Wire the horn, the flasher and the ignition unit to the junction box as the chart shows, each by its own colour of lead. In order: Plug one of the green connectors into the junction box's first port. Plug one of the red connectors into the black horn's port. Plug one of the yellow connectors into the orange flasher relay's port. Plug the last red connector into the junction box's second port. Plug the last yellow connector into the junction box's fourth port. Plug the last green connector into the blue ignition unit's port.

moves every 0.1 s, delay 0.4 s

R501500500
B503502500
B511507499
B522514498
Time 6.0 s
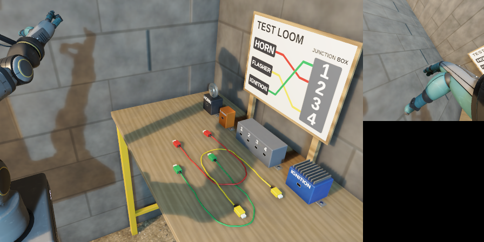C532 R406543448446501584578461549081t513490603i518589604m503589605e401566320

B533521497
B542527496
B549531495
B553534495
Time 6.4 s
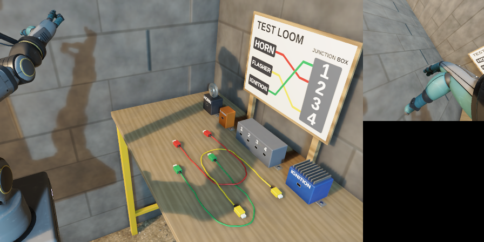C532 R408543452447500585578461549081t513490603i518589604m503589605e404566324

B554535495
B553534495
B550532495
B544528495
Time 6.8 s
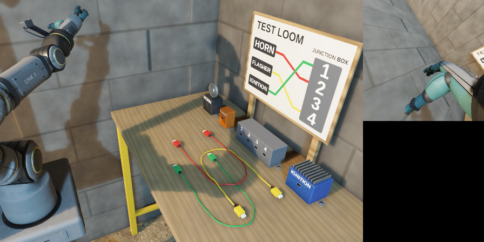C532 R422543473448501585578461548081t513490603i518589604m503589605e415566344

B536523496
B526517498
B515510499
hold
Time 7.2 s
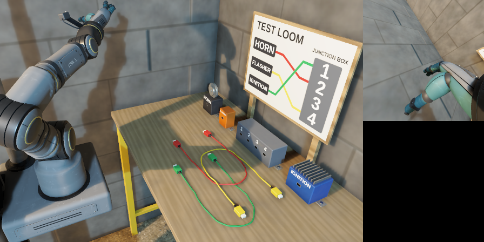C532 R436543494449501586579461547081t513490603i518589604m503589605e428566365

hold
hold
hold
hold
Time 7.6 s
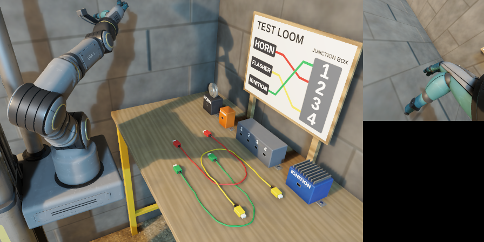C532 R441543502449501586579461547081t513490603i518589604m503589605e432567373

hold
Ri498500500m500490501
Ri497500500m500464490
Ri496500500m501450470
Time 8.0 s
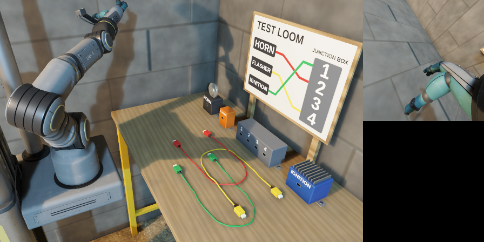C532 R441543501449501586579461547081t513490603i518589604m503589605e432566373

Ri496500500m502460461
Ri498500500m502480469
hold
Rm500498494
Rm500499495
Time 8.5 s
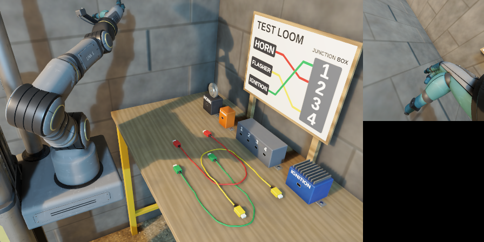C532 R441543501449501586579461547063t513490603i514589604m504542581e432566373

hold
R504499501500501500500m500500498
R510499504500503499500
R518498507501505498500
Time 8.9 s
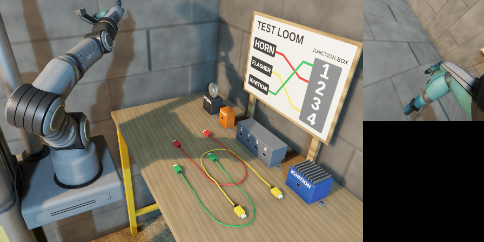C532 R441543501449501586579461547061t513489603i513589604m505536565e432566372

R527498510501507497500e488485514
R536498511501509495500e485480520
R544499513500511494500e482477526
R552501513500513493500e482474532
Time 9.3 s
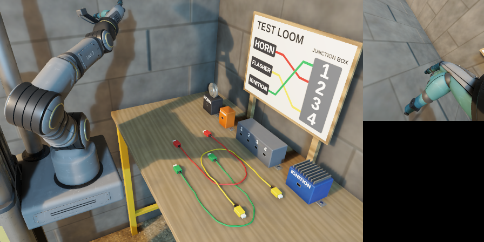C532 R443543502452501588580460544061t513489603i513589604m505536563e431565374

R560505513499514492500e482473540
R568508511498515490500e485473547
R574514507495515489500e490474553
R579521503493514488500e497477558
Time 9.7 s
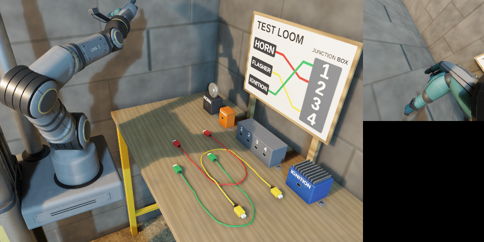C532 R458542506463503593582454535061t513489603i513589604m505536563e426558382

R583529497491513488500e505482562
R586538489488512489500e514488564
R586546481486510490500
R584555472483508493500
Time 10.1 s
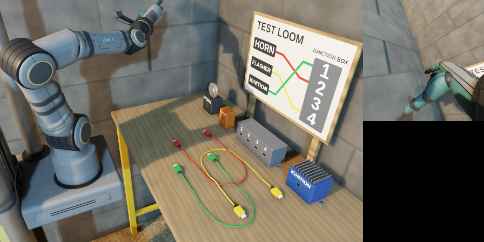C532 R482547510480512597580445523061t513489603i513589604m505536563e422549399

R580564462481506496500
R574572453479504499500e548514547
R566578444478503503500e553521538
R557582436478501507500
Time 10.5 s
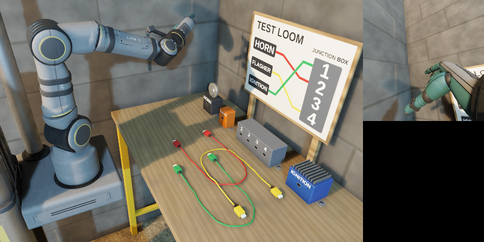C532 R512562504494529596575439523061t513489603i513589604m505536563e429546421

R545584431479500511500
R533582428481499514500
R522578428483499516500e550535505
R512573430485499518500e545536500
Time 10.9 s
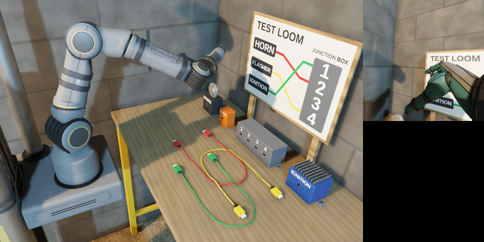C532 R536589486496552585577448536061t513489603i513589604m505536563e446552436

R504566434487499518500e539535496
R498557440489499517500e533532492
R494547448491499515500e527528490
R492538458493499513500e521523490
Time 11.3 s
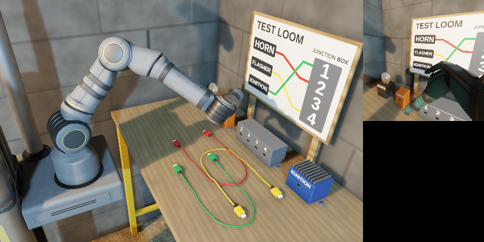C532 R544617461484567573584471546061t513489603i513589604m505536563e464564438

R492529468495500511500e515518492
R494519479497500508500
R496510488
hold
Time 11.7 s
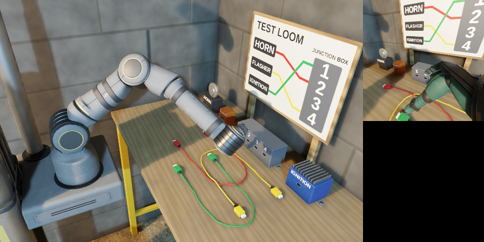C532 R542635442470570565587492549061t513489603i513589604m505536563e475574435

hold
hold
R500500501
R496504507t500506501i500494501
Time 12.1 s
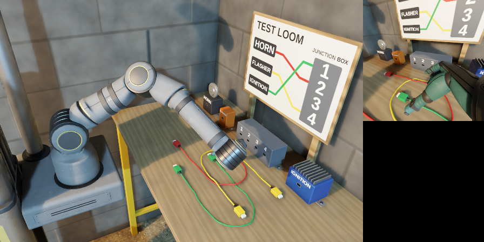C532 R541640436465569563587500549061t513489603i513589604m505536563e477577433

R492509513500501500500t500511501i500489501
R488518519t500512501i500489501
R486526521t500513500i500488500
R487530520500501501500t500512500i500487500
R488531518t500513500i500487500
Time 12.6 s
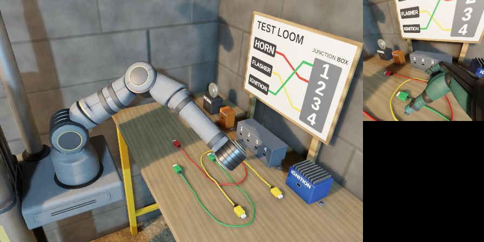C532 R540641437465569563587500549056t513492604i513585605m505536563e477577434

R491528514499501500500t500513500i500488500
R493524510t500510499i500492499m500500499
R496519507t500498500i500499500m500501500
R497514504500500500500t500501500i500499500m500501500
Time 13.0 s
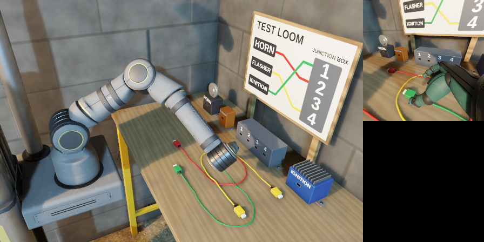C532 R535649444465569563588500548033t513507604i513570605m505536563e476577438

R499508502t500506499i500493499m500500499
Rt501523495i502478494m500500498
Rt499502500i499500500m500499500
Rm500500501
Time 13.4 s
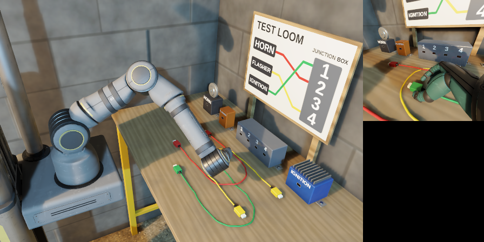C532 R533658448466570563588500547021t513516604i513562605m505537562e477580440

R500500500t499493501i499509502
Rt499494501i500507501
R500500500t499495501i500506501
R500499500t498496501
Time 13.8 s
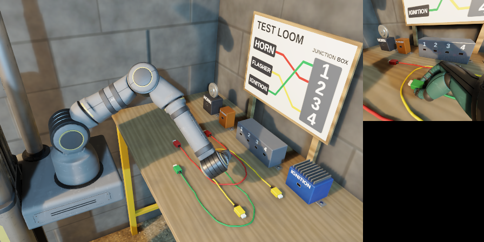C532 R533659448466569563588500547009t514524603i513554604m505536561e477580440

hold
R500499500i499502500
Rt498499500i499498500
Ri500497500
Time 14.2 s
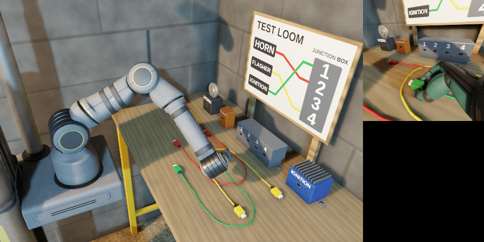C532 R533659448466569563588500547019t514518605i513562605m505537562e477580440

Rt498500500
Rt499501500
Rt500507500i500494500
Ri500494500
Rt500508499i500494499
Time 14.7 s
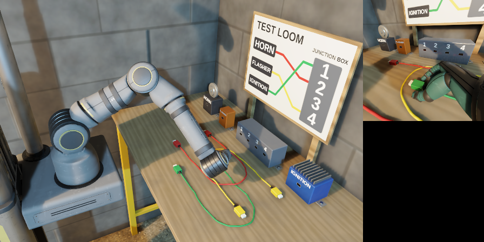C532 R533658448466570563588500547021t513516605i512562606m505537562e477580440

Rt500507499i500493499
Ri500494500
Rt500500499i500499500
Rt501514495i502487495m500500499
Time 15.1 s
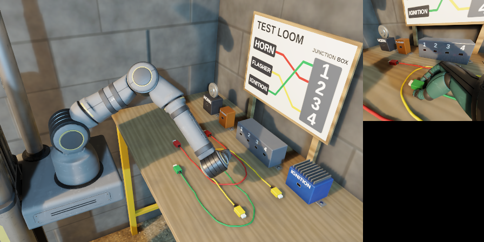C532 R533658448466570563588500547012t513522605i513556606m505537562e477580440

Rt503528488i505474487m500500497
Rt505536482i507467481
Rm500500497
Rm500500497
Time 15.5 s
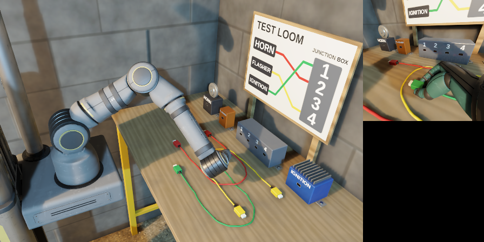C532 R533658448466570563588500547008t513524604i513553605m505537562e477580440

Rt504534482m500498498
Rm499497495
hold
Ri507467481
hold
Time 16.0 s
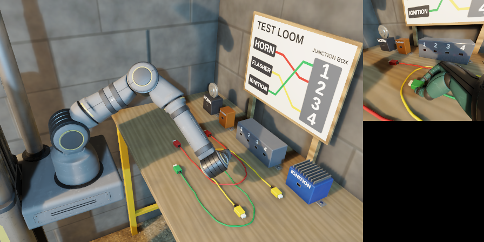C532 R533658448466570563588500547005t513526604i513552605m505537558e477580440

hold
hold
hold
hold
hold
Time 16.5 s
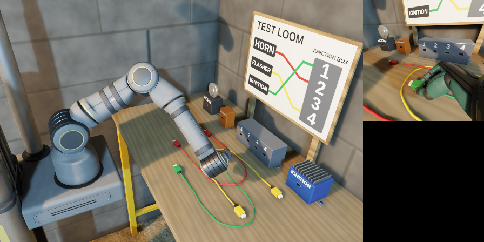C532 R533658448466570563588500547004t513527604i513552605m504534554e477580440

R501495501500503500500
R501490501500506500500
R501486503500510500500
R500484504500513500500e484482509
R501483505500517500500
R501483505500520500500
R501485506500522500500
R500487506500523500500
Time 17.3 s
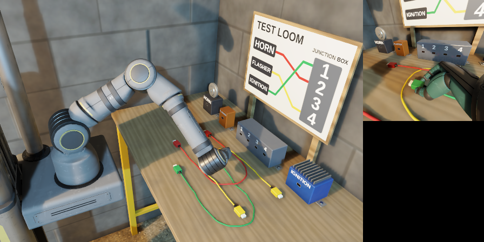C532 R533655449471570566592500540004t513527604i513552605m504534554e473575442

R500489507500523500500
R500491508500523500500
R500492508500523500500e471482507
R500494508499523500500
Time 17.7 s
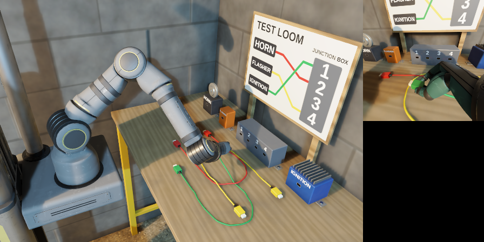C532 R534650451487570571598500518004t512527604i513552605m504534554e465567445

R501495508499523500500
R501496508500523500500
R502497509500523500500
R502498509500523500500
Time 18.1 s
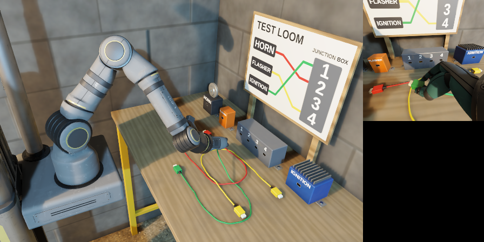C532 R535647454507569572599500490004t512527604i513552605m504534554e455560447

R503498510499523500500e476503522
R503499510500524500500
R504500511500524500500
R505500512500524500500
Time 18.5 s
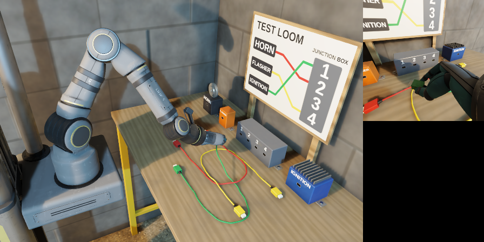C532 R536645457527570567593500463004t512527604i513552605m504534554e447557449

R507501512499523500500
R509501514499523499500
R511503514500522499500
R513503515500522499500
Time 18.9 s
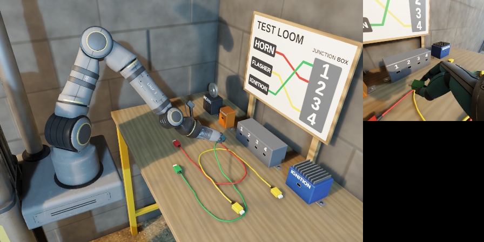C532 R538645460544570557579500439004t511527604i513552605m504534554e439561460

R514505515500520500500
R516506515500517500500
R518508515500511500500
R520509514500506500500
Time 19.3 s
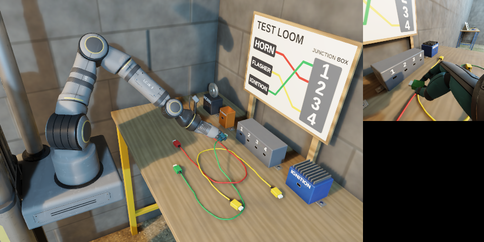C532 R541646464557570543560500420004t511527604i513552605m504534554e432574473

R519508511
R515506507
R509503503
R504501501500500499500
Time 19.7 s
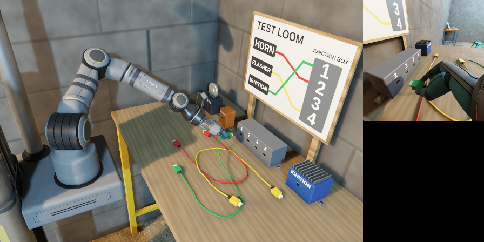C532 R547648469564570532544500410004t511527604i513552605m504534554e433586480

hold
hold
hold
hold
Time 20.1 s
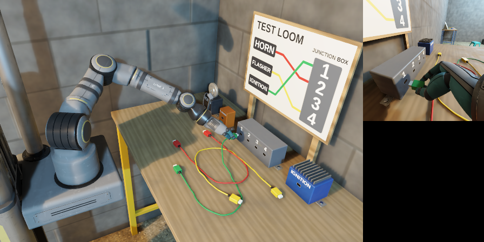C532 R551650471564570531543500410004t510527604i513552605m504534554e436589481

hold
R501499499
hold
hold
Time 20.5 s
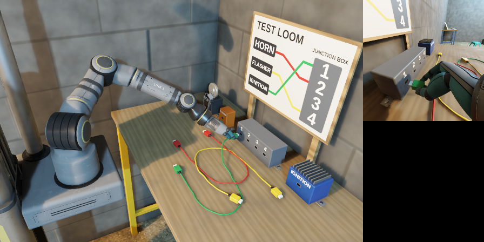C532 R551650471565570530543500410004t510527604i513552605m504534554e436590481

R501499499
hold
hold
hold
hold
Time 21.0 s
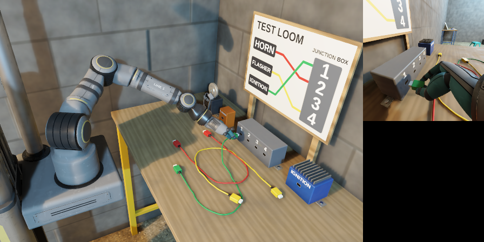C532 R552650471565570530543500410004t510527604i513552605m504534554e436590481

hold
hold
hold
hold
hold
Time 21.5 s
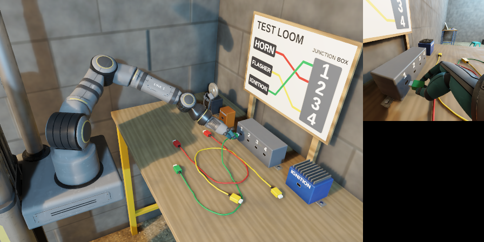C532 R552650471565570530543500410004t510527604i513552605m504534554e436589481

hold
hold
hold
hold
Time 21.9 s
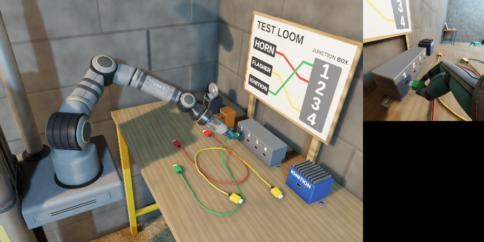C532 R552650471565570530543500410004t510527604i513552605m504534554e436589481

hold
hold
hold
hold
hold
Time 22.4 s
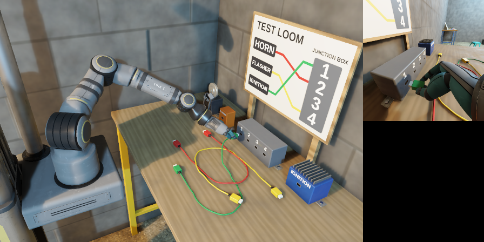C532 R552650471565570530543500410004t510527603i513552605m504534554e436589481

hold
R501500500501502501500
R502500501502505502500
R503500501504507504500
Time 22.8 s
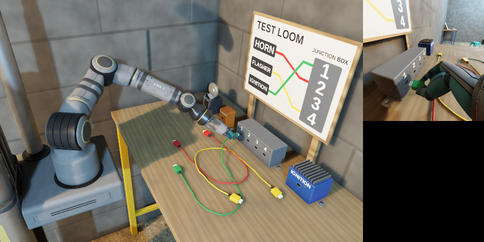C532 R552650471565570530543500410004t510527603i513552605m504534554e436589481

R504500502505508504500
R504500502505508504500
R503500501504506503500
R502500500502504502500
R501499500
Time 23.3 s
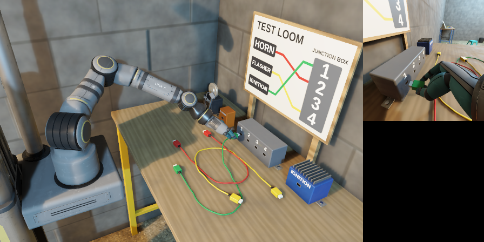C532 R552650472565571529538503407004t509527603i513552605m504534554e438590480

hold
hold
hold
hold
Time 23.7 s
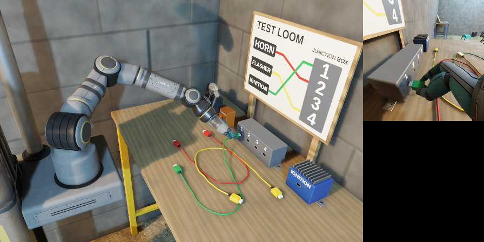C532 R553650472564572527531508405004t509527603i513552605m504534554e439590480

hold
hold
hold
hold
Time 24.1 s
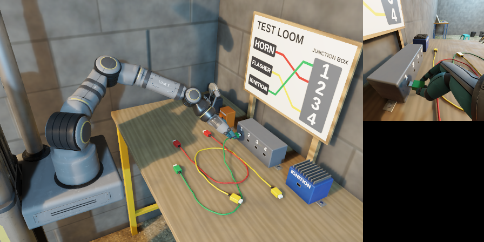C532 R553650472564572527531508405004t509527603i513552605m504534554e439590480

hold
hold
R501500500501501500500
R502500500501502500500
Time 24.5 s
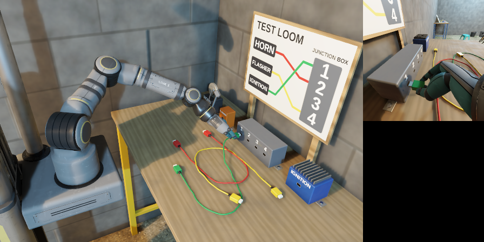C532 R553650472564572527531508405004t509527603i513552605m504534554e439590480

R503500501
R504500501
hold
R502499500
R501500500
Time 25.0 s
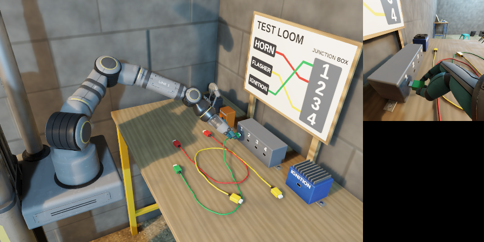C532 R553650472565571527529509405004t509527603i513552605m504534554e440590480

hold
R502500500
hold
hold
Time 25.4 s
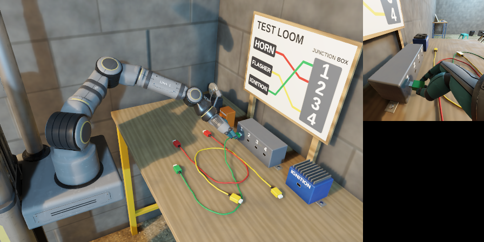C532 R554650473565571526529509405003t509527603i513552605m504534554e440591480

hold
hold
hold
hold
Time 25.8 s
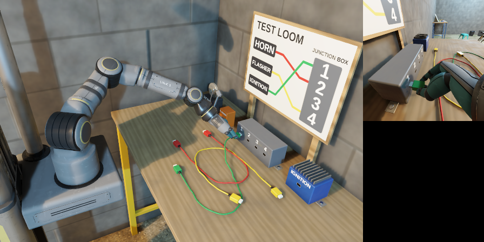C532 R554650473565571526529509405003t508527603i513552605m504534554e441591480

hold
R502500501501501500500t506510498i502488496m501503508
R503500502501502500500t507522493i503481493m501503506
R504500502502502500500t509534484i506469484m501503503
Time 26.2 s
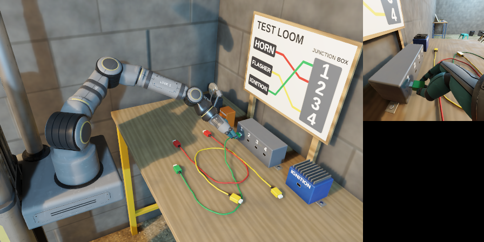C532 R554650473565571526529509405003t508527603i513552605m504534554e441591480

R505500503502502501500t509537480i506466480m500500498
Ri507465479m500500497
R504500502t510535481
Rm500500497
Rt512534482
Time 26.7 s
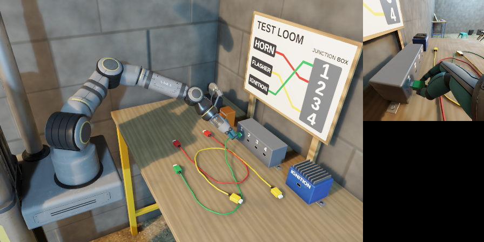C532 R555650473565571526527511404004t507528604i513553605m506537558e441591480

hold
Rm500501498
hold
hold
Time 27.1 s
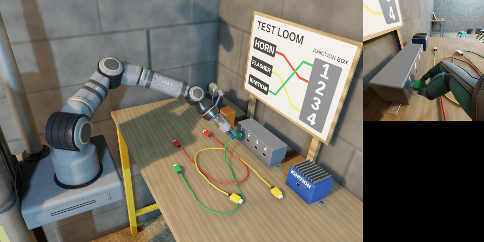C532 R555650473565572526526511404003t506529603i514554605m505536555e442591480

R503501504501500500500
R504501506501501500500
R505501506
R505500507501501500500
R506500507
R508501507502500500500
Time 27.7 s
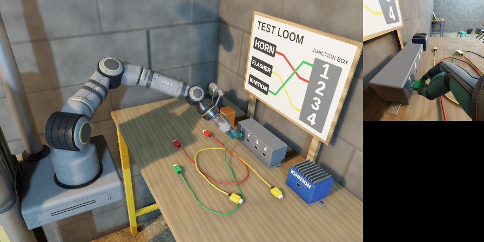C532 R555650473565572526526512404003t506529603i513554605m505537553e442592480

R509501507t513533482
R508501506
R507501505
hold
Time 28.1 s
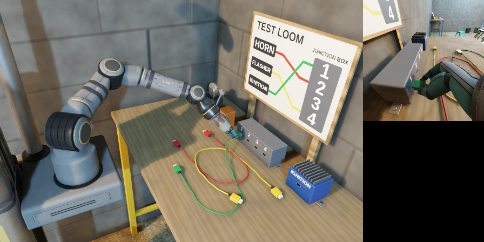C532 R556650474565572525524512404003t505530603i513554605m505537553e443592479

R503502503499498499500
R500502502498496499500t512534481
R498502500497495498500
R497501499497496498500
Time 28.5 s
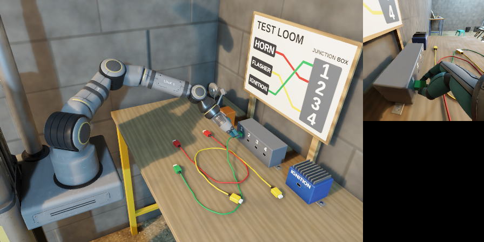C532 R557650474565572526523513404003t505530603i513554605m505537553e444592479

R497501499498497499500
hold
R501500501501500501500
R503500502502502501500
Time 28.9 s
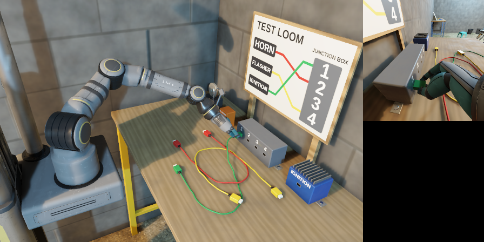C532 R556650474565571526527510404004t507530603i513554605m505537553e442592480

hold
hold
hold
Rt507527487i504471486
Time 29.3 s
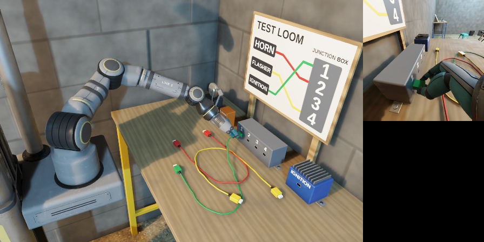C532 R556650474565571526528510404004t507530603i514554605m505537553e442592480

Rt502510497i501489497
Rt500499500i500501500
hold
Rt501498500i500501500
Rt501497500i500501500
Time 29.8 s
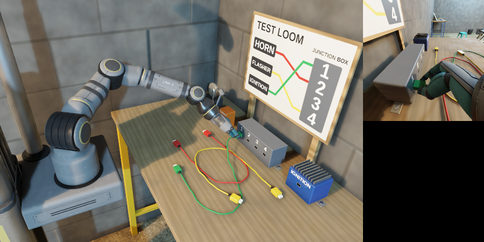C532 R556650474565571526526511404004t506530603i514554606m505537553e443592480

Rt502492500i500504499m500500501
Rt504491500i500506499m500499505
Rt504493501i499506499m500499506
Rt504496501i499502500m500499506
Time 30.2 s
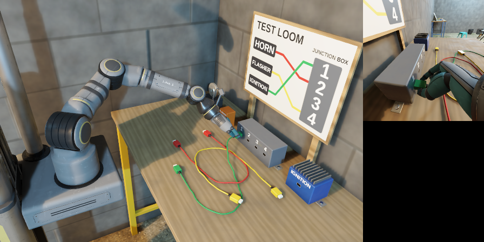C532 R557650475565571526527511404007t506528603i513558606m505537553e443592480

Ri500498500m500500505
hold
R499498499t501500500i500497500
R496492498t501500500
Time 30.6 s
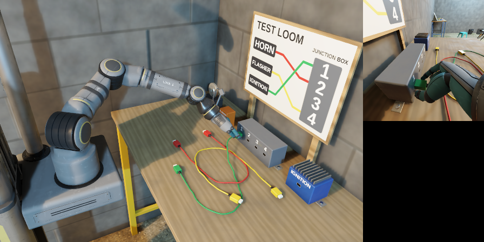C532 R557650475565571526527511404018t510519604i513564605m505536558e443592480

R492485496500499500500m500500501
R487478494500497500500
R484474493499494500500
R484474494499488500500
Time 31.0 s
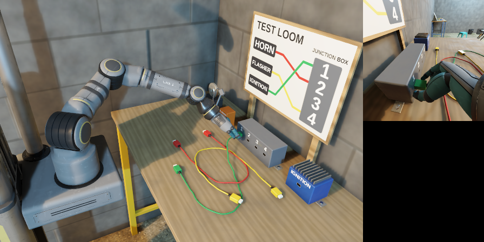C532 R556650475565571526527511404017t512518604i513561605m505536562e442592480

R486479495499482500500
R488485496499478499500
R490489496499476499500
R491491497499476499500
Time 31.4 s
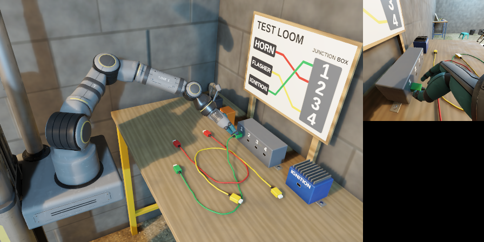C532 R552642473564571529531510406017t512518604i513560605m505536562e436583478

R493493498499476499500
R493495498500476499500
R494497499500476499500
R495497500500476499500
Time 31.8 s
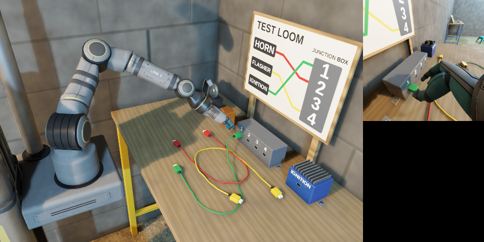C532 R547637472555571544555509417017t512518604i513560605m505536562e435568468

R496497501500476499500
R496497501500476499500
R496497501500475499500e521490450
R496498501500475498500
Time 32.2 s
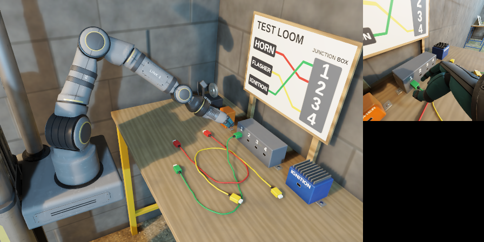C532 R544636472542571557576507435017t512518604i513560605m505536562e441557452

R496501501501475499500
R497503501501476499500
R497505501501476500500
R497506502501476500500
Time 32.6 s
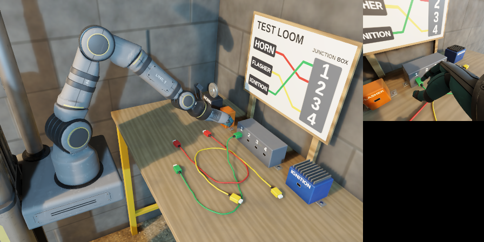C532 R543635473525571566591505459017t512518604i513560605m505536562e448552435

R497507502501476500500
R498508502501476499500
R498509502500476499500
R498511502500476499500
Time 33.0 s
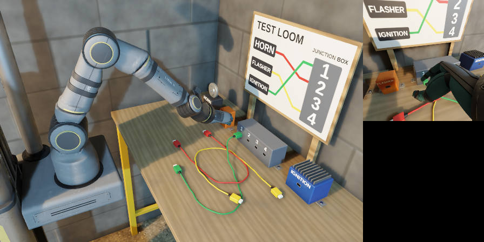C532 R541636474507571571599503487017t512518604i513560605m505536562e454554426

R498512503500476499500
R498513503501478500500
R498513503501480500500
R498513503501483500500
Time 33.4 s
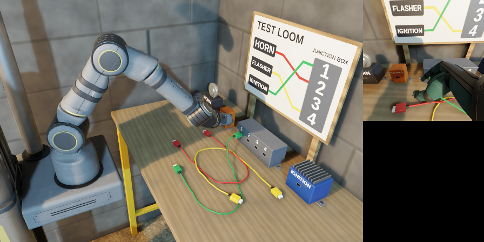C532 R539638475487570570599502516017t512518604i513560605m505536562e461558425

R499513503501485499500
R499513503501489499500
R499512502501493500500
R499508502
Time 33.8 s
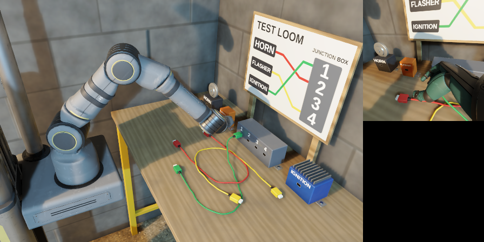C532 R538643476470570565591501541017t512518604i513560605m505536562e469564424

R500504501500499500500
hold
hold
hold
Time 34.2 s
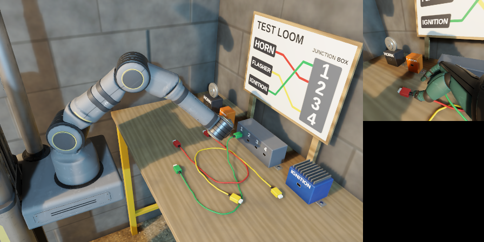C532 R537647477462570561585500552017t512518604i513560605m505536562e473569425

R496502506502499499500
R492506512504497499500
R489512517506495498500
R489517518506495498500
R490519515
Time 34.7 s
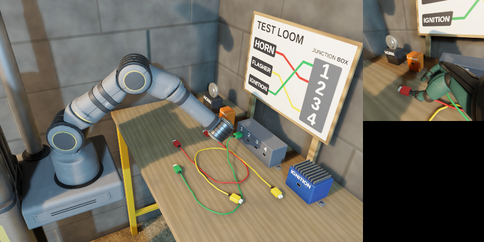C532 R537648477462570561585500552017t512518604i513560605m505536562e473569425

R493518511502498499500
R495515507501499500500
R497512504
R498507502
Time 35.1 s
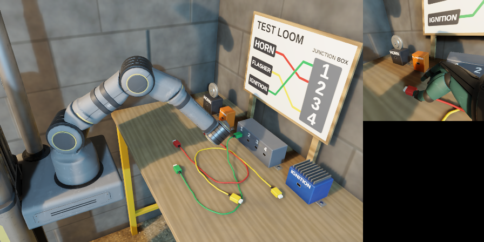C532 R533652483460567563582495557017t512518604i513560605m505536562e476572425

hold
hold
hold
R501500501496500501500
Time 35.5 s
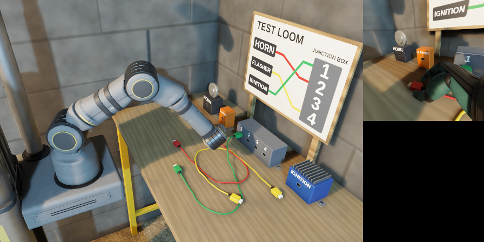C532 R532658486460566564582494558017t512518604i513560605m505536562e477575426

R501500502492500502500
R501500502
R501500501496500501500
hold
R501500500499500500500
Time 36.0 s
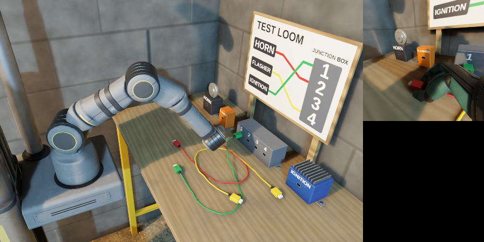C532 R532658486459567562582496558017t512518604i513560605m505536562e477574427

hold
hold
hold
hold
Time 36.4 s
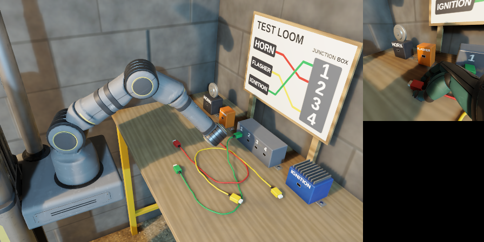C532 R532658486458569559582500558017t512518604i513560605m505536562e476574428

R499500500
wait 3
Rt500502500i500498500
Rt500504500i500496500
hold
Rt500504500i500496500
Rt500504500i500496500
Rt500504500i500496500
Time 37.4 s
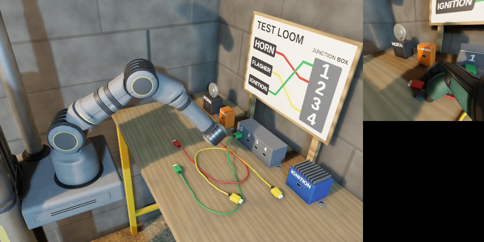C532 R532658486458570558582500558016t513519604i513560605m505536562e476574428

Ri500496500
Rt499500500i500499500
Rt501512496i502488496m500500499
Rt502524491i504477490m500500497
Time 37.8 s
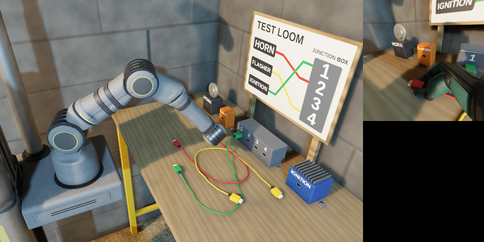C532 R532658486458570558582500558010t513523604i513555605m506536562e476574428

Rt504532484i506469483
Rt503524490i504476489m500500497
Rt502516494i501483493m500500497
Rt502514495i502485494
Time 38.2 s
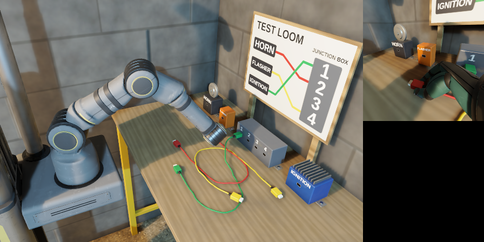C532 R532658486458570558582500558007t513525604i513553605m506536562e476574428

Rm500500497
Ri502485495
Rm499497497
hold
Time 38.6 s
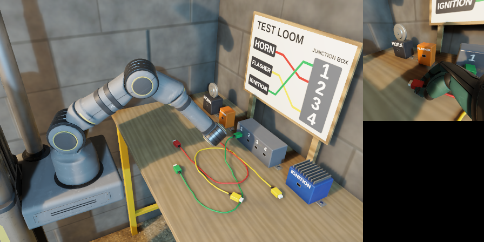C532 R532659486458570558582500558006t513526604i513553605m506536558e476574428

Rm499498498
hold
hold
hold
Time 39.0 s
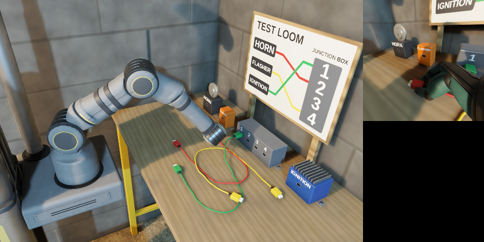C532 R532659486458570558582500558005t513526604i513553605m505535555e476574428

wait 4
R496495505500501500500
R492489511501502501500
R486484521501504501500
R480482529502506501500
R474482539502509501500
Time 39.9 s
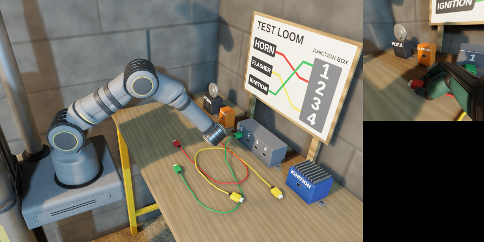C532 R531658487459570558582500558005t513526604i513553605m505534554e476573428

R468483546503512502500
R464484551504516502500
R462487551504519502500
R463490547504521502500
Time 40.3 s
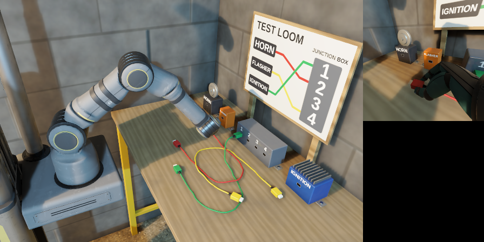C532 R525653496462568562585500552005t513526604i513553605m505534554e471567430

R466493542503522502500
R471495535502523501500
R475496530501524500500
R479497525501524500500
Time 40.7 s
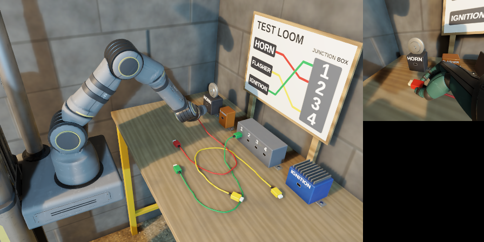C532 R513648514475564572594500533005t513526604i513553605m505534554e462561436

R482497521500525500500
R486498517499525500500
R488498514499525500500
R491498511499524500500
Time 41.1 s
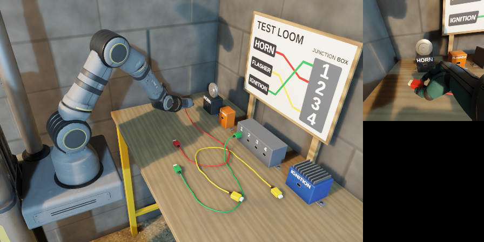C532 R504646526494563578600500507005t513526604i513553605m505534554e451558447

R493499509498524500500
R496500507497524500500
R498500505497524501500
R500501502497524501500
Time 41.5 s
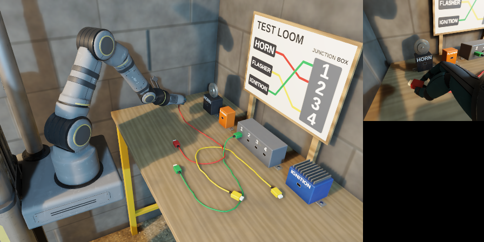C532 R500646531516563576598501479005t513526604i513553605m505534554e439559456

R502502499497524502500
R505502497497524502500
R507503496497524503500
R511503494497524503500
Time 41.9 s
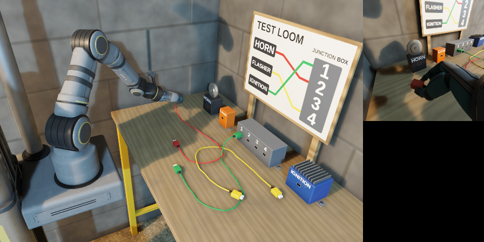C532 R499646533535566567588500453005t513526604i513553605m505534554e434562462

R514504493498523502500e507521516
R519504492498522502500e509523517
R523505492499521501500
R529505493499520501500
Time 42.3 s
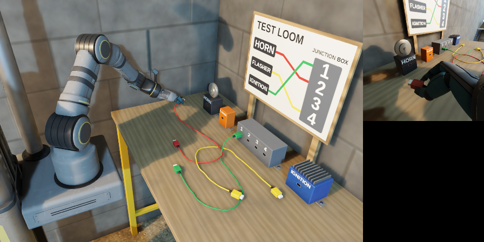C532 R502647532550569552572501430005t513526604i513553605m505534554e436567467

R534505495500517500500
R534504499500513500500
R531504502500508500500
R525503504500504500500
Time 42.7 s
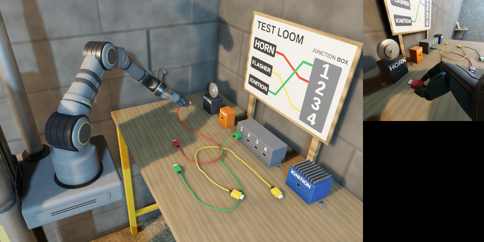C532 R509649529560571536551500414005t513526604i513553605m505534554e440575473

R518502504501502500500
R510500503
hold
hold
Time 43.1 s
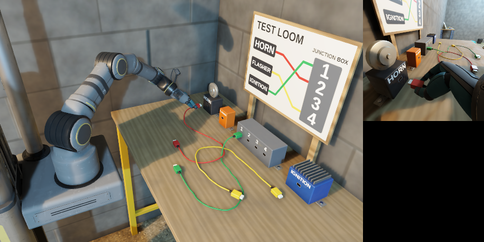C532 R520650529564572528540500409005t513526604i513553605m505534554e446585476

hold
hold
hold
R501499499
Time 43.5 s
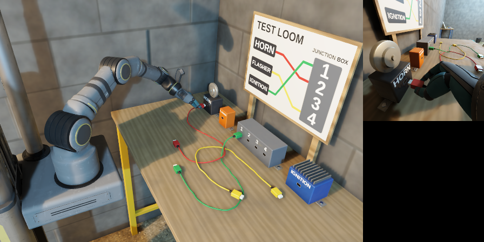C532 R523651530564571528540501408005t513526604i513553605m505534554e447588476

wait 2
R503499500498501501500
R505499501497501502500
R506499502497501502500
R506499502
R505499502
R505499501
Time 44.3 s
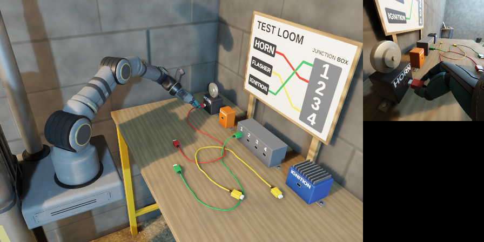C532 R523650530564572527539500408005t513526604i513553605m505534554e448589477

hold
hold
R502499499
R503500499
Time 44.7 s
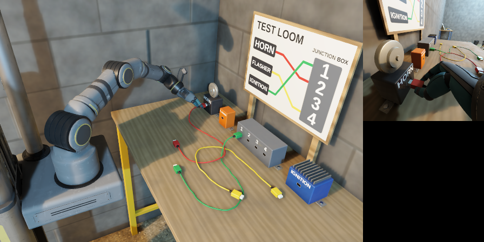C532 R525650531563573525539499408005t513526604i513553605m505534554e449592477

hold
R503500500
hold
hold
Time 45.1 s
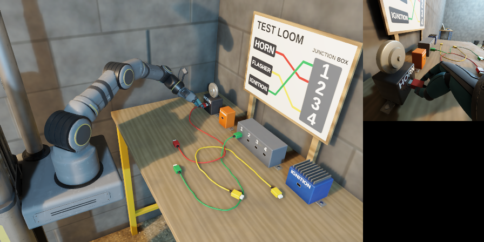C532 R525650531563573525539499408005t513526604i513553605m505534554e450593477

hold
R502499500501501500500t501501500i500498499m501503509
R503500500501502500500t502509498i502490497m501503507
R505500501502502500500t503519494i503481493m501503504
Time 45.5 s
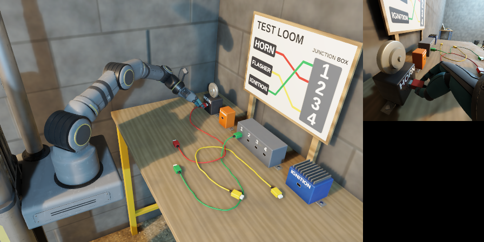C532 R526650531563573525539499408005t512526603i513553605m505534554e450593477

R505500501t505529487i506471486m500501498
R505500501501501501500t506532484i506468483
R505499501t507534482i507466481m500500497
R504500501m500500497
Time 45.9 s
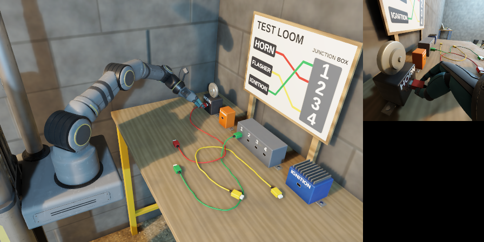C532 R526650531564573525537500407006t511526604i513553605m506536560e450594477

hold
Rt509533483i507466480m500500498
hold
Rm500501498
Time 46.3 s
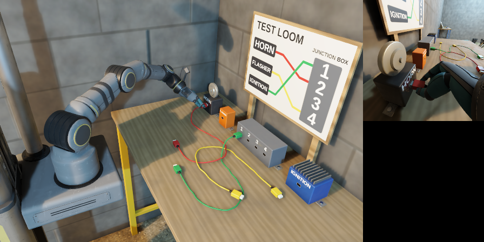C532 R527650532563573525536501407004t509528603i513553605m506537556e451596477

hold
R504500502501500500500
R505500503501501500500
R506501504502501500500
R506501504502501500500t510532482
R507501504
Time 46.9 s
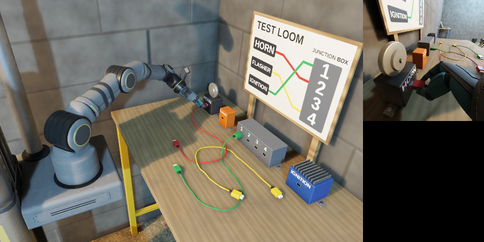C532 R527650532563573525536501407005t509528603i513554605m506538553e451596477

R508501504
R508500503
R509501503
hold
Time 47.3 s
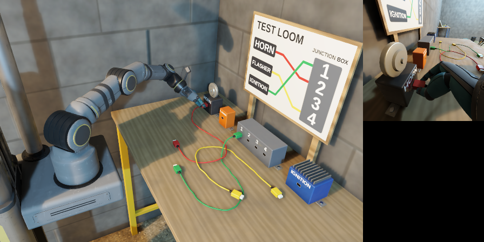C532 R528650533563573525534503406005t510528603i513554605m506538553e452599478

Rt508532483
R504501501499498499500
R501501499498497499500
R498501498497496498500
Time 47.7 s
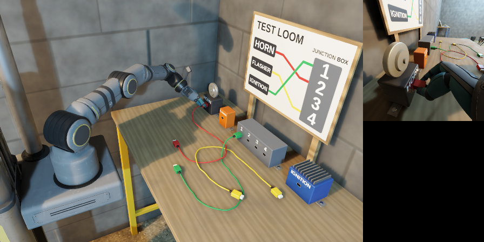C532 R528650533563573525534503406004t509529603i513554605m506538553e452602478

R496501498497496499500
R497501498498497499500
Rt506530485i507468483m500500499
R501500499500500500500t504525489i505473487
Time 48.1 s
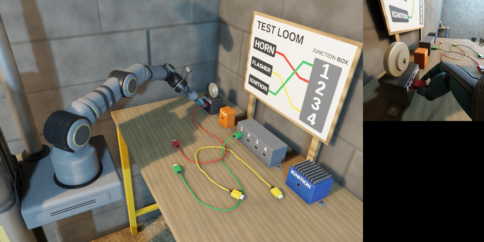C532 R528650533563573525536501407004t509529603i513554605m506538553e452599478

R503500500501502501500t504528487i506470485
R503500500t505532484i507467482
Rt505531484i506468483
R502500500501500500500i507467482
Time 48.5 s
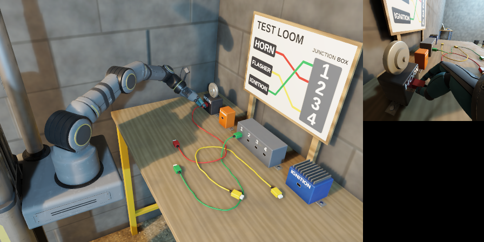C532 R528650533564573525538499408005t511528603i513554605m506538552e451597478

Rt506533482i507465480
hold
Rt505526488i505472487
Rt502509497i502490497
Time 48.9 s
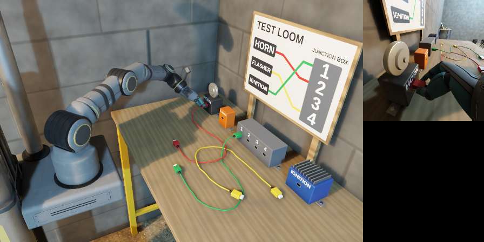C532 R528650533563573525537500407005t510528603i513554605m506538552e451599478

Rt500499500i500501500
Rt500499500i500501500
Rt500498500i500501500
Rt500498500i500501500
Rt501493500i500505500m500500502
Rt503491501i500506500m500499505
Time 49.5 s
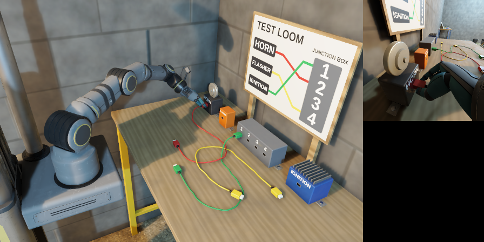C532 R528650533564573525537500407008t509527603i513556605m506538552e451599478

Rt503493501i500504500m500498506
Ri499500500m500499506
Rt501500501i500498500m500500505
R500499499t501500500m500501504
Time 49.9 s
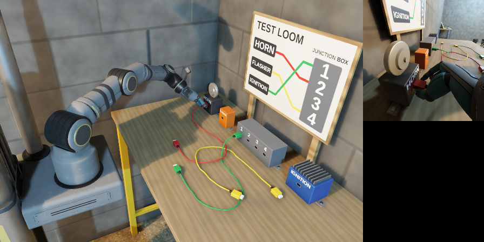C532 R528650533564573525537500407015t510521603i513560605m506537554e451599478

R500498498
R497492495
R494486490
R492479480
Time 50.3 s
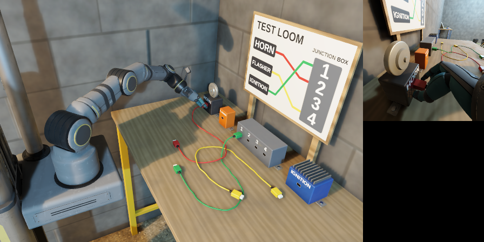C532 R528650533564573525537500407018t512518605i513560605m506536561e451599478

R491476468500502500500
R493475454500506500500e488448480
R495477443500511500500
R498481436500514500500
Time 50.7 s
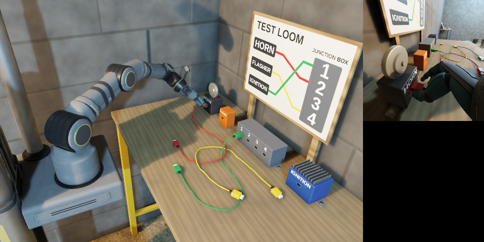C532 R527647530564573526537500407018t513518604i513560606m506537562e450590476

R501485432499516500500
R503488431499517500500
R504490431499518500500
R506493431500519499500
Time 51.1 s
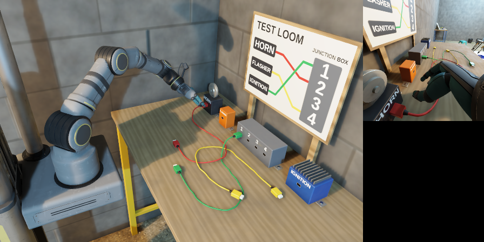C532 R525639513566572520528501404018t513518604i513560606m506537562e446573468

R506495431500519499500
R508497431500520499500
R508498432499520500500e503491486
R509500432499520500500
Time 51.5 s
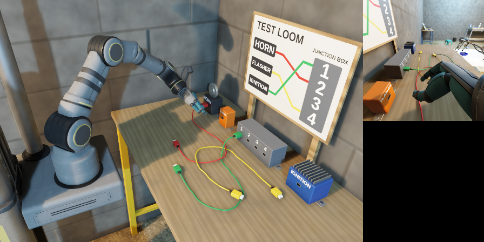C532 R526635489569572506509500400018t513518604i513560606m506537562e446564460

R509501432499519500500
R510503432499520499500
R510505432499520499500
R511508433499520499500
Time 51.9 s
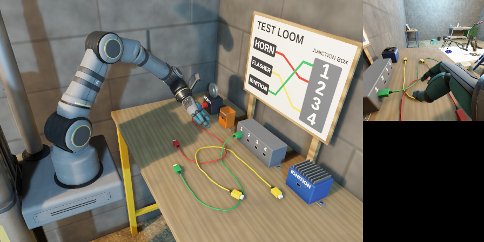C532 R528635465570571490486500401018t513518604i513560606m506537562e447560454

R511510435500520499500
R511512440500520499500
R511514446500519499500
R509516455499516500500
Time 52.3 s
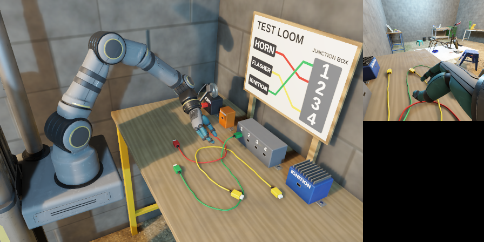C532 R531636441566570473463500407018t513518604i513560606m506537562e451560450

R508517464499514500500
R506517476500510500500
R505515485500507499500
R503510492e506509504
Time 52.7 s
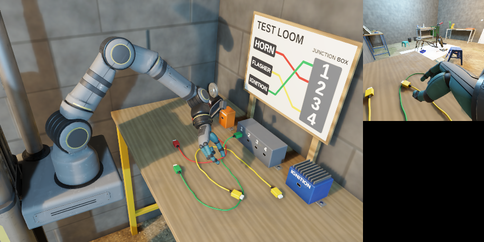C532 R535641422559570459443500418018t513518604i513560606m506537562e459564448

R502505496500501500500
hold
hold
R500500500
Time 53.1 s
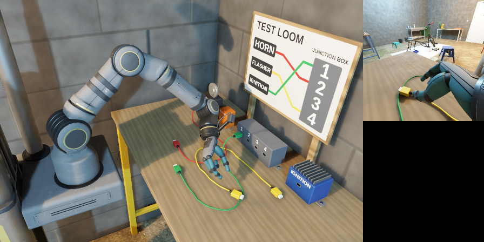C532 R536646415555569453435500424018t513518604i513560606m506537562e465569448

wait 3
R500500500
hold
hold
R505504494499498499500
R511508488499497498500
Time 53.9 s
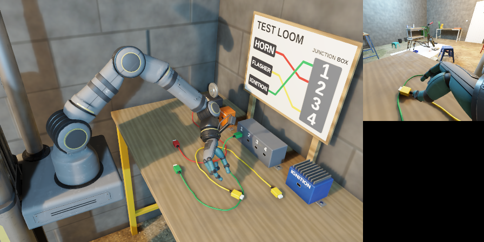C532 R536647415555569453435500424018t513518604i513560606m506537562e465569449

R516514484498496498500
R517519483498495498500
R515521486
R511521489
R508517493500499499500
R505513496
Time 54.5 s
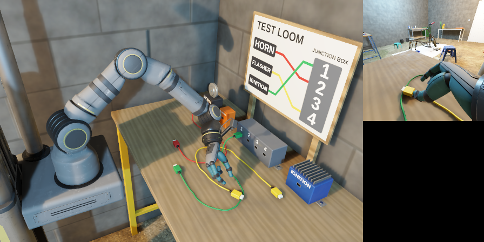C532 R540650411557568454438499422018t513518604i513560606m506537562e468573449

hold
hold
hold
R500500500
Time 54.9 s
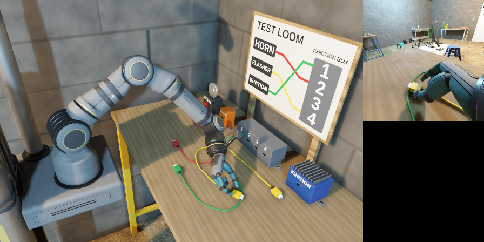C532 R544657407559566455440499420018t513518604i513560606m506537562e471578449

hold
hold
hold
R500501500
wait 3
Rt500502500i500497500
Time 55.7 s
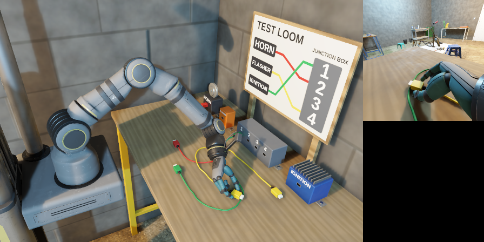C532 R544658407560566455440500420018t513518604i513560606m506537562e472578449

Rt500504500i500494500
hold
Rt500504500i500494500
Rt500504500i500494500
Ri500494500
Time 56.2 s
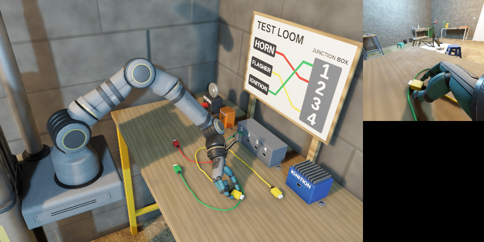C532 R544658407560566455440500420015t513519604i513558606m506537562e472578449

Rt499500500i500498499
Rt501514496i502485494m500500499
Rt503528489i505473486m500500497
Rt505537482i507467480
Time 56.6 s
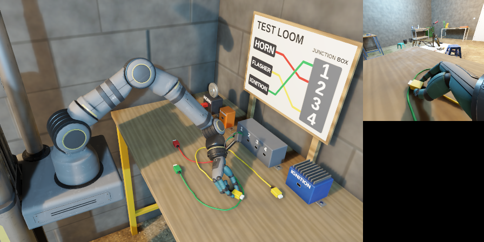C532 R544658407560566455440500420009t513523604i513552606m506537562e472578449

hold
Rt505536482i507467480m500500497
Rt505535482m499497494
Rm499497495
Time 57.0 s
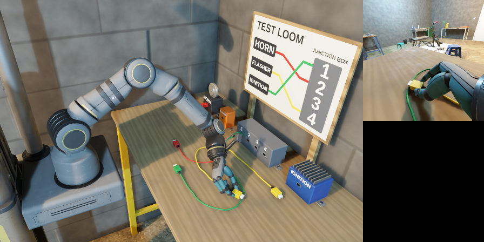C532 R544658407560566455440500420007t513524604i514550605m506537560e472578449

Ri507466479
hold
hold
hold
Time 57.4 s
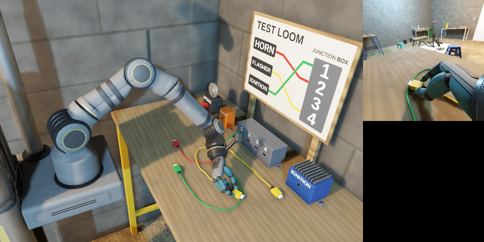C532 R544658407560566455440500420005t512525604i513550605m505535555e472578449

hold
hold
hold
hold
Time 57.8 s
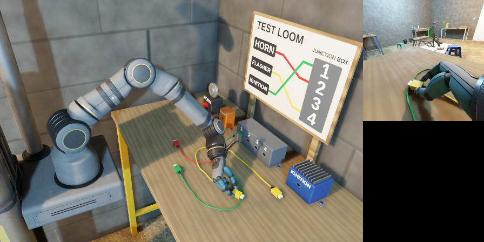C532 R544658407560566455440500420005t512525604i514550605m505534554e472578449

R500492500500499500500
R498482502500498500500
R495470508500497500500
R492461514500495500500
R488455525500492500500
R484452534500490500500
R481454542500489500500
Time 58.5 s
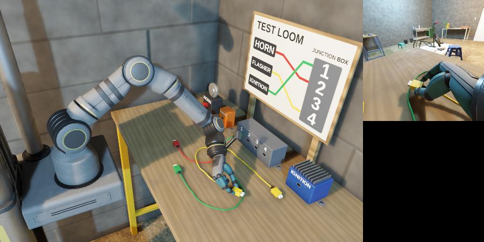C532 R544653408561566456441500419005t512525604i514550605m505534554e469574449

R479458547500489500500e462472497
R478463552500488500500e465477497
R477467555500487501500e468481497
R476471557500487501500
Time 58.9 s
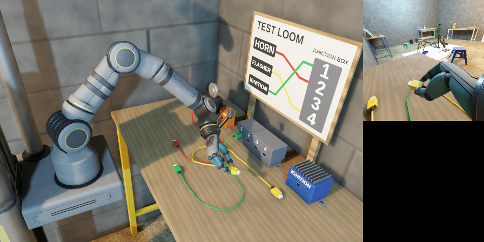C532 R539638419565566463451500413005t512525604i514550605m505534554e458563447

R476474558500487500500
R476478559501487500500
R476481560501487500500
R476485561500487500500
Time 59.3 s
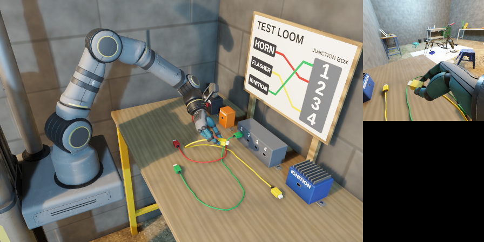C532 R531625438570567474465500406005t512525604i514550605m505534554e446555446

R476488562500486500500
R477491563500485500500
R477494563501485500500
R478499563501485501500
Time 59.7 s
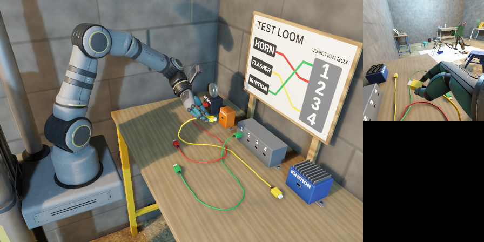C532 R522619459573567485480501402005t512525604i514550605m505534554e440553446

R478504563500484501500
R480510562500482500500
R483517560501481500500e494514523
R490530553501480500500
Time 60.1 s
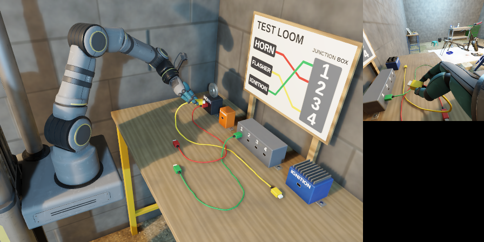C532 R514616482574567498497501400005t512525604i514550605m505534554e438555451

R498541543501479500500
R513550521501481500500
R526553499501484501500
R537548480501488501500
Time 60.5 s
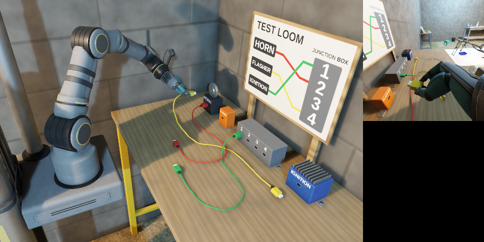C532 R508622504573567514519501402005t512525604i514550605m505534554e436559459

R543541471501491501500
R545532471
R544524476500497500500
R540517484
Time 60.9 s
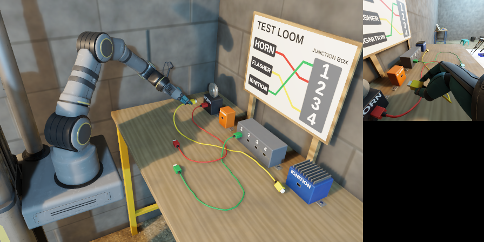C532 R515639508568567529538501407005t512525604i514550605m505534554e439564463

R535510491500499500500
R527506497
R520503501
hold
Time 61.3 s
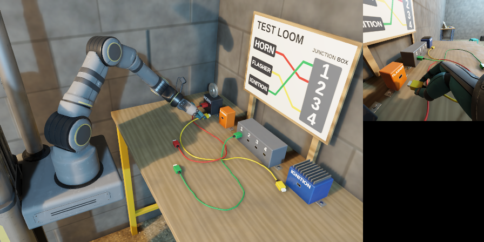C532 R529649500567567532542501409005t512525604i514550605m505534554e446568464

R505500501
hold
hold
hold
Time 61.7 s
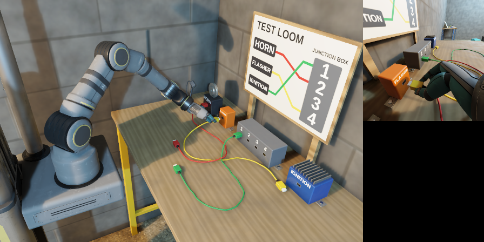C532 R537650500567567532542502409005t512525604i514550605m505534554e450571465

hold
hold
R501499498
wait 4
R502500501502502502500
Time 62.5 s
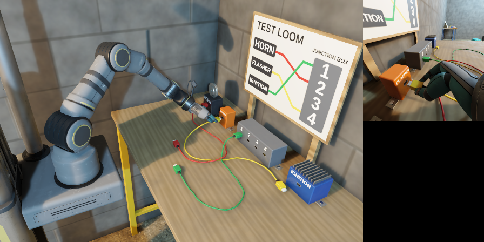C532 R537650500567567532542502409005t512525604i514550605m505534554e450571465

R503500502504504504500
R504500502504504504500
R505499502
R505499501
R505499501
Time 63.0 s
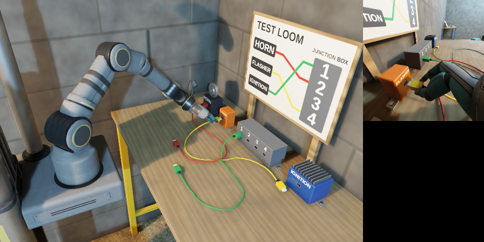C532 R538650500566568532541504409005t512525604i514550605m505534554e451572464

hold
hold
hold
R502500500
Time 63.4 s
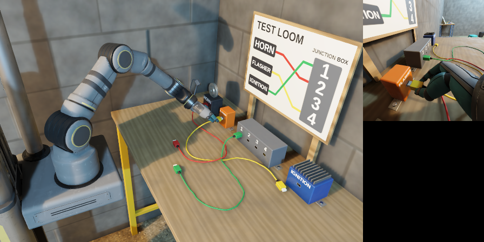C532 R539650501565568532539507408005t511525604i514550605m505534554e452572464

hold
R502500500
hold
hold
hold
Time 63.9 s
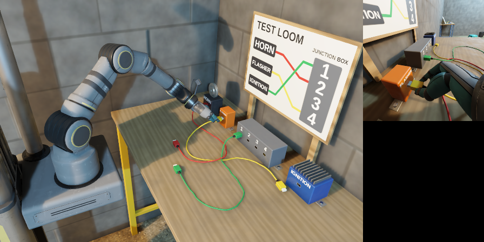C532 R540650501565568532539507408005t511525604i514550605m505534554e453573464

R502500501501501501500t503515497i502484494m500503508
R503500502502502501500t505528489i504476488m500503505
R504500503502502501500t507539480i507466479m501503502
R505500503502501501500m501500498
Rm500500497
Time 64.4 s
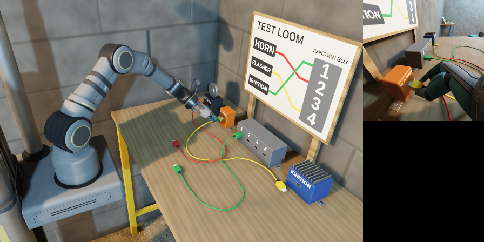C532 R540650501565568532539507408005t511525604i514550605m505534554e453573464

R504500502
Rm500500497
hold
R503501502500500500500
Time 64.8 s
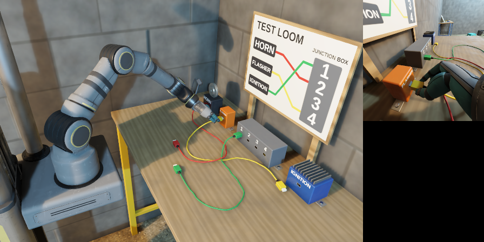C532 R540650502565569532537509407005t509526604i513551605m506536557e454574464

Rt510538480m500501499
hold
hold
R504501503501500500500
R505501504
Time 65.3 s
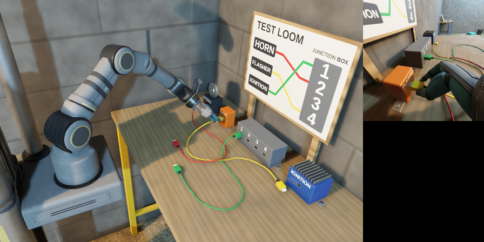C532 R541650502565569532536509407005t508526604i513551605m506536554e454574464

R506501505502501501500
R506500505
R507500506
R508501506501500500500
R509502505
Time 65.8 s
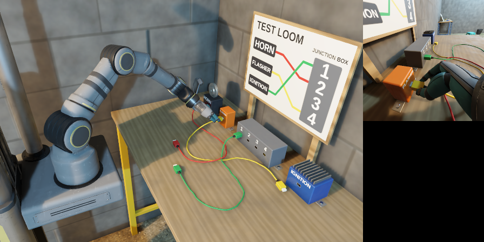C532 R541650502565568532536510407005t508526604i513551605m506537553e454574464

R508501504t512537480m500501499
R508501504
Rt510537480
R505502503499498499500
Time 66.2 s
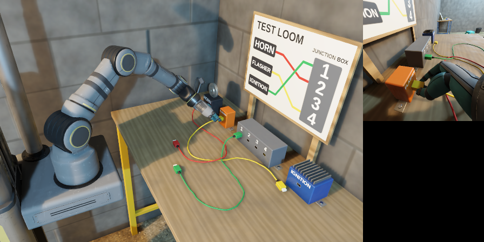C532 R542650503565569532534511407005t508527604i513552605m506537553e455575464

R501502501498497499500e495500504
R499502500497496498500
R497502499497496498500
hold
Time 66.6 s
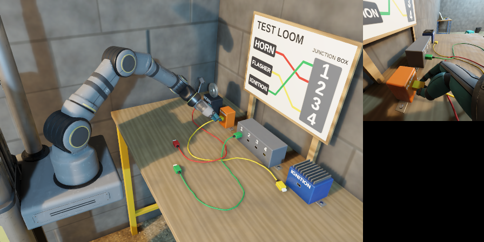C532 R542650503565569532534511407005t507527604i513552605m506538552e455575464

hold
R501501501500500501500
R503501502501501501500
hold
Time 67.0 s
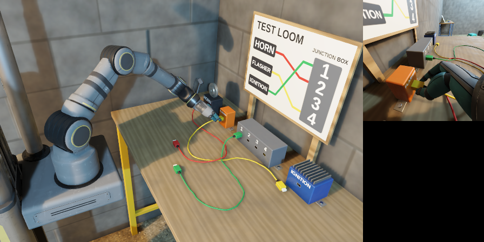C532 R541650503565568533538508408006t510526604i513552605m506538552e453574465

R503501502t507538480
hold
hold
Rt505530487i505472486
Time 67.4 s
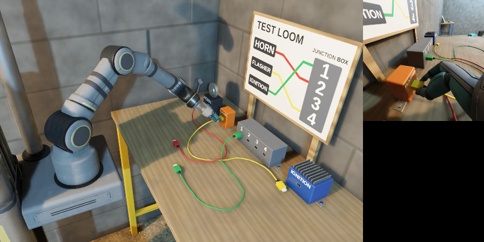C532 R542650503565568532537508408006t509526604i513552605m506538552e454575465

R502501501t502511497i502490497
Rt500499500i500501500
Ri500501500
Rt500498500i499501500
Rt501498500i500501500
Rt501494500i500504500m500499501
Rt503492500i500508499m500499505
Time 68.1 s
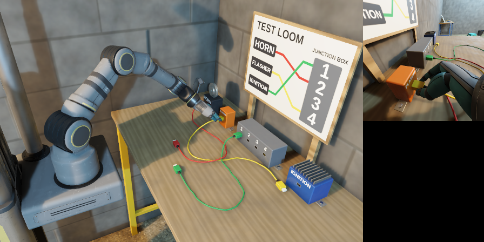C532 R542650503565568533537508408008t508525604i513554606m506538552e454575465

Rt503495500i500507499m500498506
Rt503498500i500503499m500499507
Rt502500500i500499500m500500505
Rm500500504
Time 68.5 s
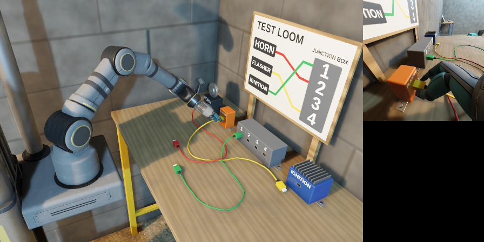C532 R542650503565568533537508408013t509522604i513557606m506538553e454575465

R499498499
R496493497
R492487494
R487481488501497499500
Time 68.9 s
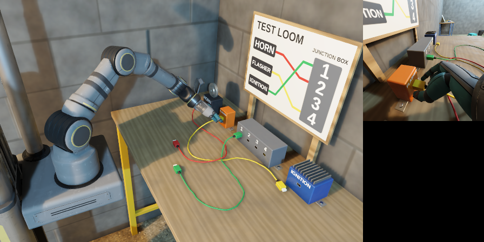C532 R542650503565568533537508408018t512518604i513561605m506536560e454575465

R483478483501493498500
R481479478501487496500
R481482476501482495500
R482487476502479495500
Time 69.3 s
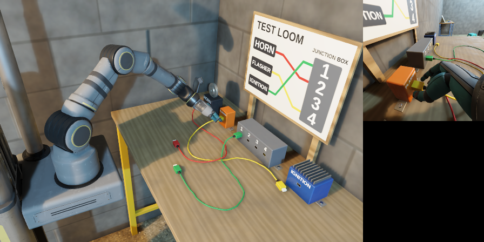C532 R540648502565568533538508408018t512518604i513560605m506536562e452571463

R483491477502478496500
R484494477502478497500
R485496478501478497500
R486497478501478497500
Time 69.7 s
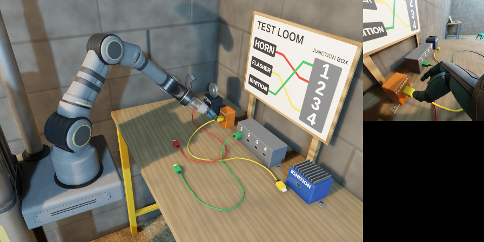C532 R534640496562564544553507415018t512518604i513560605m506536562e444559455

R486497479501478497500t501500500
R487498480502477498500
R487499480501477499500
R487499480501477499500
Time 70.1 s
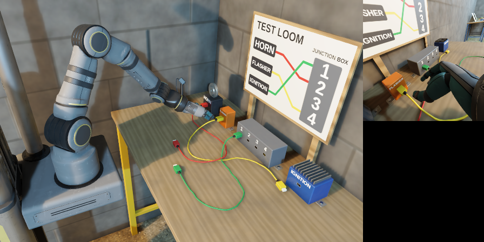C532 R528638489551561561573506432018t512518604i513560605m506536562e439553445

R487499481500477499500
R487500481499476499500
R487501481499476499500
R487502480498476500500
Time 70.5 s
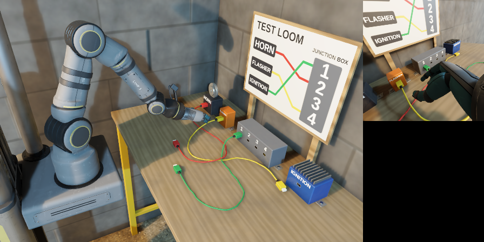C532 R523637482536559573588505453017t513518604i513560605m506536562e440549435

R487503481497477500500
R487504480496477500500
R486505481496477499500
R486506480495477499500
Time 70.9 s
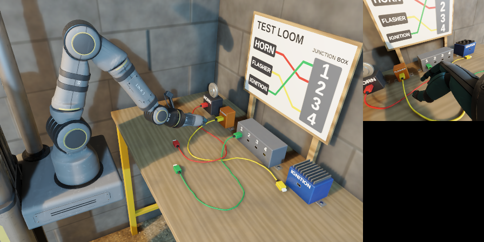C532 R518637475516559579598503479017t513518604i513560605m506536562e440548429

R486507480494478499500
R486508481494480499500
R487510483495482498500
R488512485496485498500
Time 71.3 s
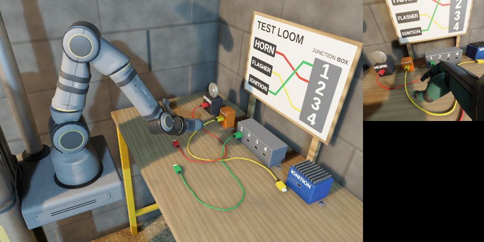C532 R513639469495562578600501505017t513518604i513560605m506536562e443549426

R489515486497488498500
R491516490498492499500
R493515494
R496511497
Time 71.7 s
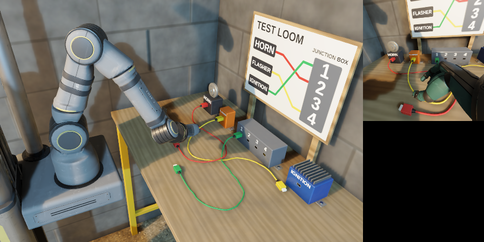C532 R507642462479567571596500528017t513518604i513560605m506536562e447550425

hold
hold
hold
hold
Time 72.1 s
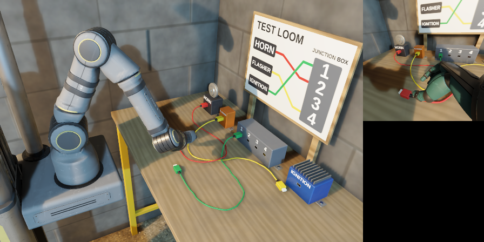C532 R504647459474569567593500537017t513518604i513560605m506536562e451552426

hold
hold
R501500501
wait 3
R497503507
R495507513501501500500
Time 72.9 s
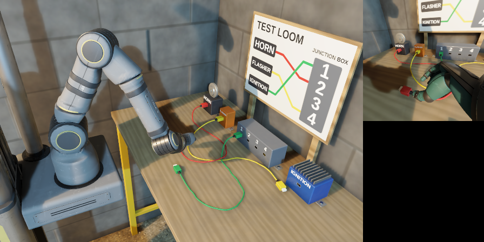C532 R504648459474569567593500537017t513518604i513560605m506536562e451552426

R492513518
R492517519501501501500
R494519516
R496519512
R497516507e512509511
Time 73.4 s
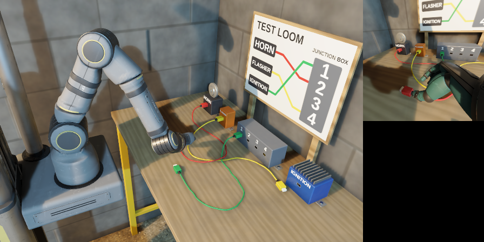C532 R502650462474569568593500536017t513518604i513560605m506536562e452553427

R498512504
hold
R500503501
hold
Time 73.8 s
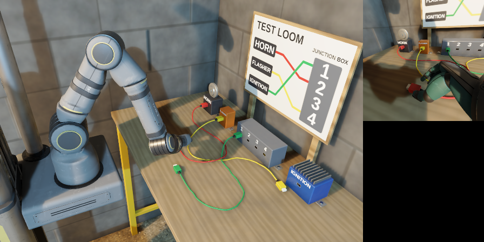C532 R500656467474568568593500536017t513518604i513560605m506536562e457556430

hold
hold
Rt500504500i500496500
hold
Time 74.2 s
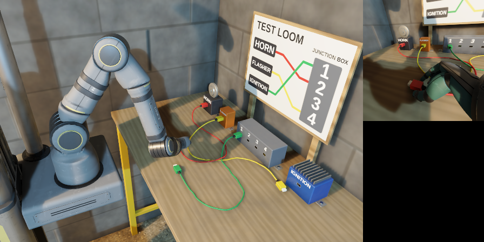C532 R500658468474568568593500536017t513518604i513560605m506536562e458557432

Rt500504500i500496500
Rt500504500i500496500
Rt500504500i500496500
Ri500496500
Rt500501500i500495500
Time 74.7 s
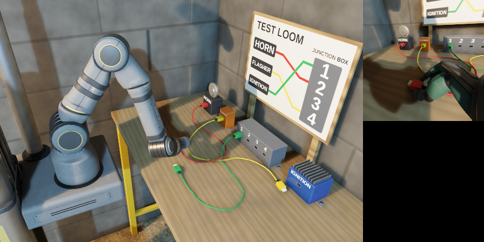C532 R500658468474568568593500536013t513521604i513557605m506536562e458557432

Rt501512497i502487496m500500499
Rt502526489i504475488m500500498
Rt505536481i507467480m500500497
Ri506469481
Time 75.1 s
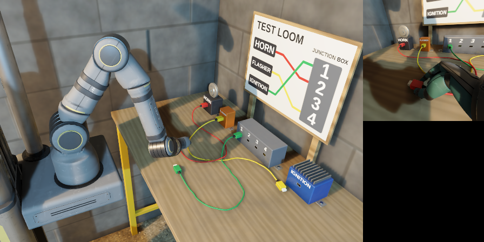C532 R500658468474568568593500536009t513524605i513554606m506536562e458557432

Rt505535481i505467480m500500497
hold
Ri507467480m500500497
hold
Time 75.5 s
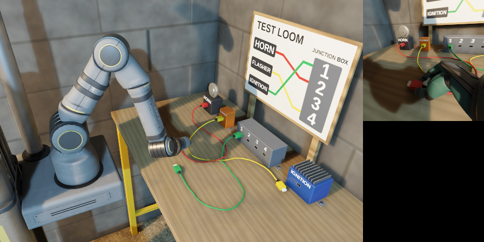C532 R500658468474568568593500536005t513526604i514551605m506536560e458557432

hold
Ri507467480m499497497
hold
hold
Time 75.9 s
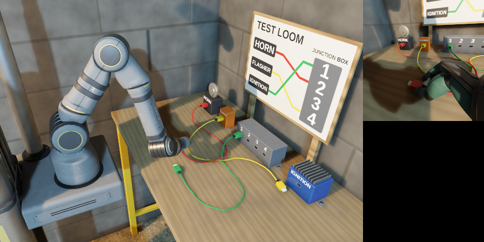C532 R500658468474568568593500536005t512526604i513552605m506536557e458557432

hold
hold
hold
hold
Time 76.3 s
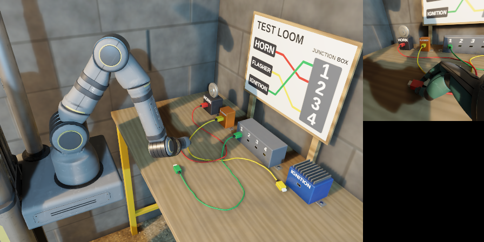C532 R500658468474568568593500536004t512526604i513552605m505534554e458557432

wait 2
R504492502
R508484504500501500500
R515476504500505500500
R520473503500510500500
R524475501500516500500
R525479499500520500500
R525485497499523500500
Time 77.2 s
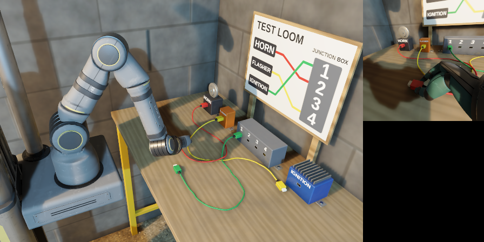C532 R501655469474568568594500535004t512526604i513552605m505533554e455555431

R524489495499524501500
R523492495499525501500
R522494494500525501500
R522495494500524500500
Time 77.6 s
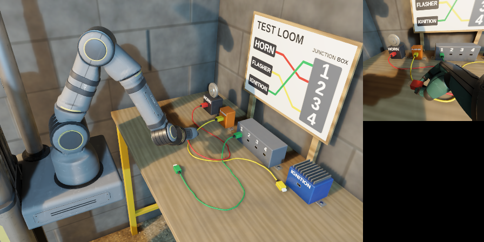C532 R510647469487568572599500517004t512526604i513552605m505533554e448551429

R522497494499524500500
R522498493499524500500
R521500494499525501500
R521501493500525501500
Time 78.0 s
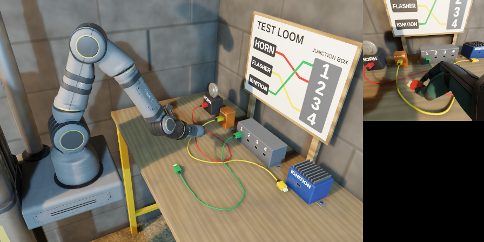C532 R518644467508569572599502488004t512526604i513552605m505533554e444550429

R521501494500525501500
R522502493500524500500
R523503493499524500500
R524504493499525501500e499515540
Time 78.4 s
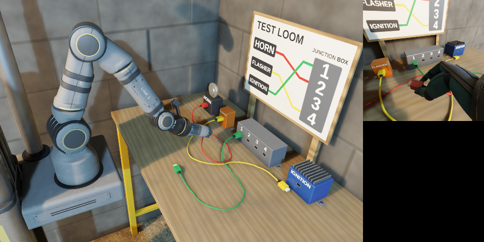C532 R526644465527570566592502460004t512526604i513552605m505533554e443550433

R525505493499525501500e497520548
R525505494500524501500e495527553
R526504495500523500500e496532552
R528504498500521499500e503531540
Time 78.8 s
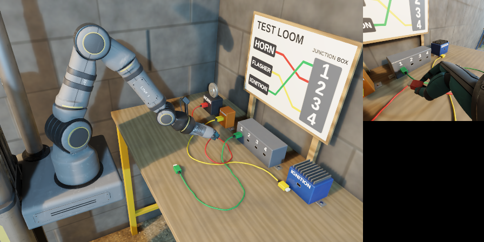C532 R534645462544570556577503436004t512526604i513552605m505533554e444553443

R528505500500519499500e515524521
R528508500500516500500
R527509500500512501500
R523508501500508501500
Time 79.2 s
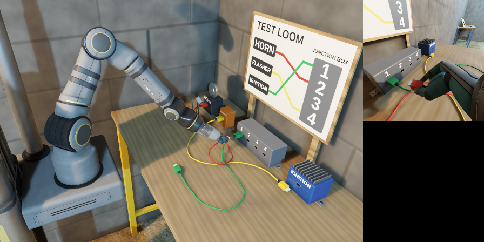C532 R543647460557571541556504417004t512526604i513552605m505533554e443563459

R518506502
R511503502
hold
hold
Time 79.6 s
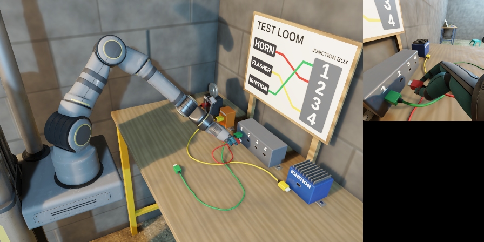C532 R553649460564571531540503409004t512526604i513552605m505533554e452568460

hold
hold
hold
R501500501501499497500
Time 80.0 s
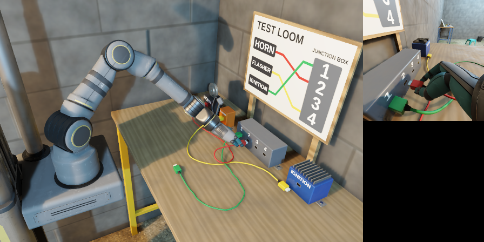C532 R557650460564571529538503408004t512526604i513552605m505533554e454570460

R502500502501498494500
R502500502
R503500502
R504500501
R504500501
R503499501
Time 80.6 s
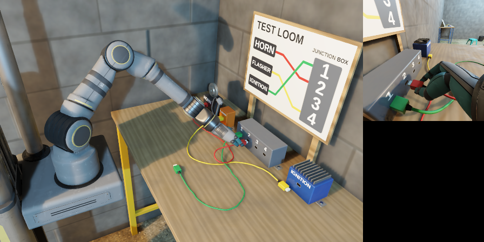C532 R557650461566568531540503408004t512526604i513552605m505533554e453572463

hold
hold
R502501500
hold
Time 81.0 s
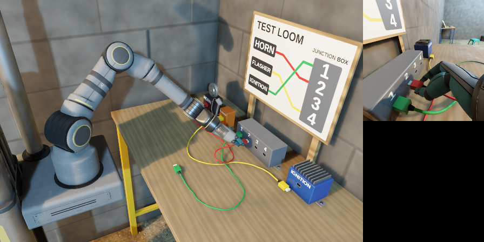C532 R558650462567567531540502408004t512526604i513552605m505533554e453572463

R502500500
hold
hold
hold
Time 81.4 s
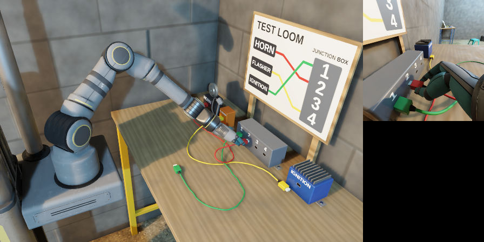C532 R559650462567567531540502408004t512526604i513552605m505533554e454572463

R502500501501501500500t503525490i504477489m500503509
R503500503t503521493i503482493m500503507
R504500504502502501500t505533484i506470484m501503503
R504500504t507537480i507466479m501500498
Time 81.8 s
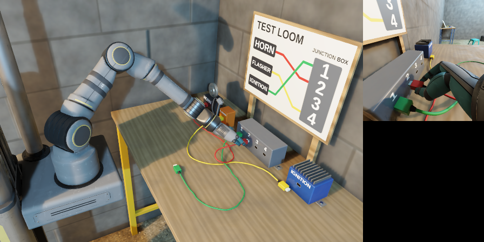C532 R559650462567567531540502408004t512526604i513552605m505533554e454572463

R504500504502501501500m500500497
Rt507537481m500500497
Ri507466480
hold
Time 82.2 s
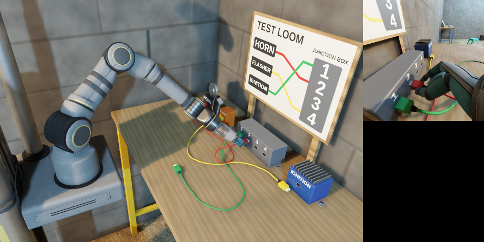C532 R559650462568567530538504408005t511527604i513552605m505536559e455572462

Rm500500498
hold
hold
R504501504500500500500t508536480m500501499
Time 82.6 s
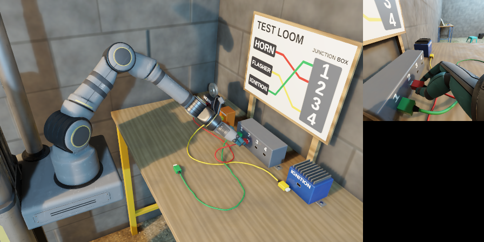C532 R559650463567567531537505407005t510527604i513553605m506536556e455572462

R505502505501501500500
R506502506
R506501506502501501500
R507501506
R508501506
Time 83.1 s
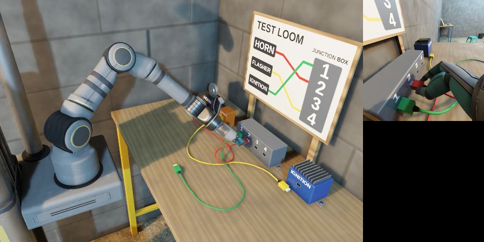C532 R560650463568567530537505407005t510527604i513553605m506537554e456572461

R508501506
R508501506
hold
R507502505
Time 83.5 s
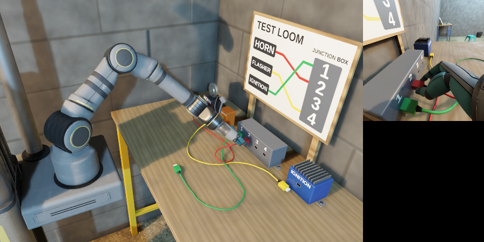C532 R561650463568567530535506407005t510528604i513553605m506537554e457572461

R504502503499497499500
R501502501498496499500
R499502500497496498500
R498502499497496498500
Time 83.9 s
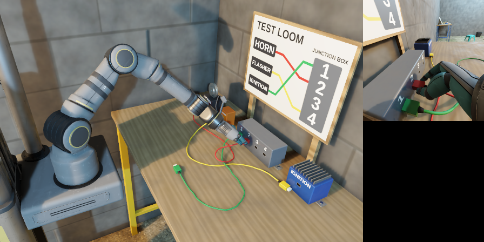C532 R561650464568567530535507406004t508528604i513553605m506537554e458572460

R498501499t507536480m500501499
R499501500
R501501501500500501500
R503501502501502501500
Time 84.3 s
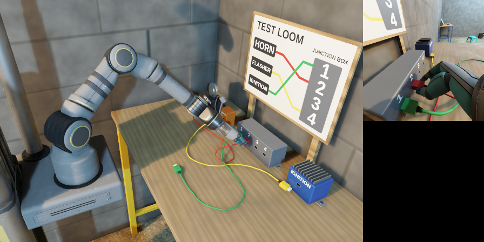C532 R561650463568567531538504408005t511528604i513553605m506537554e456573462

hold
R503501502
hold
hold
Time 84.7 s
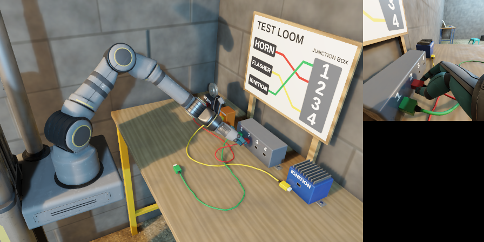C532 R560650463567567531539503408005t511528604i513553605m506538553e456573462

Rt504528487i505472486
R503501501t501510497i501490497
R503501500t500499500i500501500
R502499500
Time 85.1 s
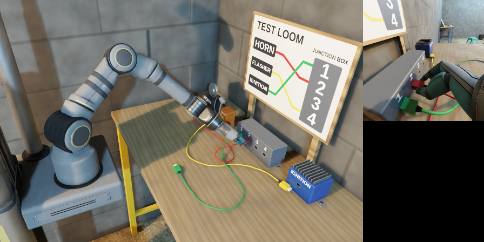C532 R561650463568567530538504407006t510528604i513554605m506538553e456573462

R500494499t501498500i501501500
R497486497t501498500i501501500
R494476489500503500500t501494500i500504500m500500501
R493470480500507500500t502493500i500504500m500499505e490479486
R495472470499513501500t502496500i499502500e495483485
R500478463499517501500m500500505
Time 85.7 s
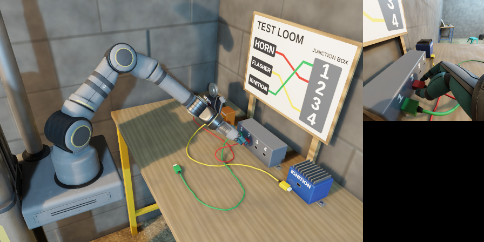C532 R561648463567567530538504408010t510525604i513556606m506538553e455571461

R504488459499521501500i499498500m500500505
R508495457498522501500i500499500
R511501458498523501500m500500502
R514506460498522501500m500500502
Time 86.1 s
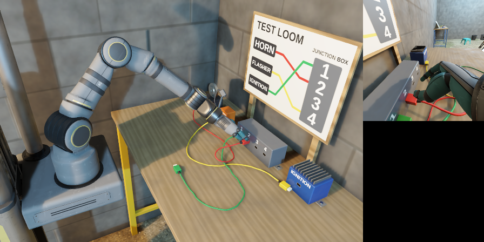C532 R559639454570568521526503404016t512520604i513559606m506537557e453565456

R515511463499521501500
R516515467499518501500
R517517471499516501500
R517518476499512501500
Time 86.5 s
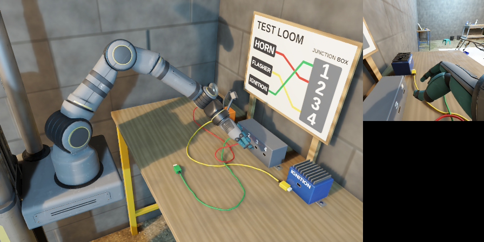C532 R562638439573569501500501400015t512520604i513558606m506537561e460568454

R515517483500509500500
R512514488500505500500
R508509494
R504504497500501500500
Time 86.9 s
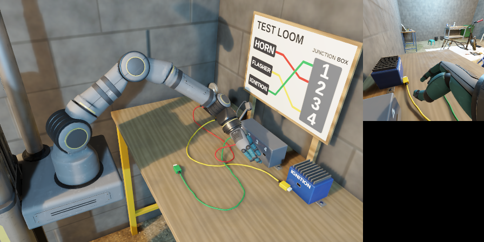C532 R568644428570570486480500402015t512520604i513558606m506537562e469578452

hold
hold
hold
R507502498t501498501i500502500
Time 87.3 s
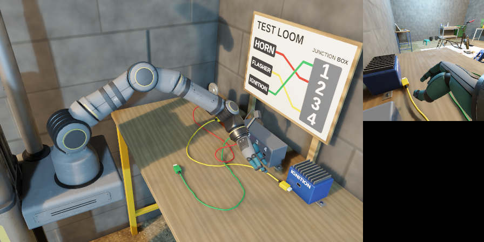C532 R571648425570570482475500403015t512520604i513558606m506537562e473583451

R514506496
R520513495
R520518496
R515520497
R510519498
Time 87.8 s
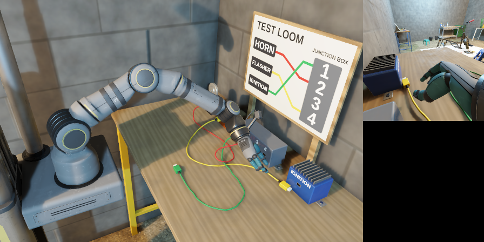C532 R573649425569570482475500403017t513519605i513560606m506537562e475585450

R505516499
R502512499
R501507500
hold
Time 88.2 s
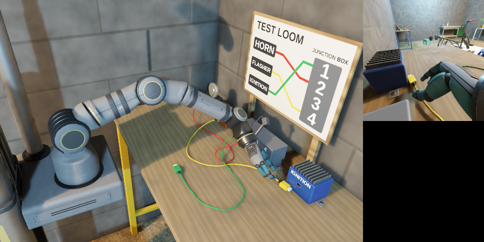C532 R579655424569570482475500403018t513518605i513560606m506537562e480594448

hold
hold
Rt500507500i500494500
hold
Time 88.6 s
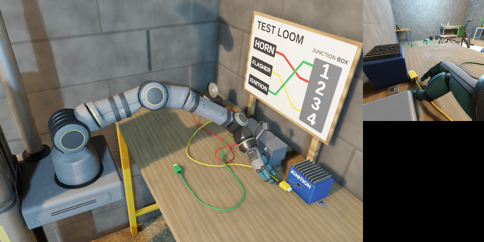C532 R579658424570570482475500403018t513518605i513560606m506537562e481596447

Ri500494500
Rt499506500i500494500
R499500499t499506500i500494500
Rt499506500i500494500
R497500498t500507498i501493498
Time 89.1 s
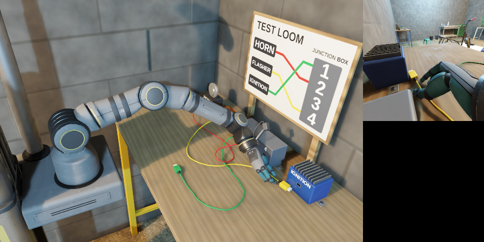C532 R579658424570570482475500403010t514524605i513555606m506537562e481596447

R493500497t501517494i503483494m500500498
R487499494t500514495i502486495m500500497
R480499491t500507498i501492498
R474499487500498500500t501508497i502491497m500500497
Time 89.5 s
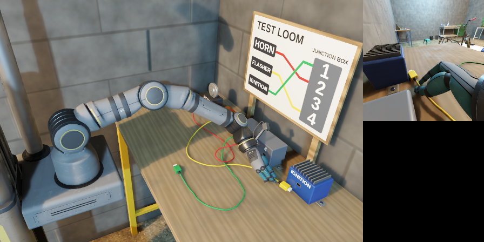C532 R579658424570570482475500403001t514529605i513549606m506537562e480596447

R469499484500495500500i501492497m500500497e480470512
R468499481500493500500t500508497
R470499478500492500500t500508498m500500497
R476500478500492500500
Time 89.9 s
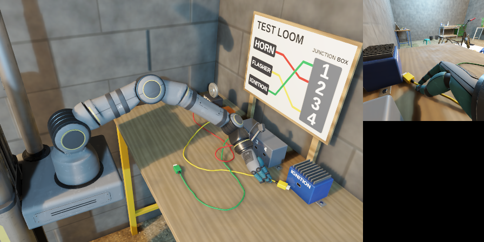C532 R573658421570569483476500403000t513532604i514546605m506537559e477589449

R484500479500493501500t501509497i502491497m500500498
R491500482500494501500m500500498
R497500484500495501500t500506498i501492498m500500498
R500500489500496500500t500505498i501494498
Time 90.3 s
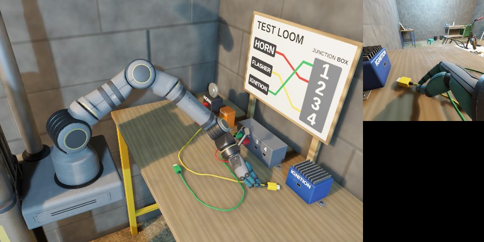C532 R563658414572569489485500401000t513533604i514546605m506537556e470580453

Rt500504499i500496499m499500500
Rt500504499m500500502
Rt500503499i500497499m500500503
Ri500498499m500499504
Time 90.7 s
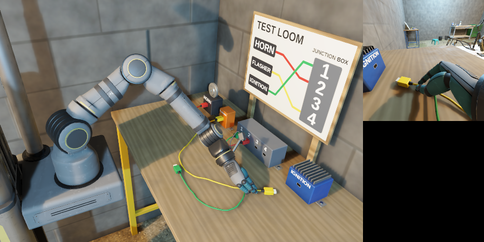C532 R561658409572570494492500400000t513532604i514546605m506537554e469578453

Rt500502499
Rt500502500m500500503
Ri500499500
Rt500501500i500499500m500500502
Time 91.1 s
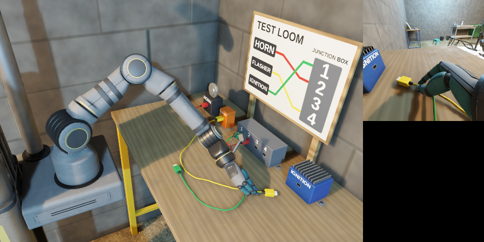C532 R561658409572570495493500400000t513532604i514546605m506537556e469578453

Rt500495500i500505500m500500502
Rt499489500i499511500m500500503
Rt500487500i499513500m500500502
Rm500500502
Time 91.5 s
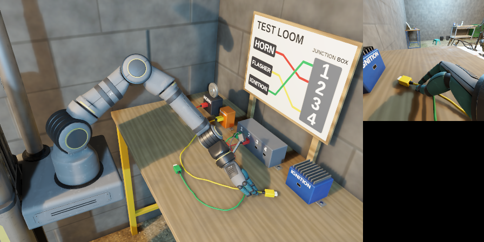C532 R561658409572569495493500400000t513532605i513547606m505537559e469578453

hold
hold
hold
hold
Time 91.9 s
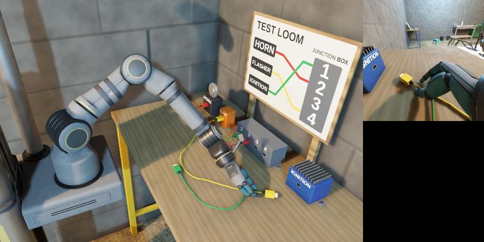C532 R561658409572569495493500400014t513520605i513558606m505537562e469578453

hold
R502499500
R504499499
R508498499500501500500
R514499498
R518499498500502500500
R519501498500502500500
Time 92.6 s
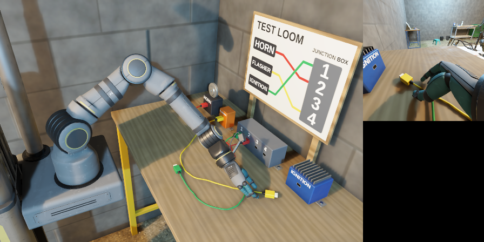C532 R561658409572569495493500400017t513518605i513560606m505537563e469578453

R516501498
R512501499500501500500
R507501499
hold
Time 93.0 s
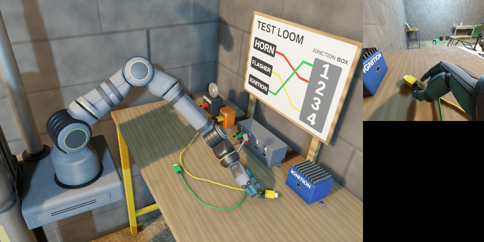C532 R566658408572570493491500400017t513518605i513560606m505537563e472580450

hold
hold
R501500500500504498500
R501500500499508495500i500500499
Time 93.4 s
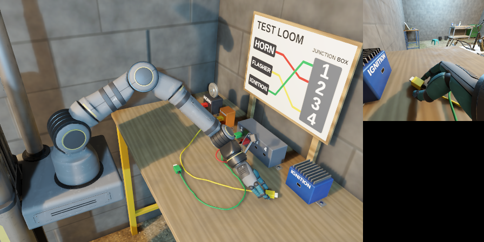C532 R570658408571570492489500401017t513518605i513560606m505537563e475582448

R501500500499511493500
R500500501499511493500
R500500501499508495500
Ri500500501
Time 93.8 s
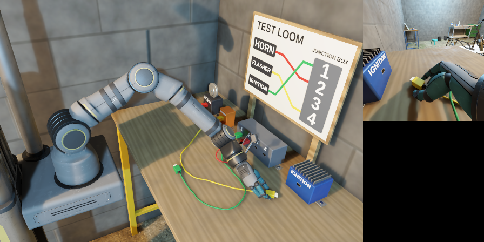C532 R570658408573568489486500401017t513518605i513560606m505537563e475583448

hold
hold
hold
Rt500503500i500496500
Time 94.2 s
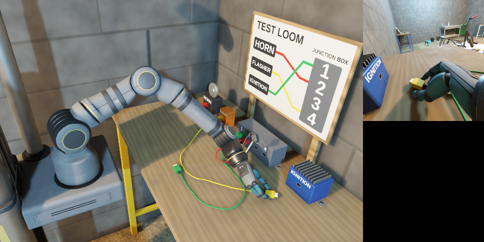C532 R570658408575563481476500403018t513518605i513560605m505537563e476586450

Rt500505500i500493500
Rt500505500
Rt499505500i500493500
Rt500504500i501493500
Rt499500500i501497499
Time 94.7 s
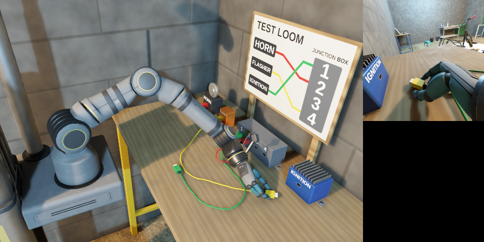C532 R570658408575563481475500403014t513520605i513557606m505537563e476587450

Rt502514496i503485494m500500499
Rt503528488i505473486m500500497
Rt505537481i507466479
Rm500500497
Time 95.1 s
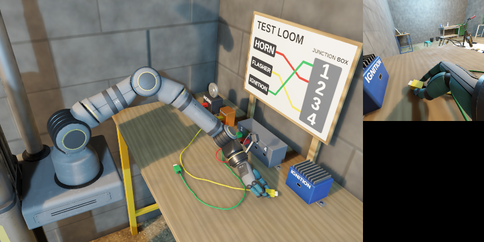C532 R570658408575563481475500403009t513523605i513552606m505537563e476587450

Rt505536481i507466479m500500497
hold
Rm500500497
hold
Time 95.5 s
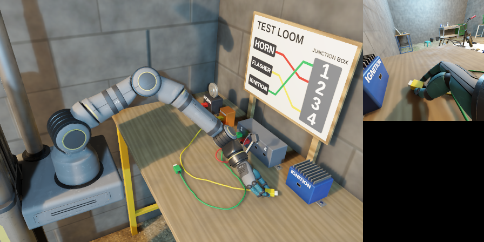C532 R570658408575563481475500403006t513525604i513550605m506537560e476587450

Rm499497496
hold
hold
hold
hold
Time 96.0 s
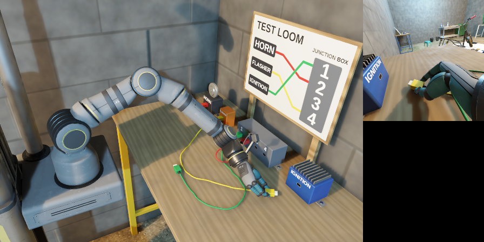C532 R570658408575563481475500403006t513525604i513551605m505536556e476587450

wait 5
R499493503501498500500
R498487507501494501500
R495482513501490501500
R493482517500486502500e481479510
R491485522500483502500
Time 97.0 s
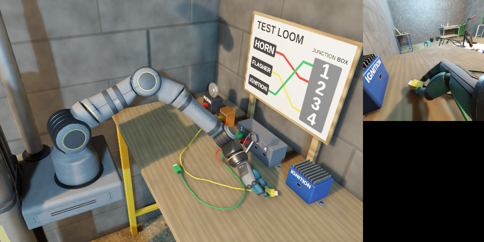C532 R570658408575563481475500403004t513525604i513551605m505534553e475586450

R491488524501481502500
R491491526501480502500
R491493526501480502500
R492495527500480502500
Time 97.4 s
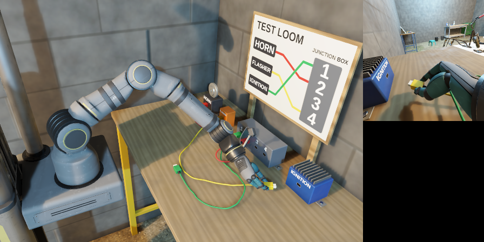C532 R568653413576564491488500401004t513525604i513551605m505534553e470579453

R493497528500481502500
R496499528500481502500
R499500527500483502500
R503500526500485502500
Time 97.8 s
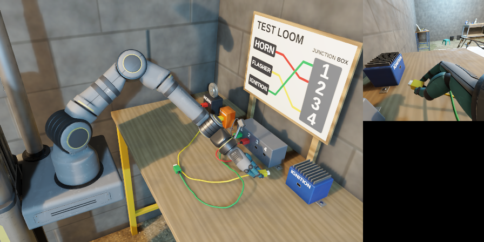C532 R565650423575566509512501401004t513525604i513551605m505534553e463575457

R506500524500488502500
R509501520500491501500
R510502514
hold
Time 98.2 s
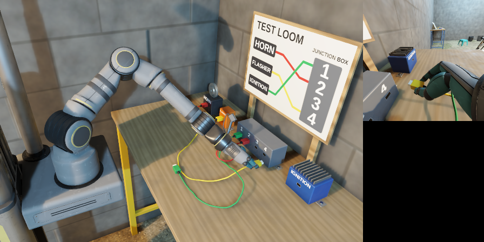C532 R564650433569568525533501406004t513525604i513551605m505534553e457581467

R504500503501499500500
hold
hold
hold
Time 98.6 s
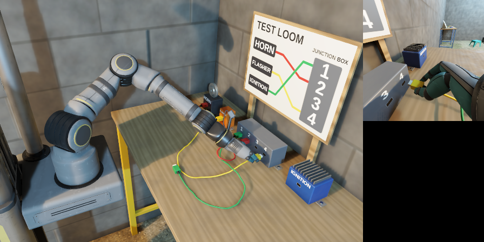C532 R566650439566568532542502409004t513525604i513551605m505534553e457584469

hold
hold
hold
R500500499
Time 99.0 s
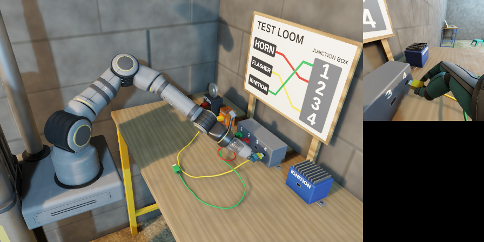C532 R567650440565568533543503410004t513525604i513551605m505534553e457585469

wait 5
R500502498499501501500e506486488
R501502499499501502500e511474476
R501503498499501503500e517464461
R502499501499500503500e517463453
R503495502499500502500e513472460
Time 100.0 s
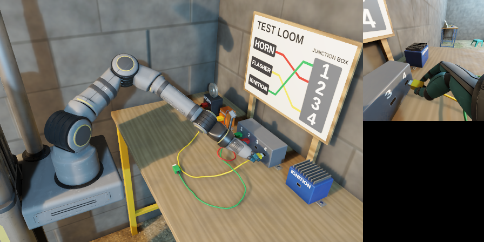C532 R567650440565568532542502410004t513525604i513551605m505534553e457584469

R502494503500500502500e507483474
hold
hold
hold
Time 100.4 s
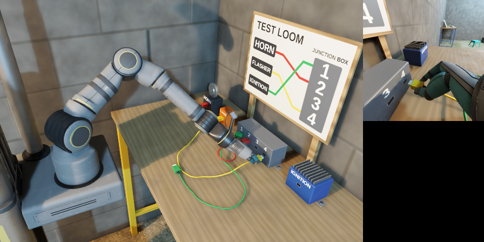C532 R567652440563571531541502409004t513525604i513551605m505534553e463572455

hold
hold
hold
hold
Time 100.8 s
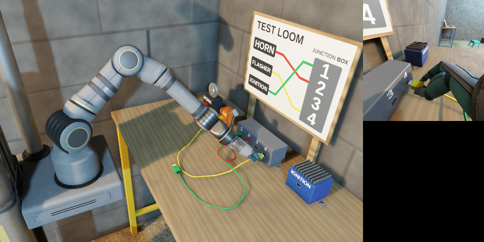C532 R567650440563572531541503409004t513525604i513551605m505534553e463571452

R502500500500500501500
R504499501
R505499501
R504499501
R503500501
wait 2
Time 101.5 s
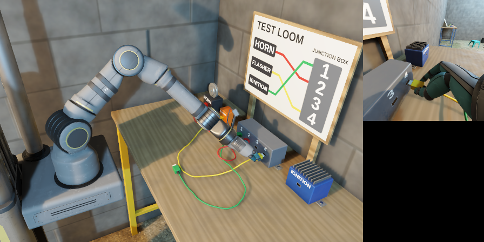C532 R568650440562572531541503409004t513525604i513551605m505534553e464570451

R501500500
R502500501
hold
hold
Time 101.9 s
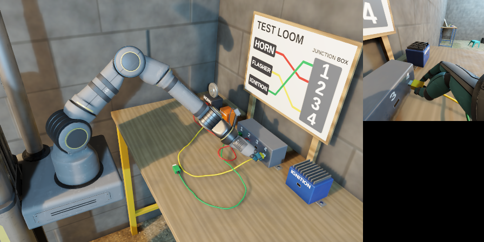C532 R569650441562572531541503409004t512525604i513551605m505534553e465571451

hold
hold
hold
hold
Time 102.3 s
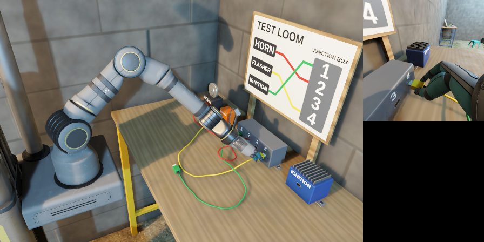C532 R569650441562572531541503409004t512525604i513551605m505534553e465571450

hold
R502500502501501501500t504525490i505475488m501503509
R502500503502502501500t503523492i503481492m501503507
R503500503t505535484i507470483m500503503
R504500504501502501500t506539480i508465479m500500498
R504500504i508465478m500500497
R504500504501501500500m500500497
hold
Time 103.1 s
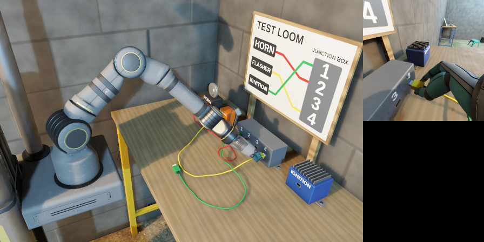C532 R569650441562572530540505408006t512525604i513551605m506536560e466570449

R503500503
Rm500500498
hold
hold
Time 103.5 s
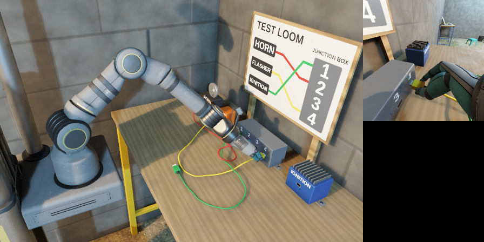C532 R570650442562573530538506408005t510526604i513552605m506537556e466571448

R502499503i508465479m500501498
R502499504500499500500
R503499505
R505500506501500501500
R505500506502501501500
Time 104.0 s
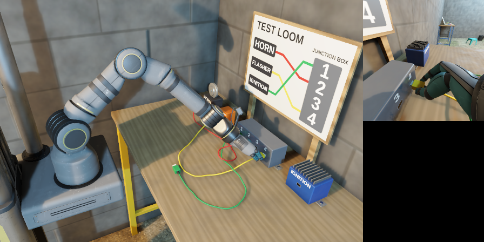C532 R570650442562572530538506408005t510526604i513552605m505537554e466571448

R506500507
R507500508
R508500508501500500500
R508500507
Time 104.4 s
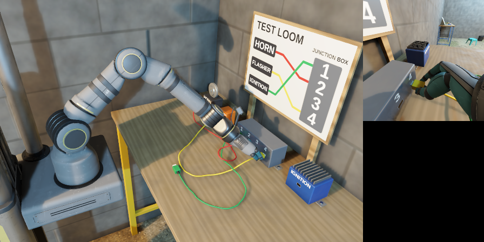C532 R570650442562573530537506407005t510527604i513552606m505538553e467570447

R507501506
R507501506t510536480
hold
R504501504499497499500
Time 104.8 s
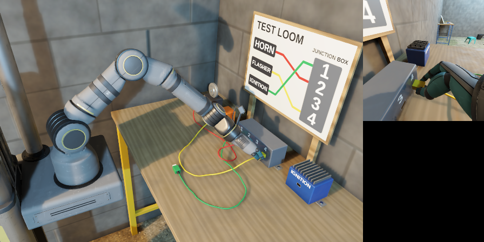C532 R571650443562573529536507407005t509527604i513553606m505538553e468571446

R501501502498496498500
R499501500497495498500t509537480i508464478
R497500499
R497500499498497499500
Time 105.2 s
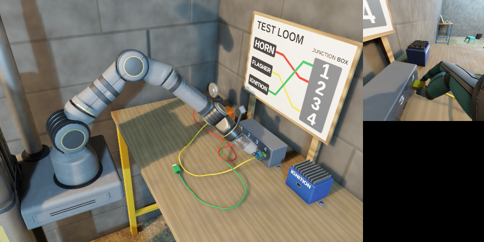C532 R572650443562573529535508407005t508528604i513553606m505538553e468571446

hold
R501500501500500500500
R502500503502501501500
R503500503
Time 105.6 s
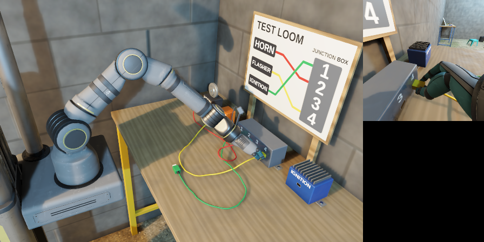C532 R571650442562572530540504408005t511527604i513553606m505538553e466571449

hold
hold
R502500502500500500500
hold
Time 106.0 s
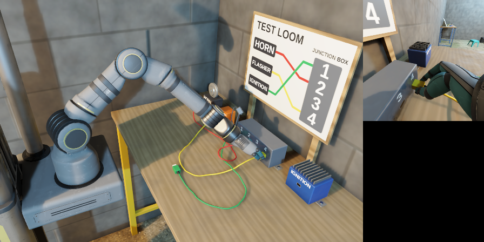C532 R571650443562572530539505408005t510527604i513553606m505538553e467571448

hold
R502500501t505529487i506471486
R502500500t501511497i502489497
R502500499t500499500i500501500
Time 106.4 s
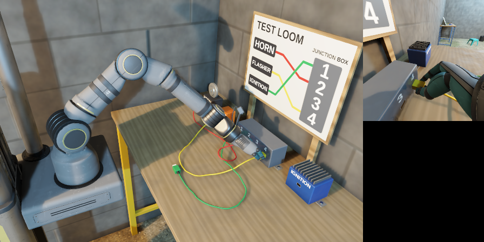C532 R571650443562572530539505408005t510527604i513553606m505538553e467571448

R502498498t500499500i500501500
R498493496500500499500t501499500i500502500
R494486495501499498500t501499500i500502500
R489483493501498496500t502495499i500505499m500500501
R488483493502497495500t503492499i500506499m500500502
R488487494502496495500t502494500i500504500m500498506e483493511
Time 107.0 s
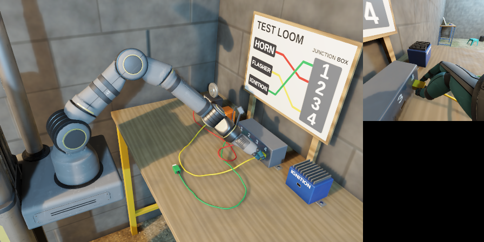C532 R571650442562572530539505408009t509524605i513555606m505538553e467570447

R488491494502495495500t502497500i500502500m500499507e488490501
R487493492503494495500m500499506e493483481
R485493492503492495500t501501500m500500504
R483491492504488494500
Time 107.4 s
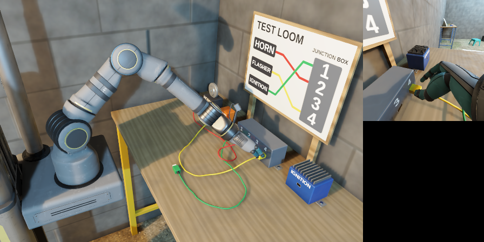C532 R568644441564569533542505409017t511519604i513559605m505538554e461567450

R480490492504484494500m500500502
R477489491503481495500
R474490491502479496500
R473492490501477498500
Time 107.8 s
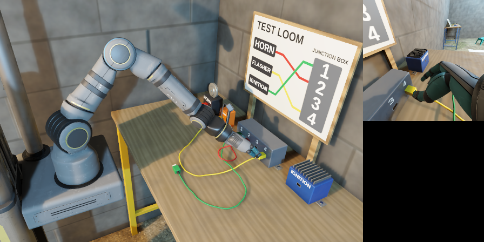C532 R563642438566564540548505413018t513518604i513560605m505536561e459560441

R472494490500476499500
R472496489499475500500
R472497489498475501500
R472498489498475501500
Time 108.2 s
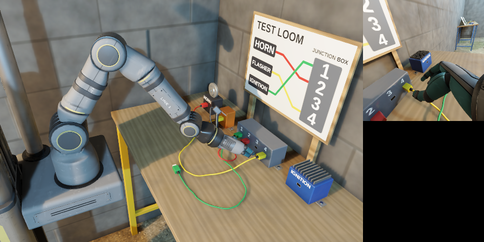C532 R555638435559559555566504425017t513518604i513560605m505536562e455554425

R472500489497475502500
R472501489497475501500
R472503489496476501500
R472503489496476501500
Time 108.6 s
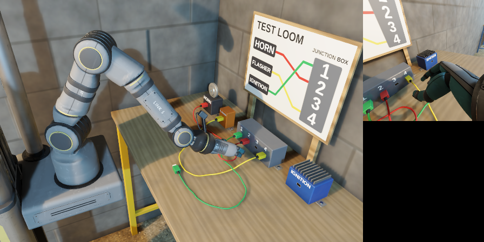C532 R545637432542560569585502447017t513518604i513560605m505536562e450552415

R471504490496476501500
R471505490496475501500
R471506490496475500500
R471506489496476499500
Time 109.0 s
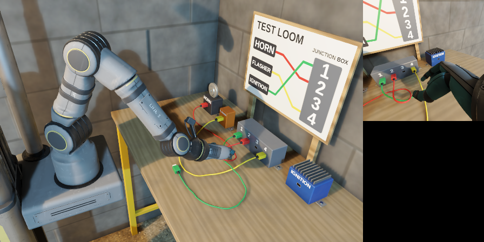C532 R534637429520563575596501473017t513518604i513560605m505536562e448551411

R470507490496476499500
R471509491497478499500
R472511492498479499500
R474513494499482499500
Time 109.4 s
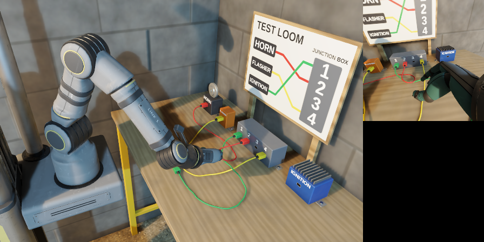C532 R523639426498567575600501501017t513518604i513560605m505536562e449552408

R476515496500486500500
R480516498500491500500
R485516500
hold
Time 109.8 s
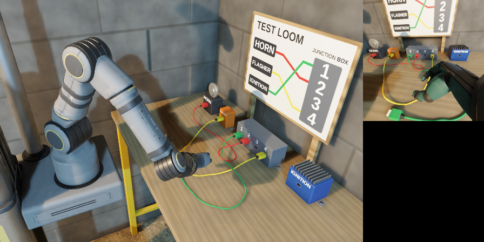C532 R512642423481569570596500526017t513518604i513560605m505536562e451554405

R497505501
hold
hold
hold
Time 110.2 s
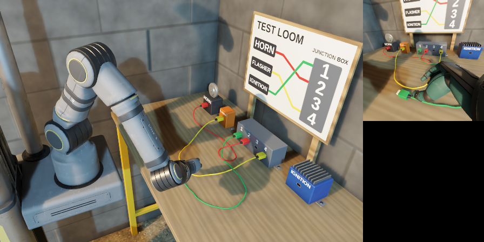C532 R505647422474569567593500536017t513518604i513560605m505536562e453555404

hold
hold
R501500501
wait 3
R496503507500499500500
R493507513
R490512518
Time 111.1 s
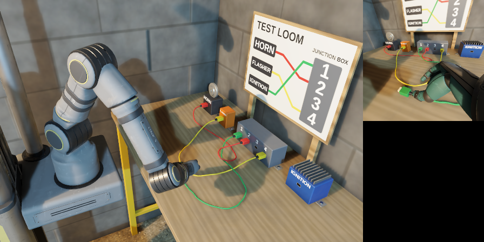C532 R505648423474569567593500536017t513518604i513560605m505536562e453555404

R489517519
R491519516
R493519512
R496516508
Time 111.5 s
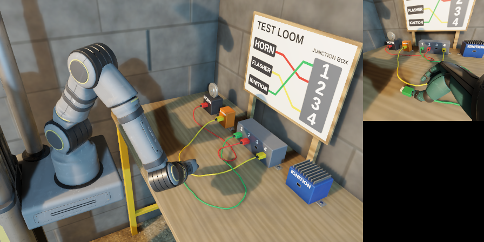C532 R503650426473569567593500537017t513518604i513560605m505536562e454555404

R498512505
R499507502
R500503501
hold
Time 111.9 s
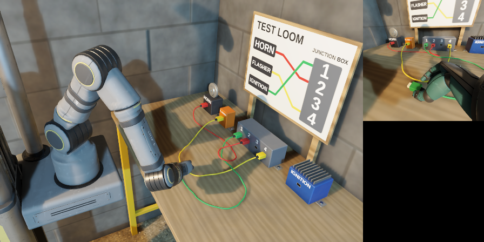C532 R500656431473569567593500537017t513518604i513560605m505536562e456557403

hold
Rt500502500i500498500
Rt500504500i500495500
hold
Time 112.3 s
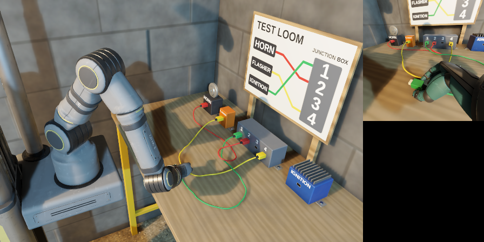C532 R500658431473569567593500537017t513519604i513560605m505536562e458558403

Rt500504500i500495500
Rt500503500i500495500
Rt500503500i500495500
Rt500503500i501495500
Rt500505499i501493498
Rt502520493i504480492m500500498
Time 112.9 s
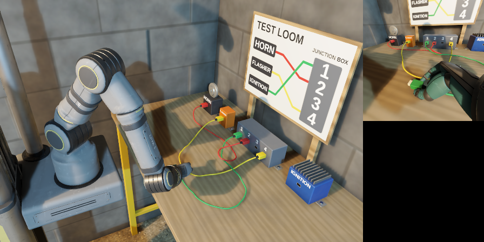C532 R500658431473569567593500537010t513523604i513555605m506536562e458558403

Rt504532485i506469483m500500497
Rt505535481i506468480
Rt505535482i504466479m500500497
Rm500500497
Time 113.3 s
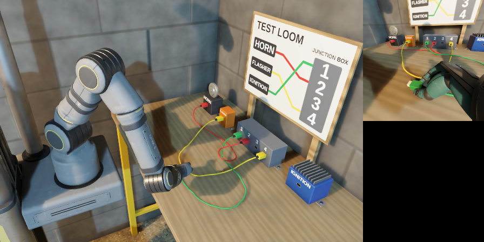C532 R500658431473569567593500537007t513524604i514552605m506536562e458558403

Rt506534482
Rm500500497
hold
Rm499498497
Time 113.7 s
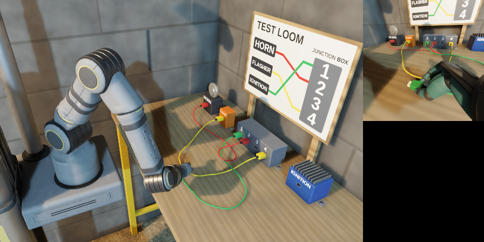C532 R500658431473569567593500537005t512526604i514551605m506536558e458558403

hold
hold
hold
hold
hold
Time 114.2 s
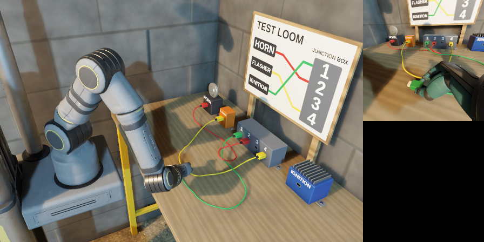C532 R500658431473569567593500537005t512526604i514551605m505535554e458558403

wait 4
R504493501
R509486501500502500500
R516479498500506500500
R523476495500511500500
R529477491500516500500
R533480488500519500500
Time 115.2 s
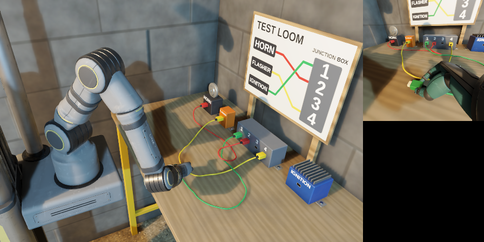C532 R501656431474569567593500537004t512526604i514551605m505534554e457557404

R534484486500522500500
R535487485500523500500
R534490485500523500500
R534492484500523500500
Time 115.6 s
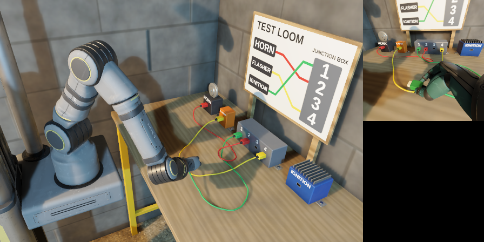C532 R510649429485569570598500521004t512526604i514551605m505534554e452554407

R534493484499523500500
R534494484499523500500
R533496484499523501500
R533497484500523500500
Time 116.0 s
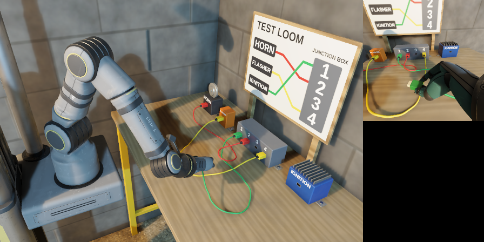C532 R523645424504569572600501494004t512526604i514551605m505534554e451553408

R533498484500523500500
R534499484500524500500
R535500484499524500500
R535501484499524500500
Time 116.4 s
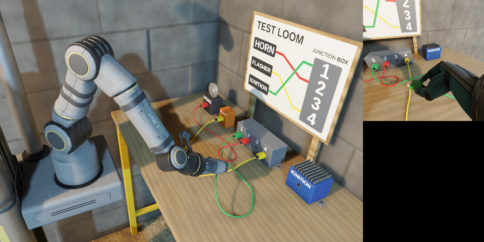C532 R535643418522570568595501468004t512526604i514551605m505534554e451553409

R536502484499523501500
R536503484500523501500
R537505485500523501500
R538506485499523500500
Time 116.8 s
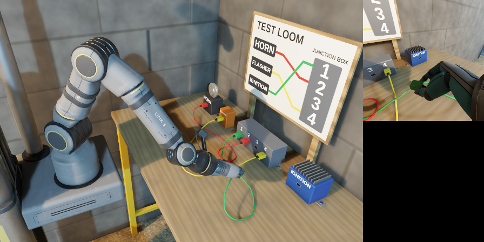C532 R547643412540570559582501443004t512526604i514551605m505534554e455554411

R540507486499523500500
R540507487499522500500
R540507491499520500500
R538507494499517500500
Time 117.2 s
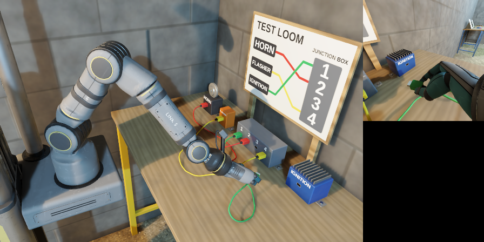C532 R560644406554570547564503423004t512526604i514551605m505534554e462559417

R535507499499513499500
R531508502499509499500
R524507505
R516505506
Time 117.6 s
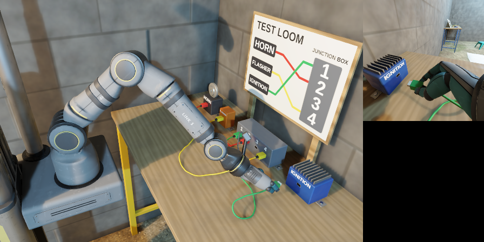C532 R574647402563571533543503410004t512526604i514551605m505534554e472569430

R509502505
hold
R501500501
hold
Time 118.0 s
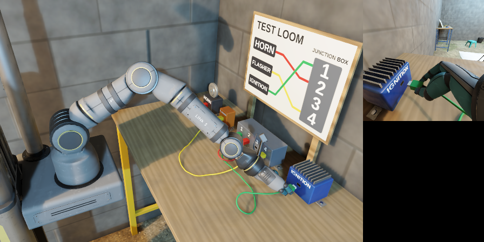C532 R583650403565571527536502407004t512526604i514551605m505534554e477579437

hold
hold
hold
R500499498
hold
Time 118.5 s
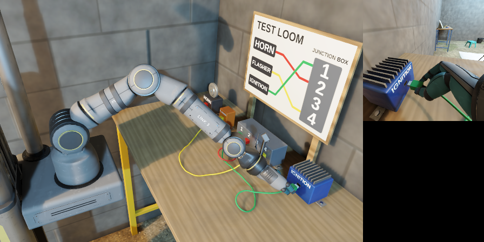C532 R584650404566570527536502407004t512526604i514551605m505534554e478580438

hold
hold
hold
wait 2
R501500502
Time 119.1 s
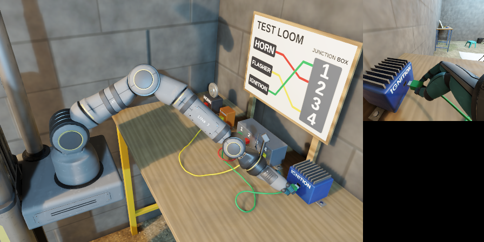C532 R584650403566570527536502407004t512526604i514551605m505534554e478580438

R502501503500499499500
R503501504
R503500502
R503500502
R503500502
R503500502
hold
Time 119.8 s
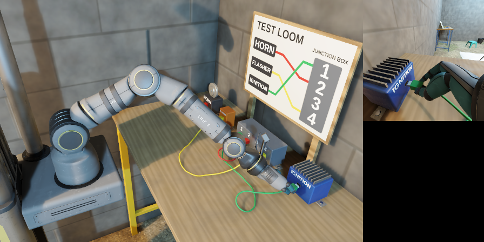C532 R585650404566570527537502407004t512526604i514551605m505534554e478581438

hold
R502500500
hold
R502500501
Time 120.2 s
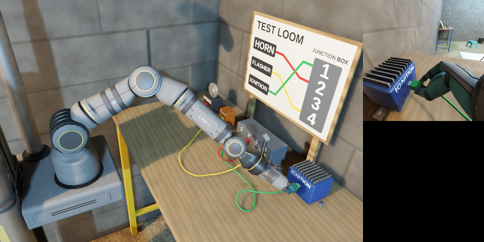C532 R586650405566570528537502407004t512526604i514551605m505534554e478581438

hold
hold
hold
R502500502501501500500t502515496i502485494m501502507
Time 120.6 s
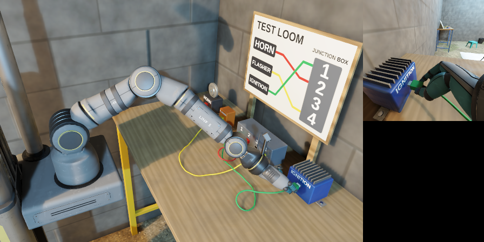C532 R586650405566570528537502407004t512526604i514551605m505534554e479582438

R502500503502502500500t503528489i504476488m501502505
R503500505t506538480i507466479m500502502
R504500505502501501500i507466480
R505500505i507466479m500500497
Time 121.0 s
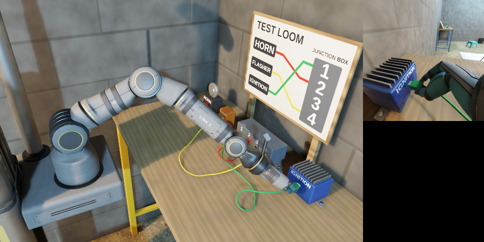C532 R586650405566570527537502407005t512526604i513551605m505534555e479582439

hold
R503501504501500500500
Rm500500498
hold
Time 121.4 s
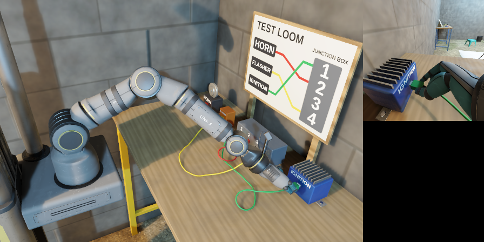C532 R587650406566570528535504406005t511527604i513552605m505536557e479583439

R503500504500500500500
hold
Rm500501499
hold
R503501503
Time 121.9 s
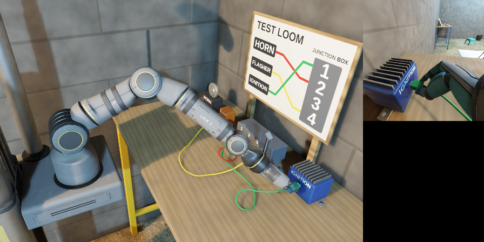C532 R587650406566570528534505406005t511527604i513552605m505536554e479583439

hold
hold
R505501504
R506501505501500500500
R506501506
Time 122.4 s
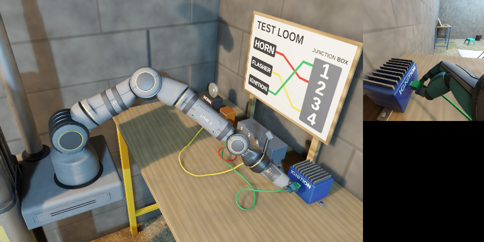C532 R587650406566570527534505406005t511527604i513552605m505537553e479583440

R506501508502501500500
R508501508
R509501509
R509501508
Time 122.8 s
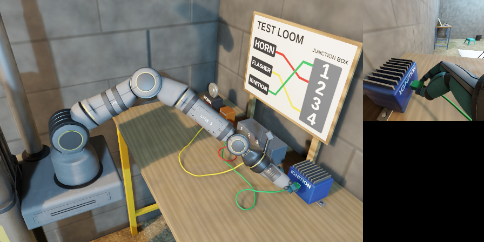C532 R587650406566570527534505406005t510527604i513552605m505537553e479584440

R508501507
R508501507t511535481i508465480m500501499
hold
R505502504499498499500t509535481i508465479
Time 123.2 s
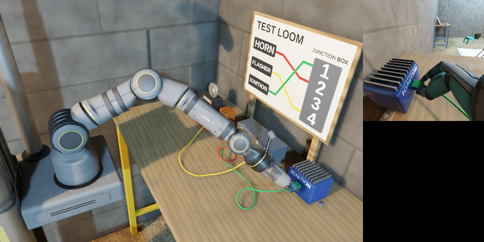C532 R588650406567569527532506406005t509528604i513553605m505537553e479585440

R501502502498497499500
R499502499497496498500
R497502498497496498500
R497501498497497499500
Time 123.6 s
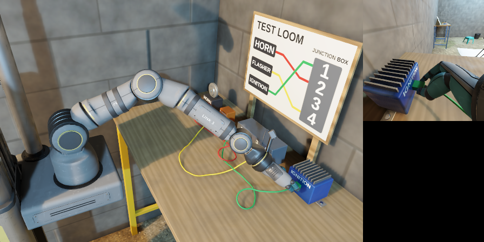C532 R588650406566570527532506406005t508528603i513553605m505538552e480585440

R498501499
R501501501500500501500
R503501503502501501500
hold
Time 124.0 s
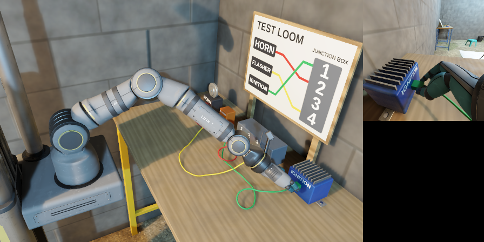C532 R588650406567569528536502407005t510527604i513553605m505538552e479583439

hold
hold
R502501501t505528487i506472486
R502501501500500500500t502510497i502490497
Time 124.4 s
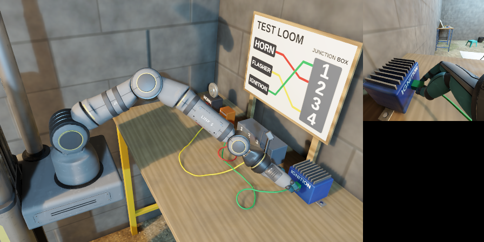C532 R588650406566570528536503407005t510528604i513553605m505538552e479584439

R502500500t500499500i500501500
R502499499t500499500i500501500
R499494498t500498500i500501500
R494487496t501498500i500502500
R485478493t501494500i500505500m500500501
R476472490t503488500i500510500m500499505
R466470486500498500500m500498506
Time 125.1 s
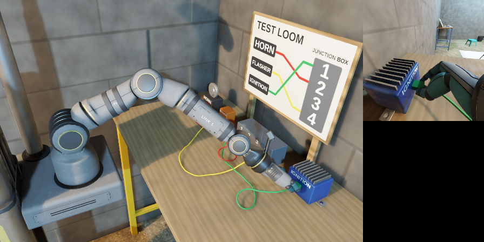C532 R588650406566570528536504407009t509525604i513555606m505538552e479583439

R457470483500495501500t502493500m500498506
R450473481500493501500t501498500m500500505
R447477481500492501500m500500504
R448482482500492500500
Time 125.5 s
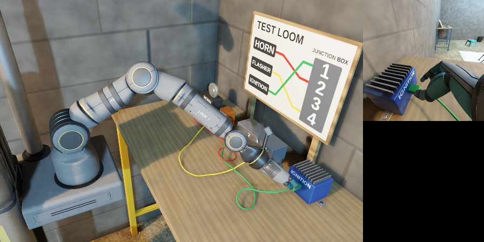C532 R583642404566569528536504407019t511517604i513562606m505537555e474573437

R451486484500493500500
R457490486500494500500
R463492488500495501500
R470495490
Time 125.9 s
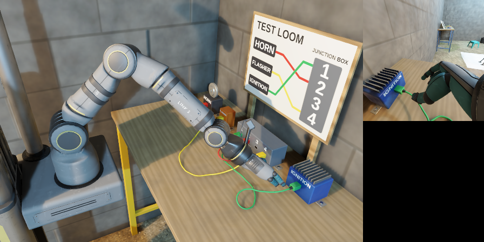C532 R566634397564570533542504409025t512513604i513565606m505536561e460557424

R477496492500498501500
R486498496
R494499498500499500500
hold
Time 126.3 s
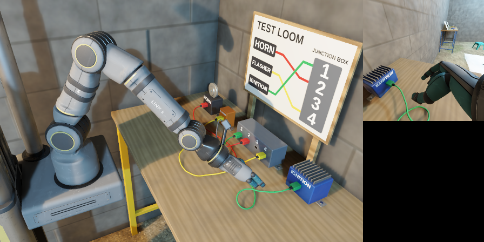C532 R551630393562569537548503412025t512513604i513565606m505536562e448550416

hold
hold
hold
hold
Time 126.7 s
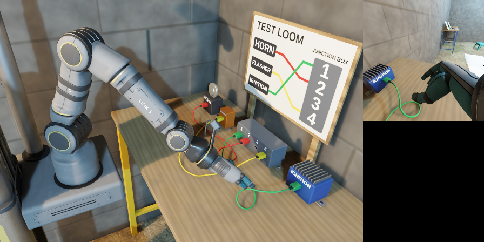C532 R546629391561570537549503413025t512513604i513565606m505536562e445549415

hold
hold
hold
hold
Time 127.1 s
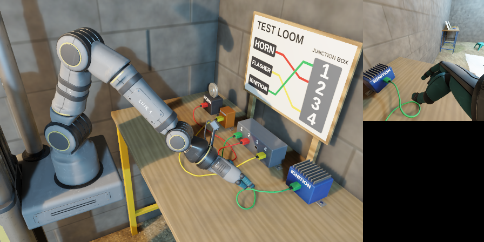C532 R546629391561570538549503413025t512513604i513565606m505536562e445549414

hold
hold
hold
hold
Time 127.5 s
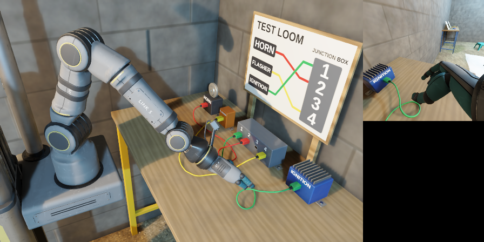C532 R546629391561570538549503413025t512513604i513565606m505536562e445549414

done
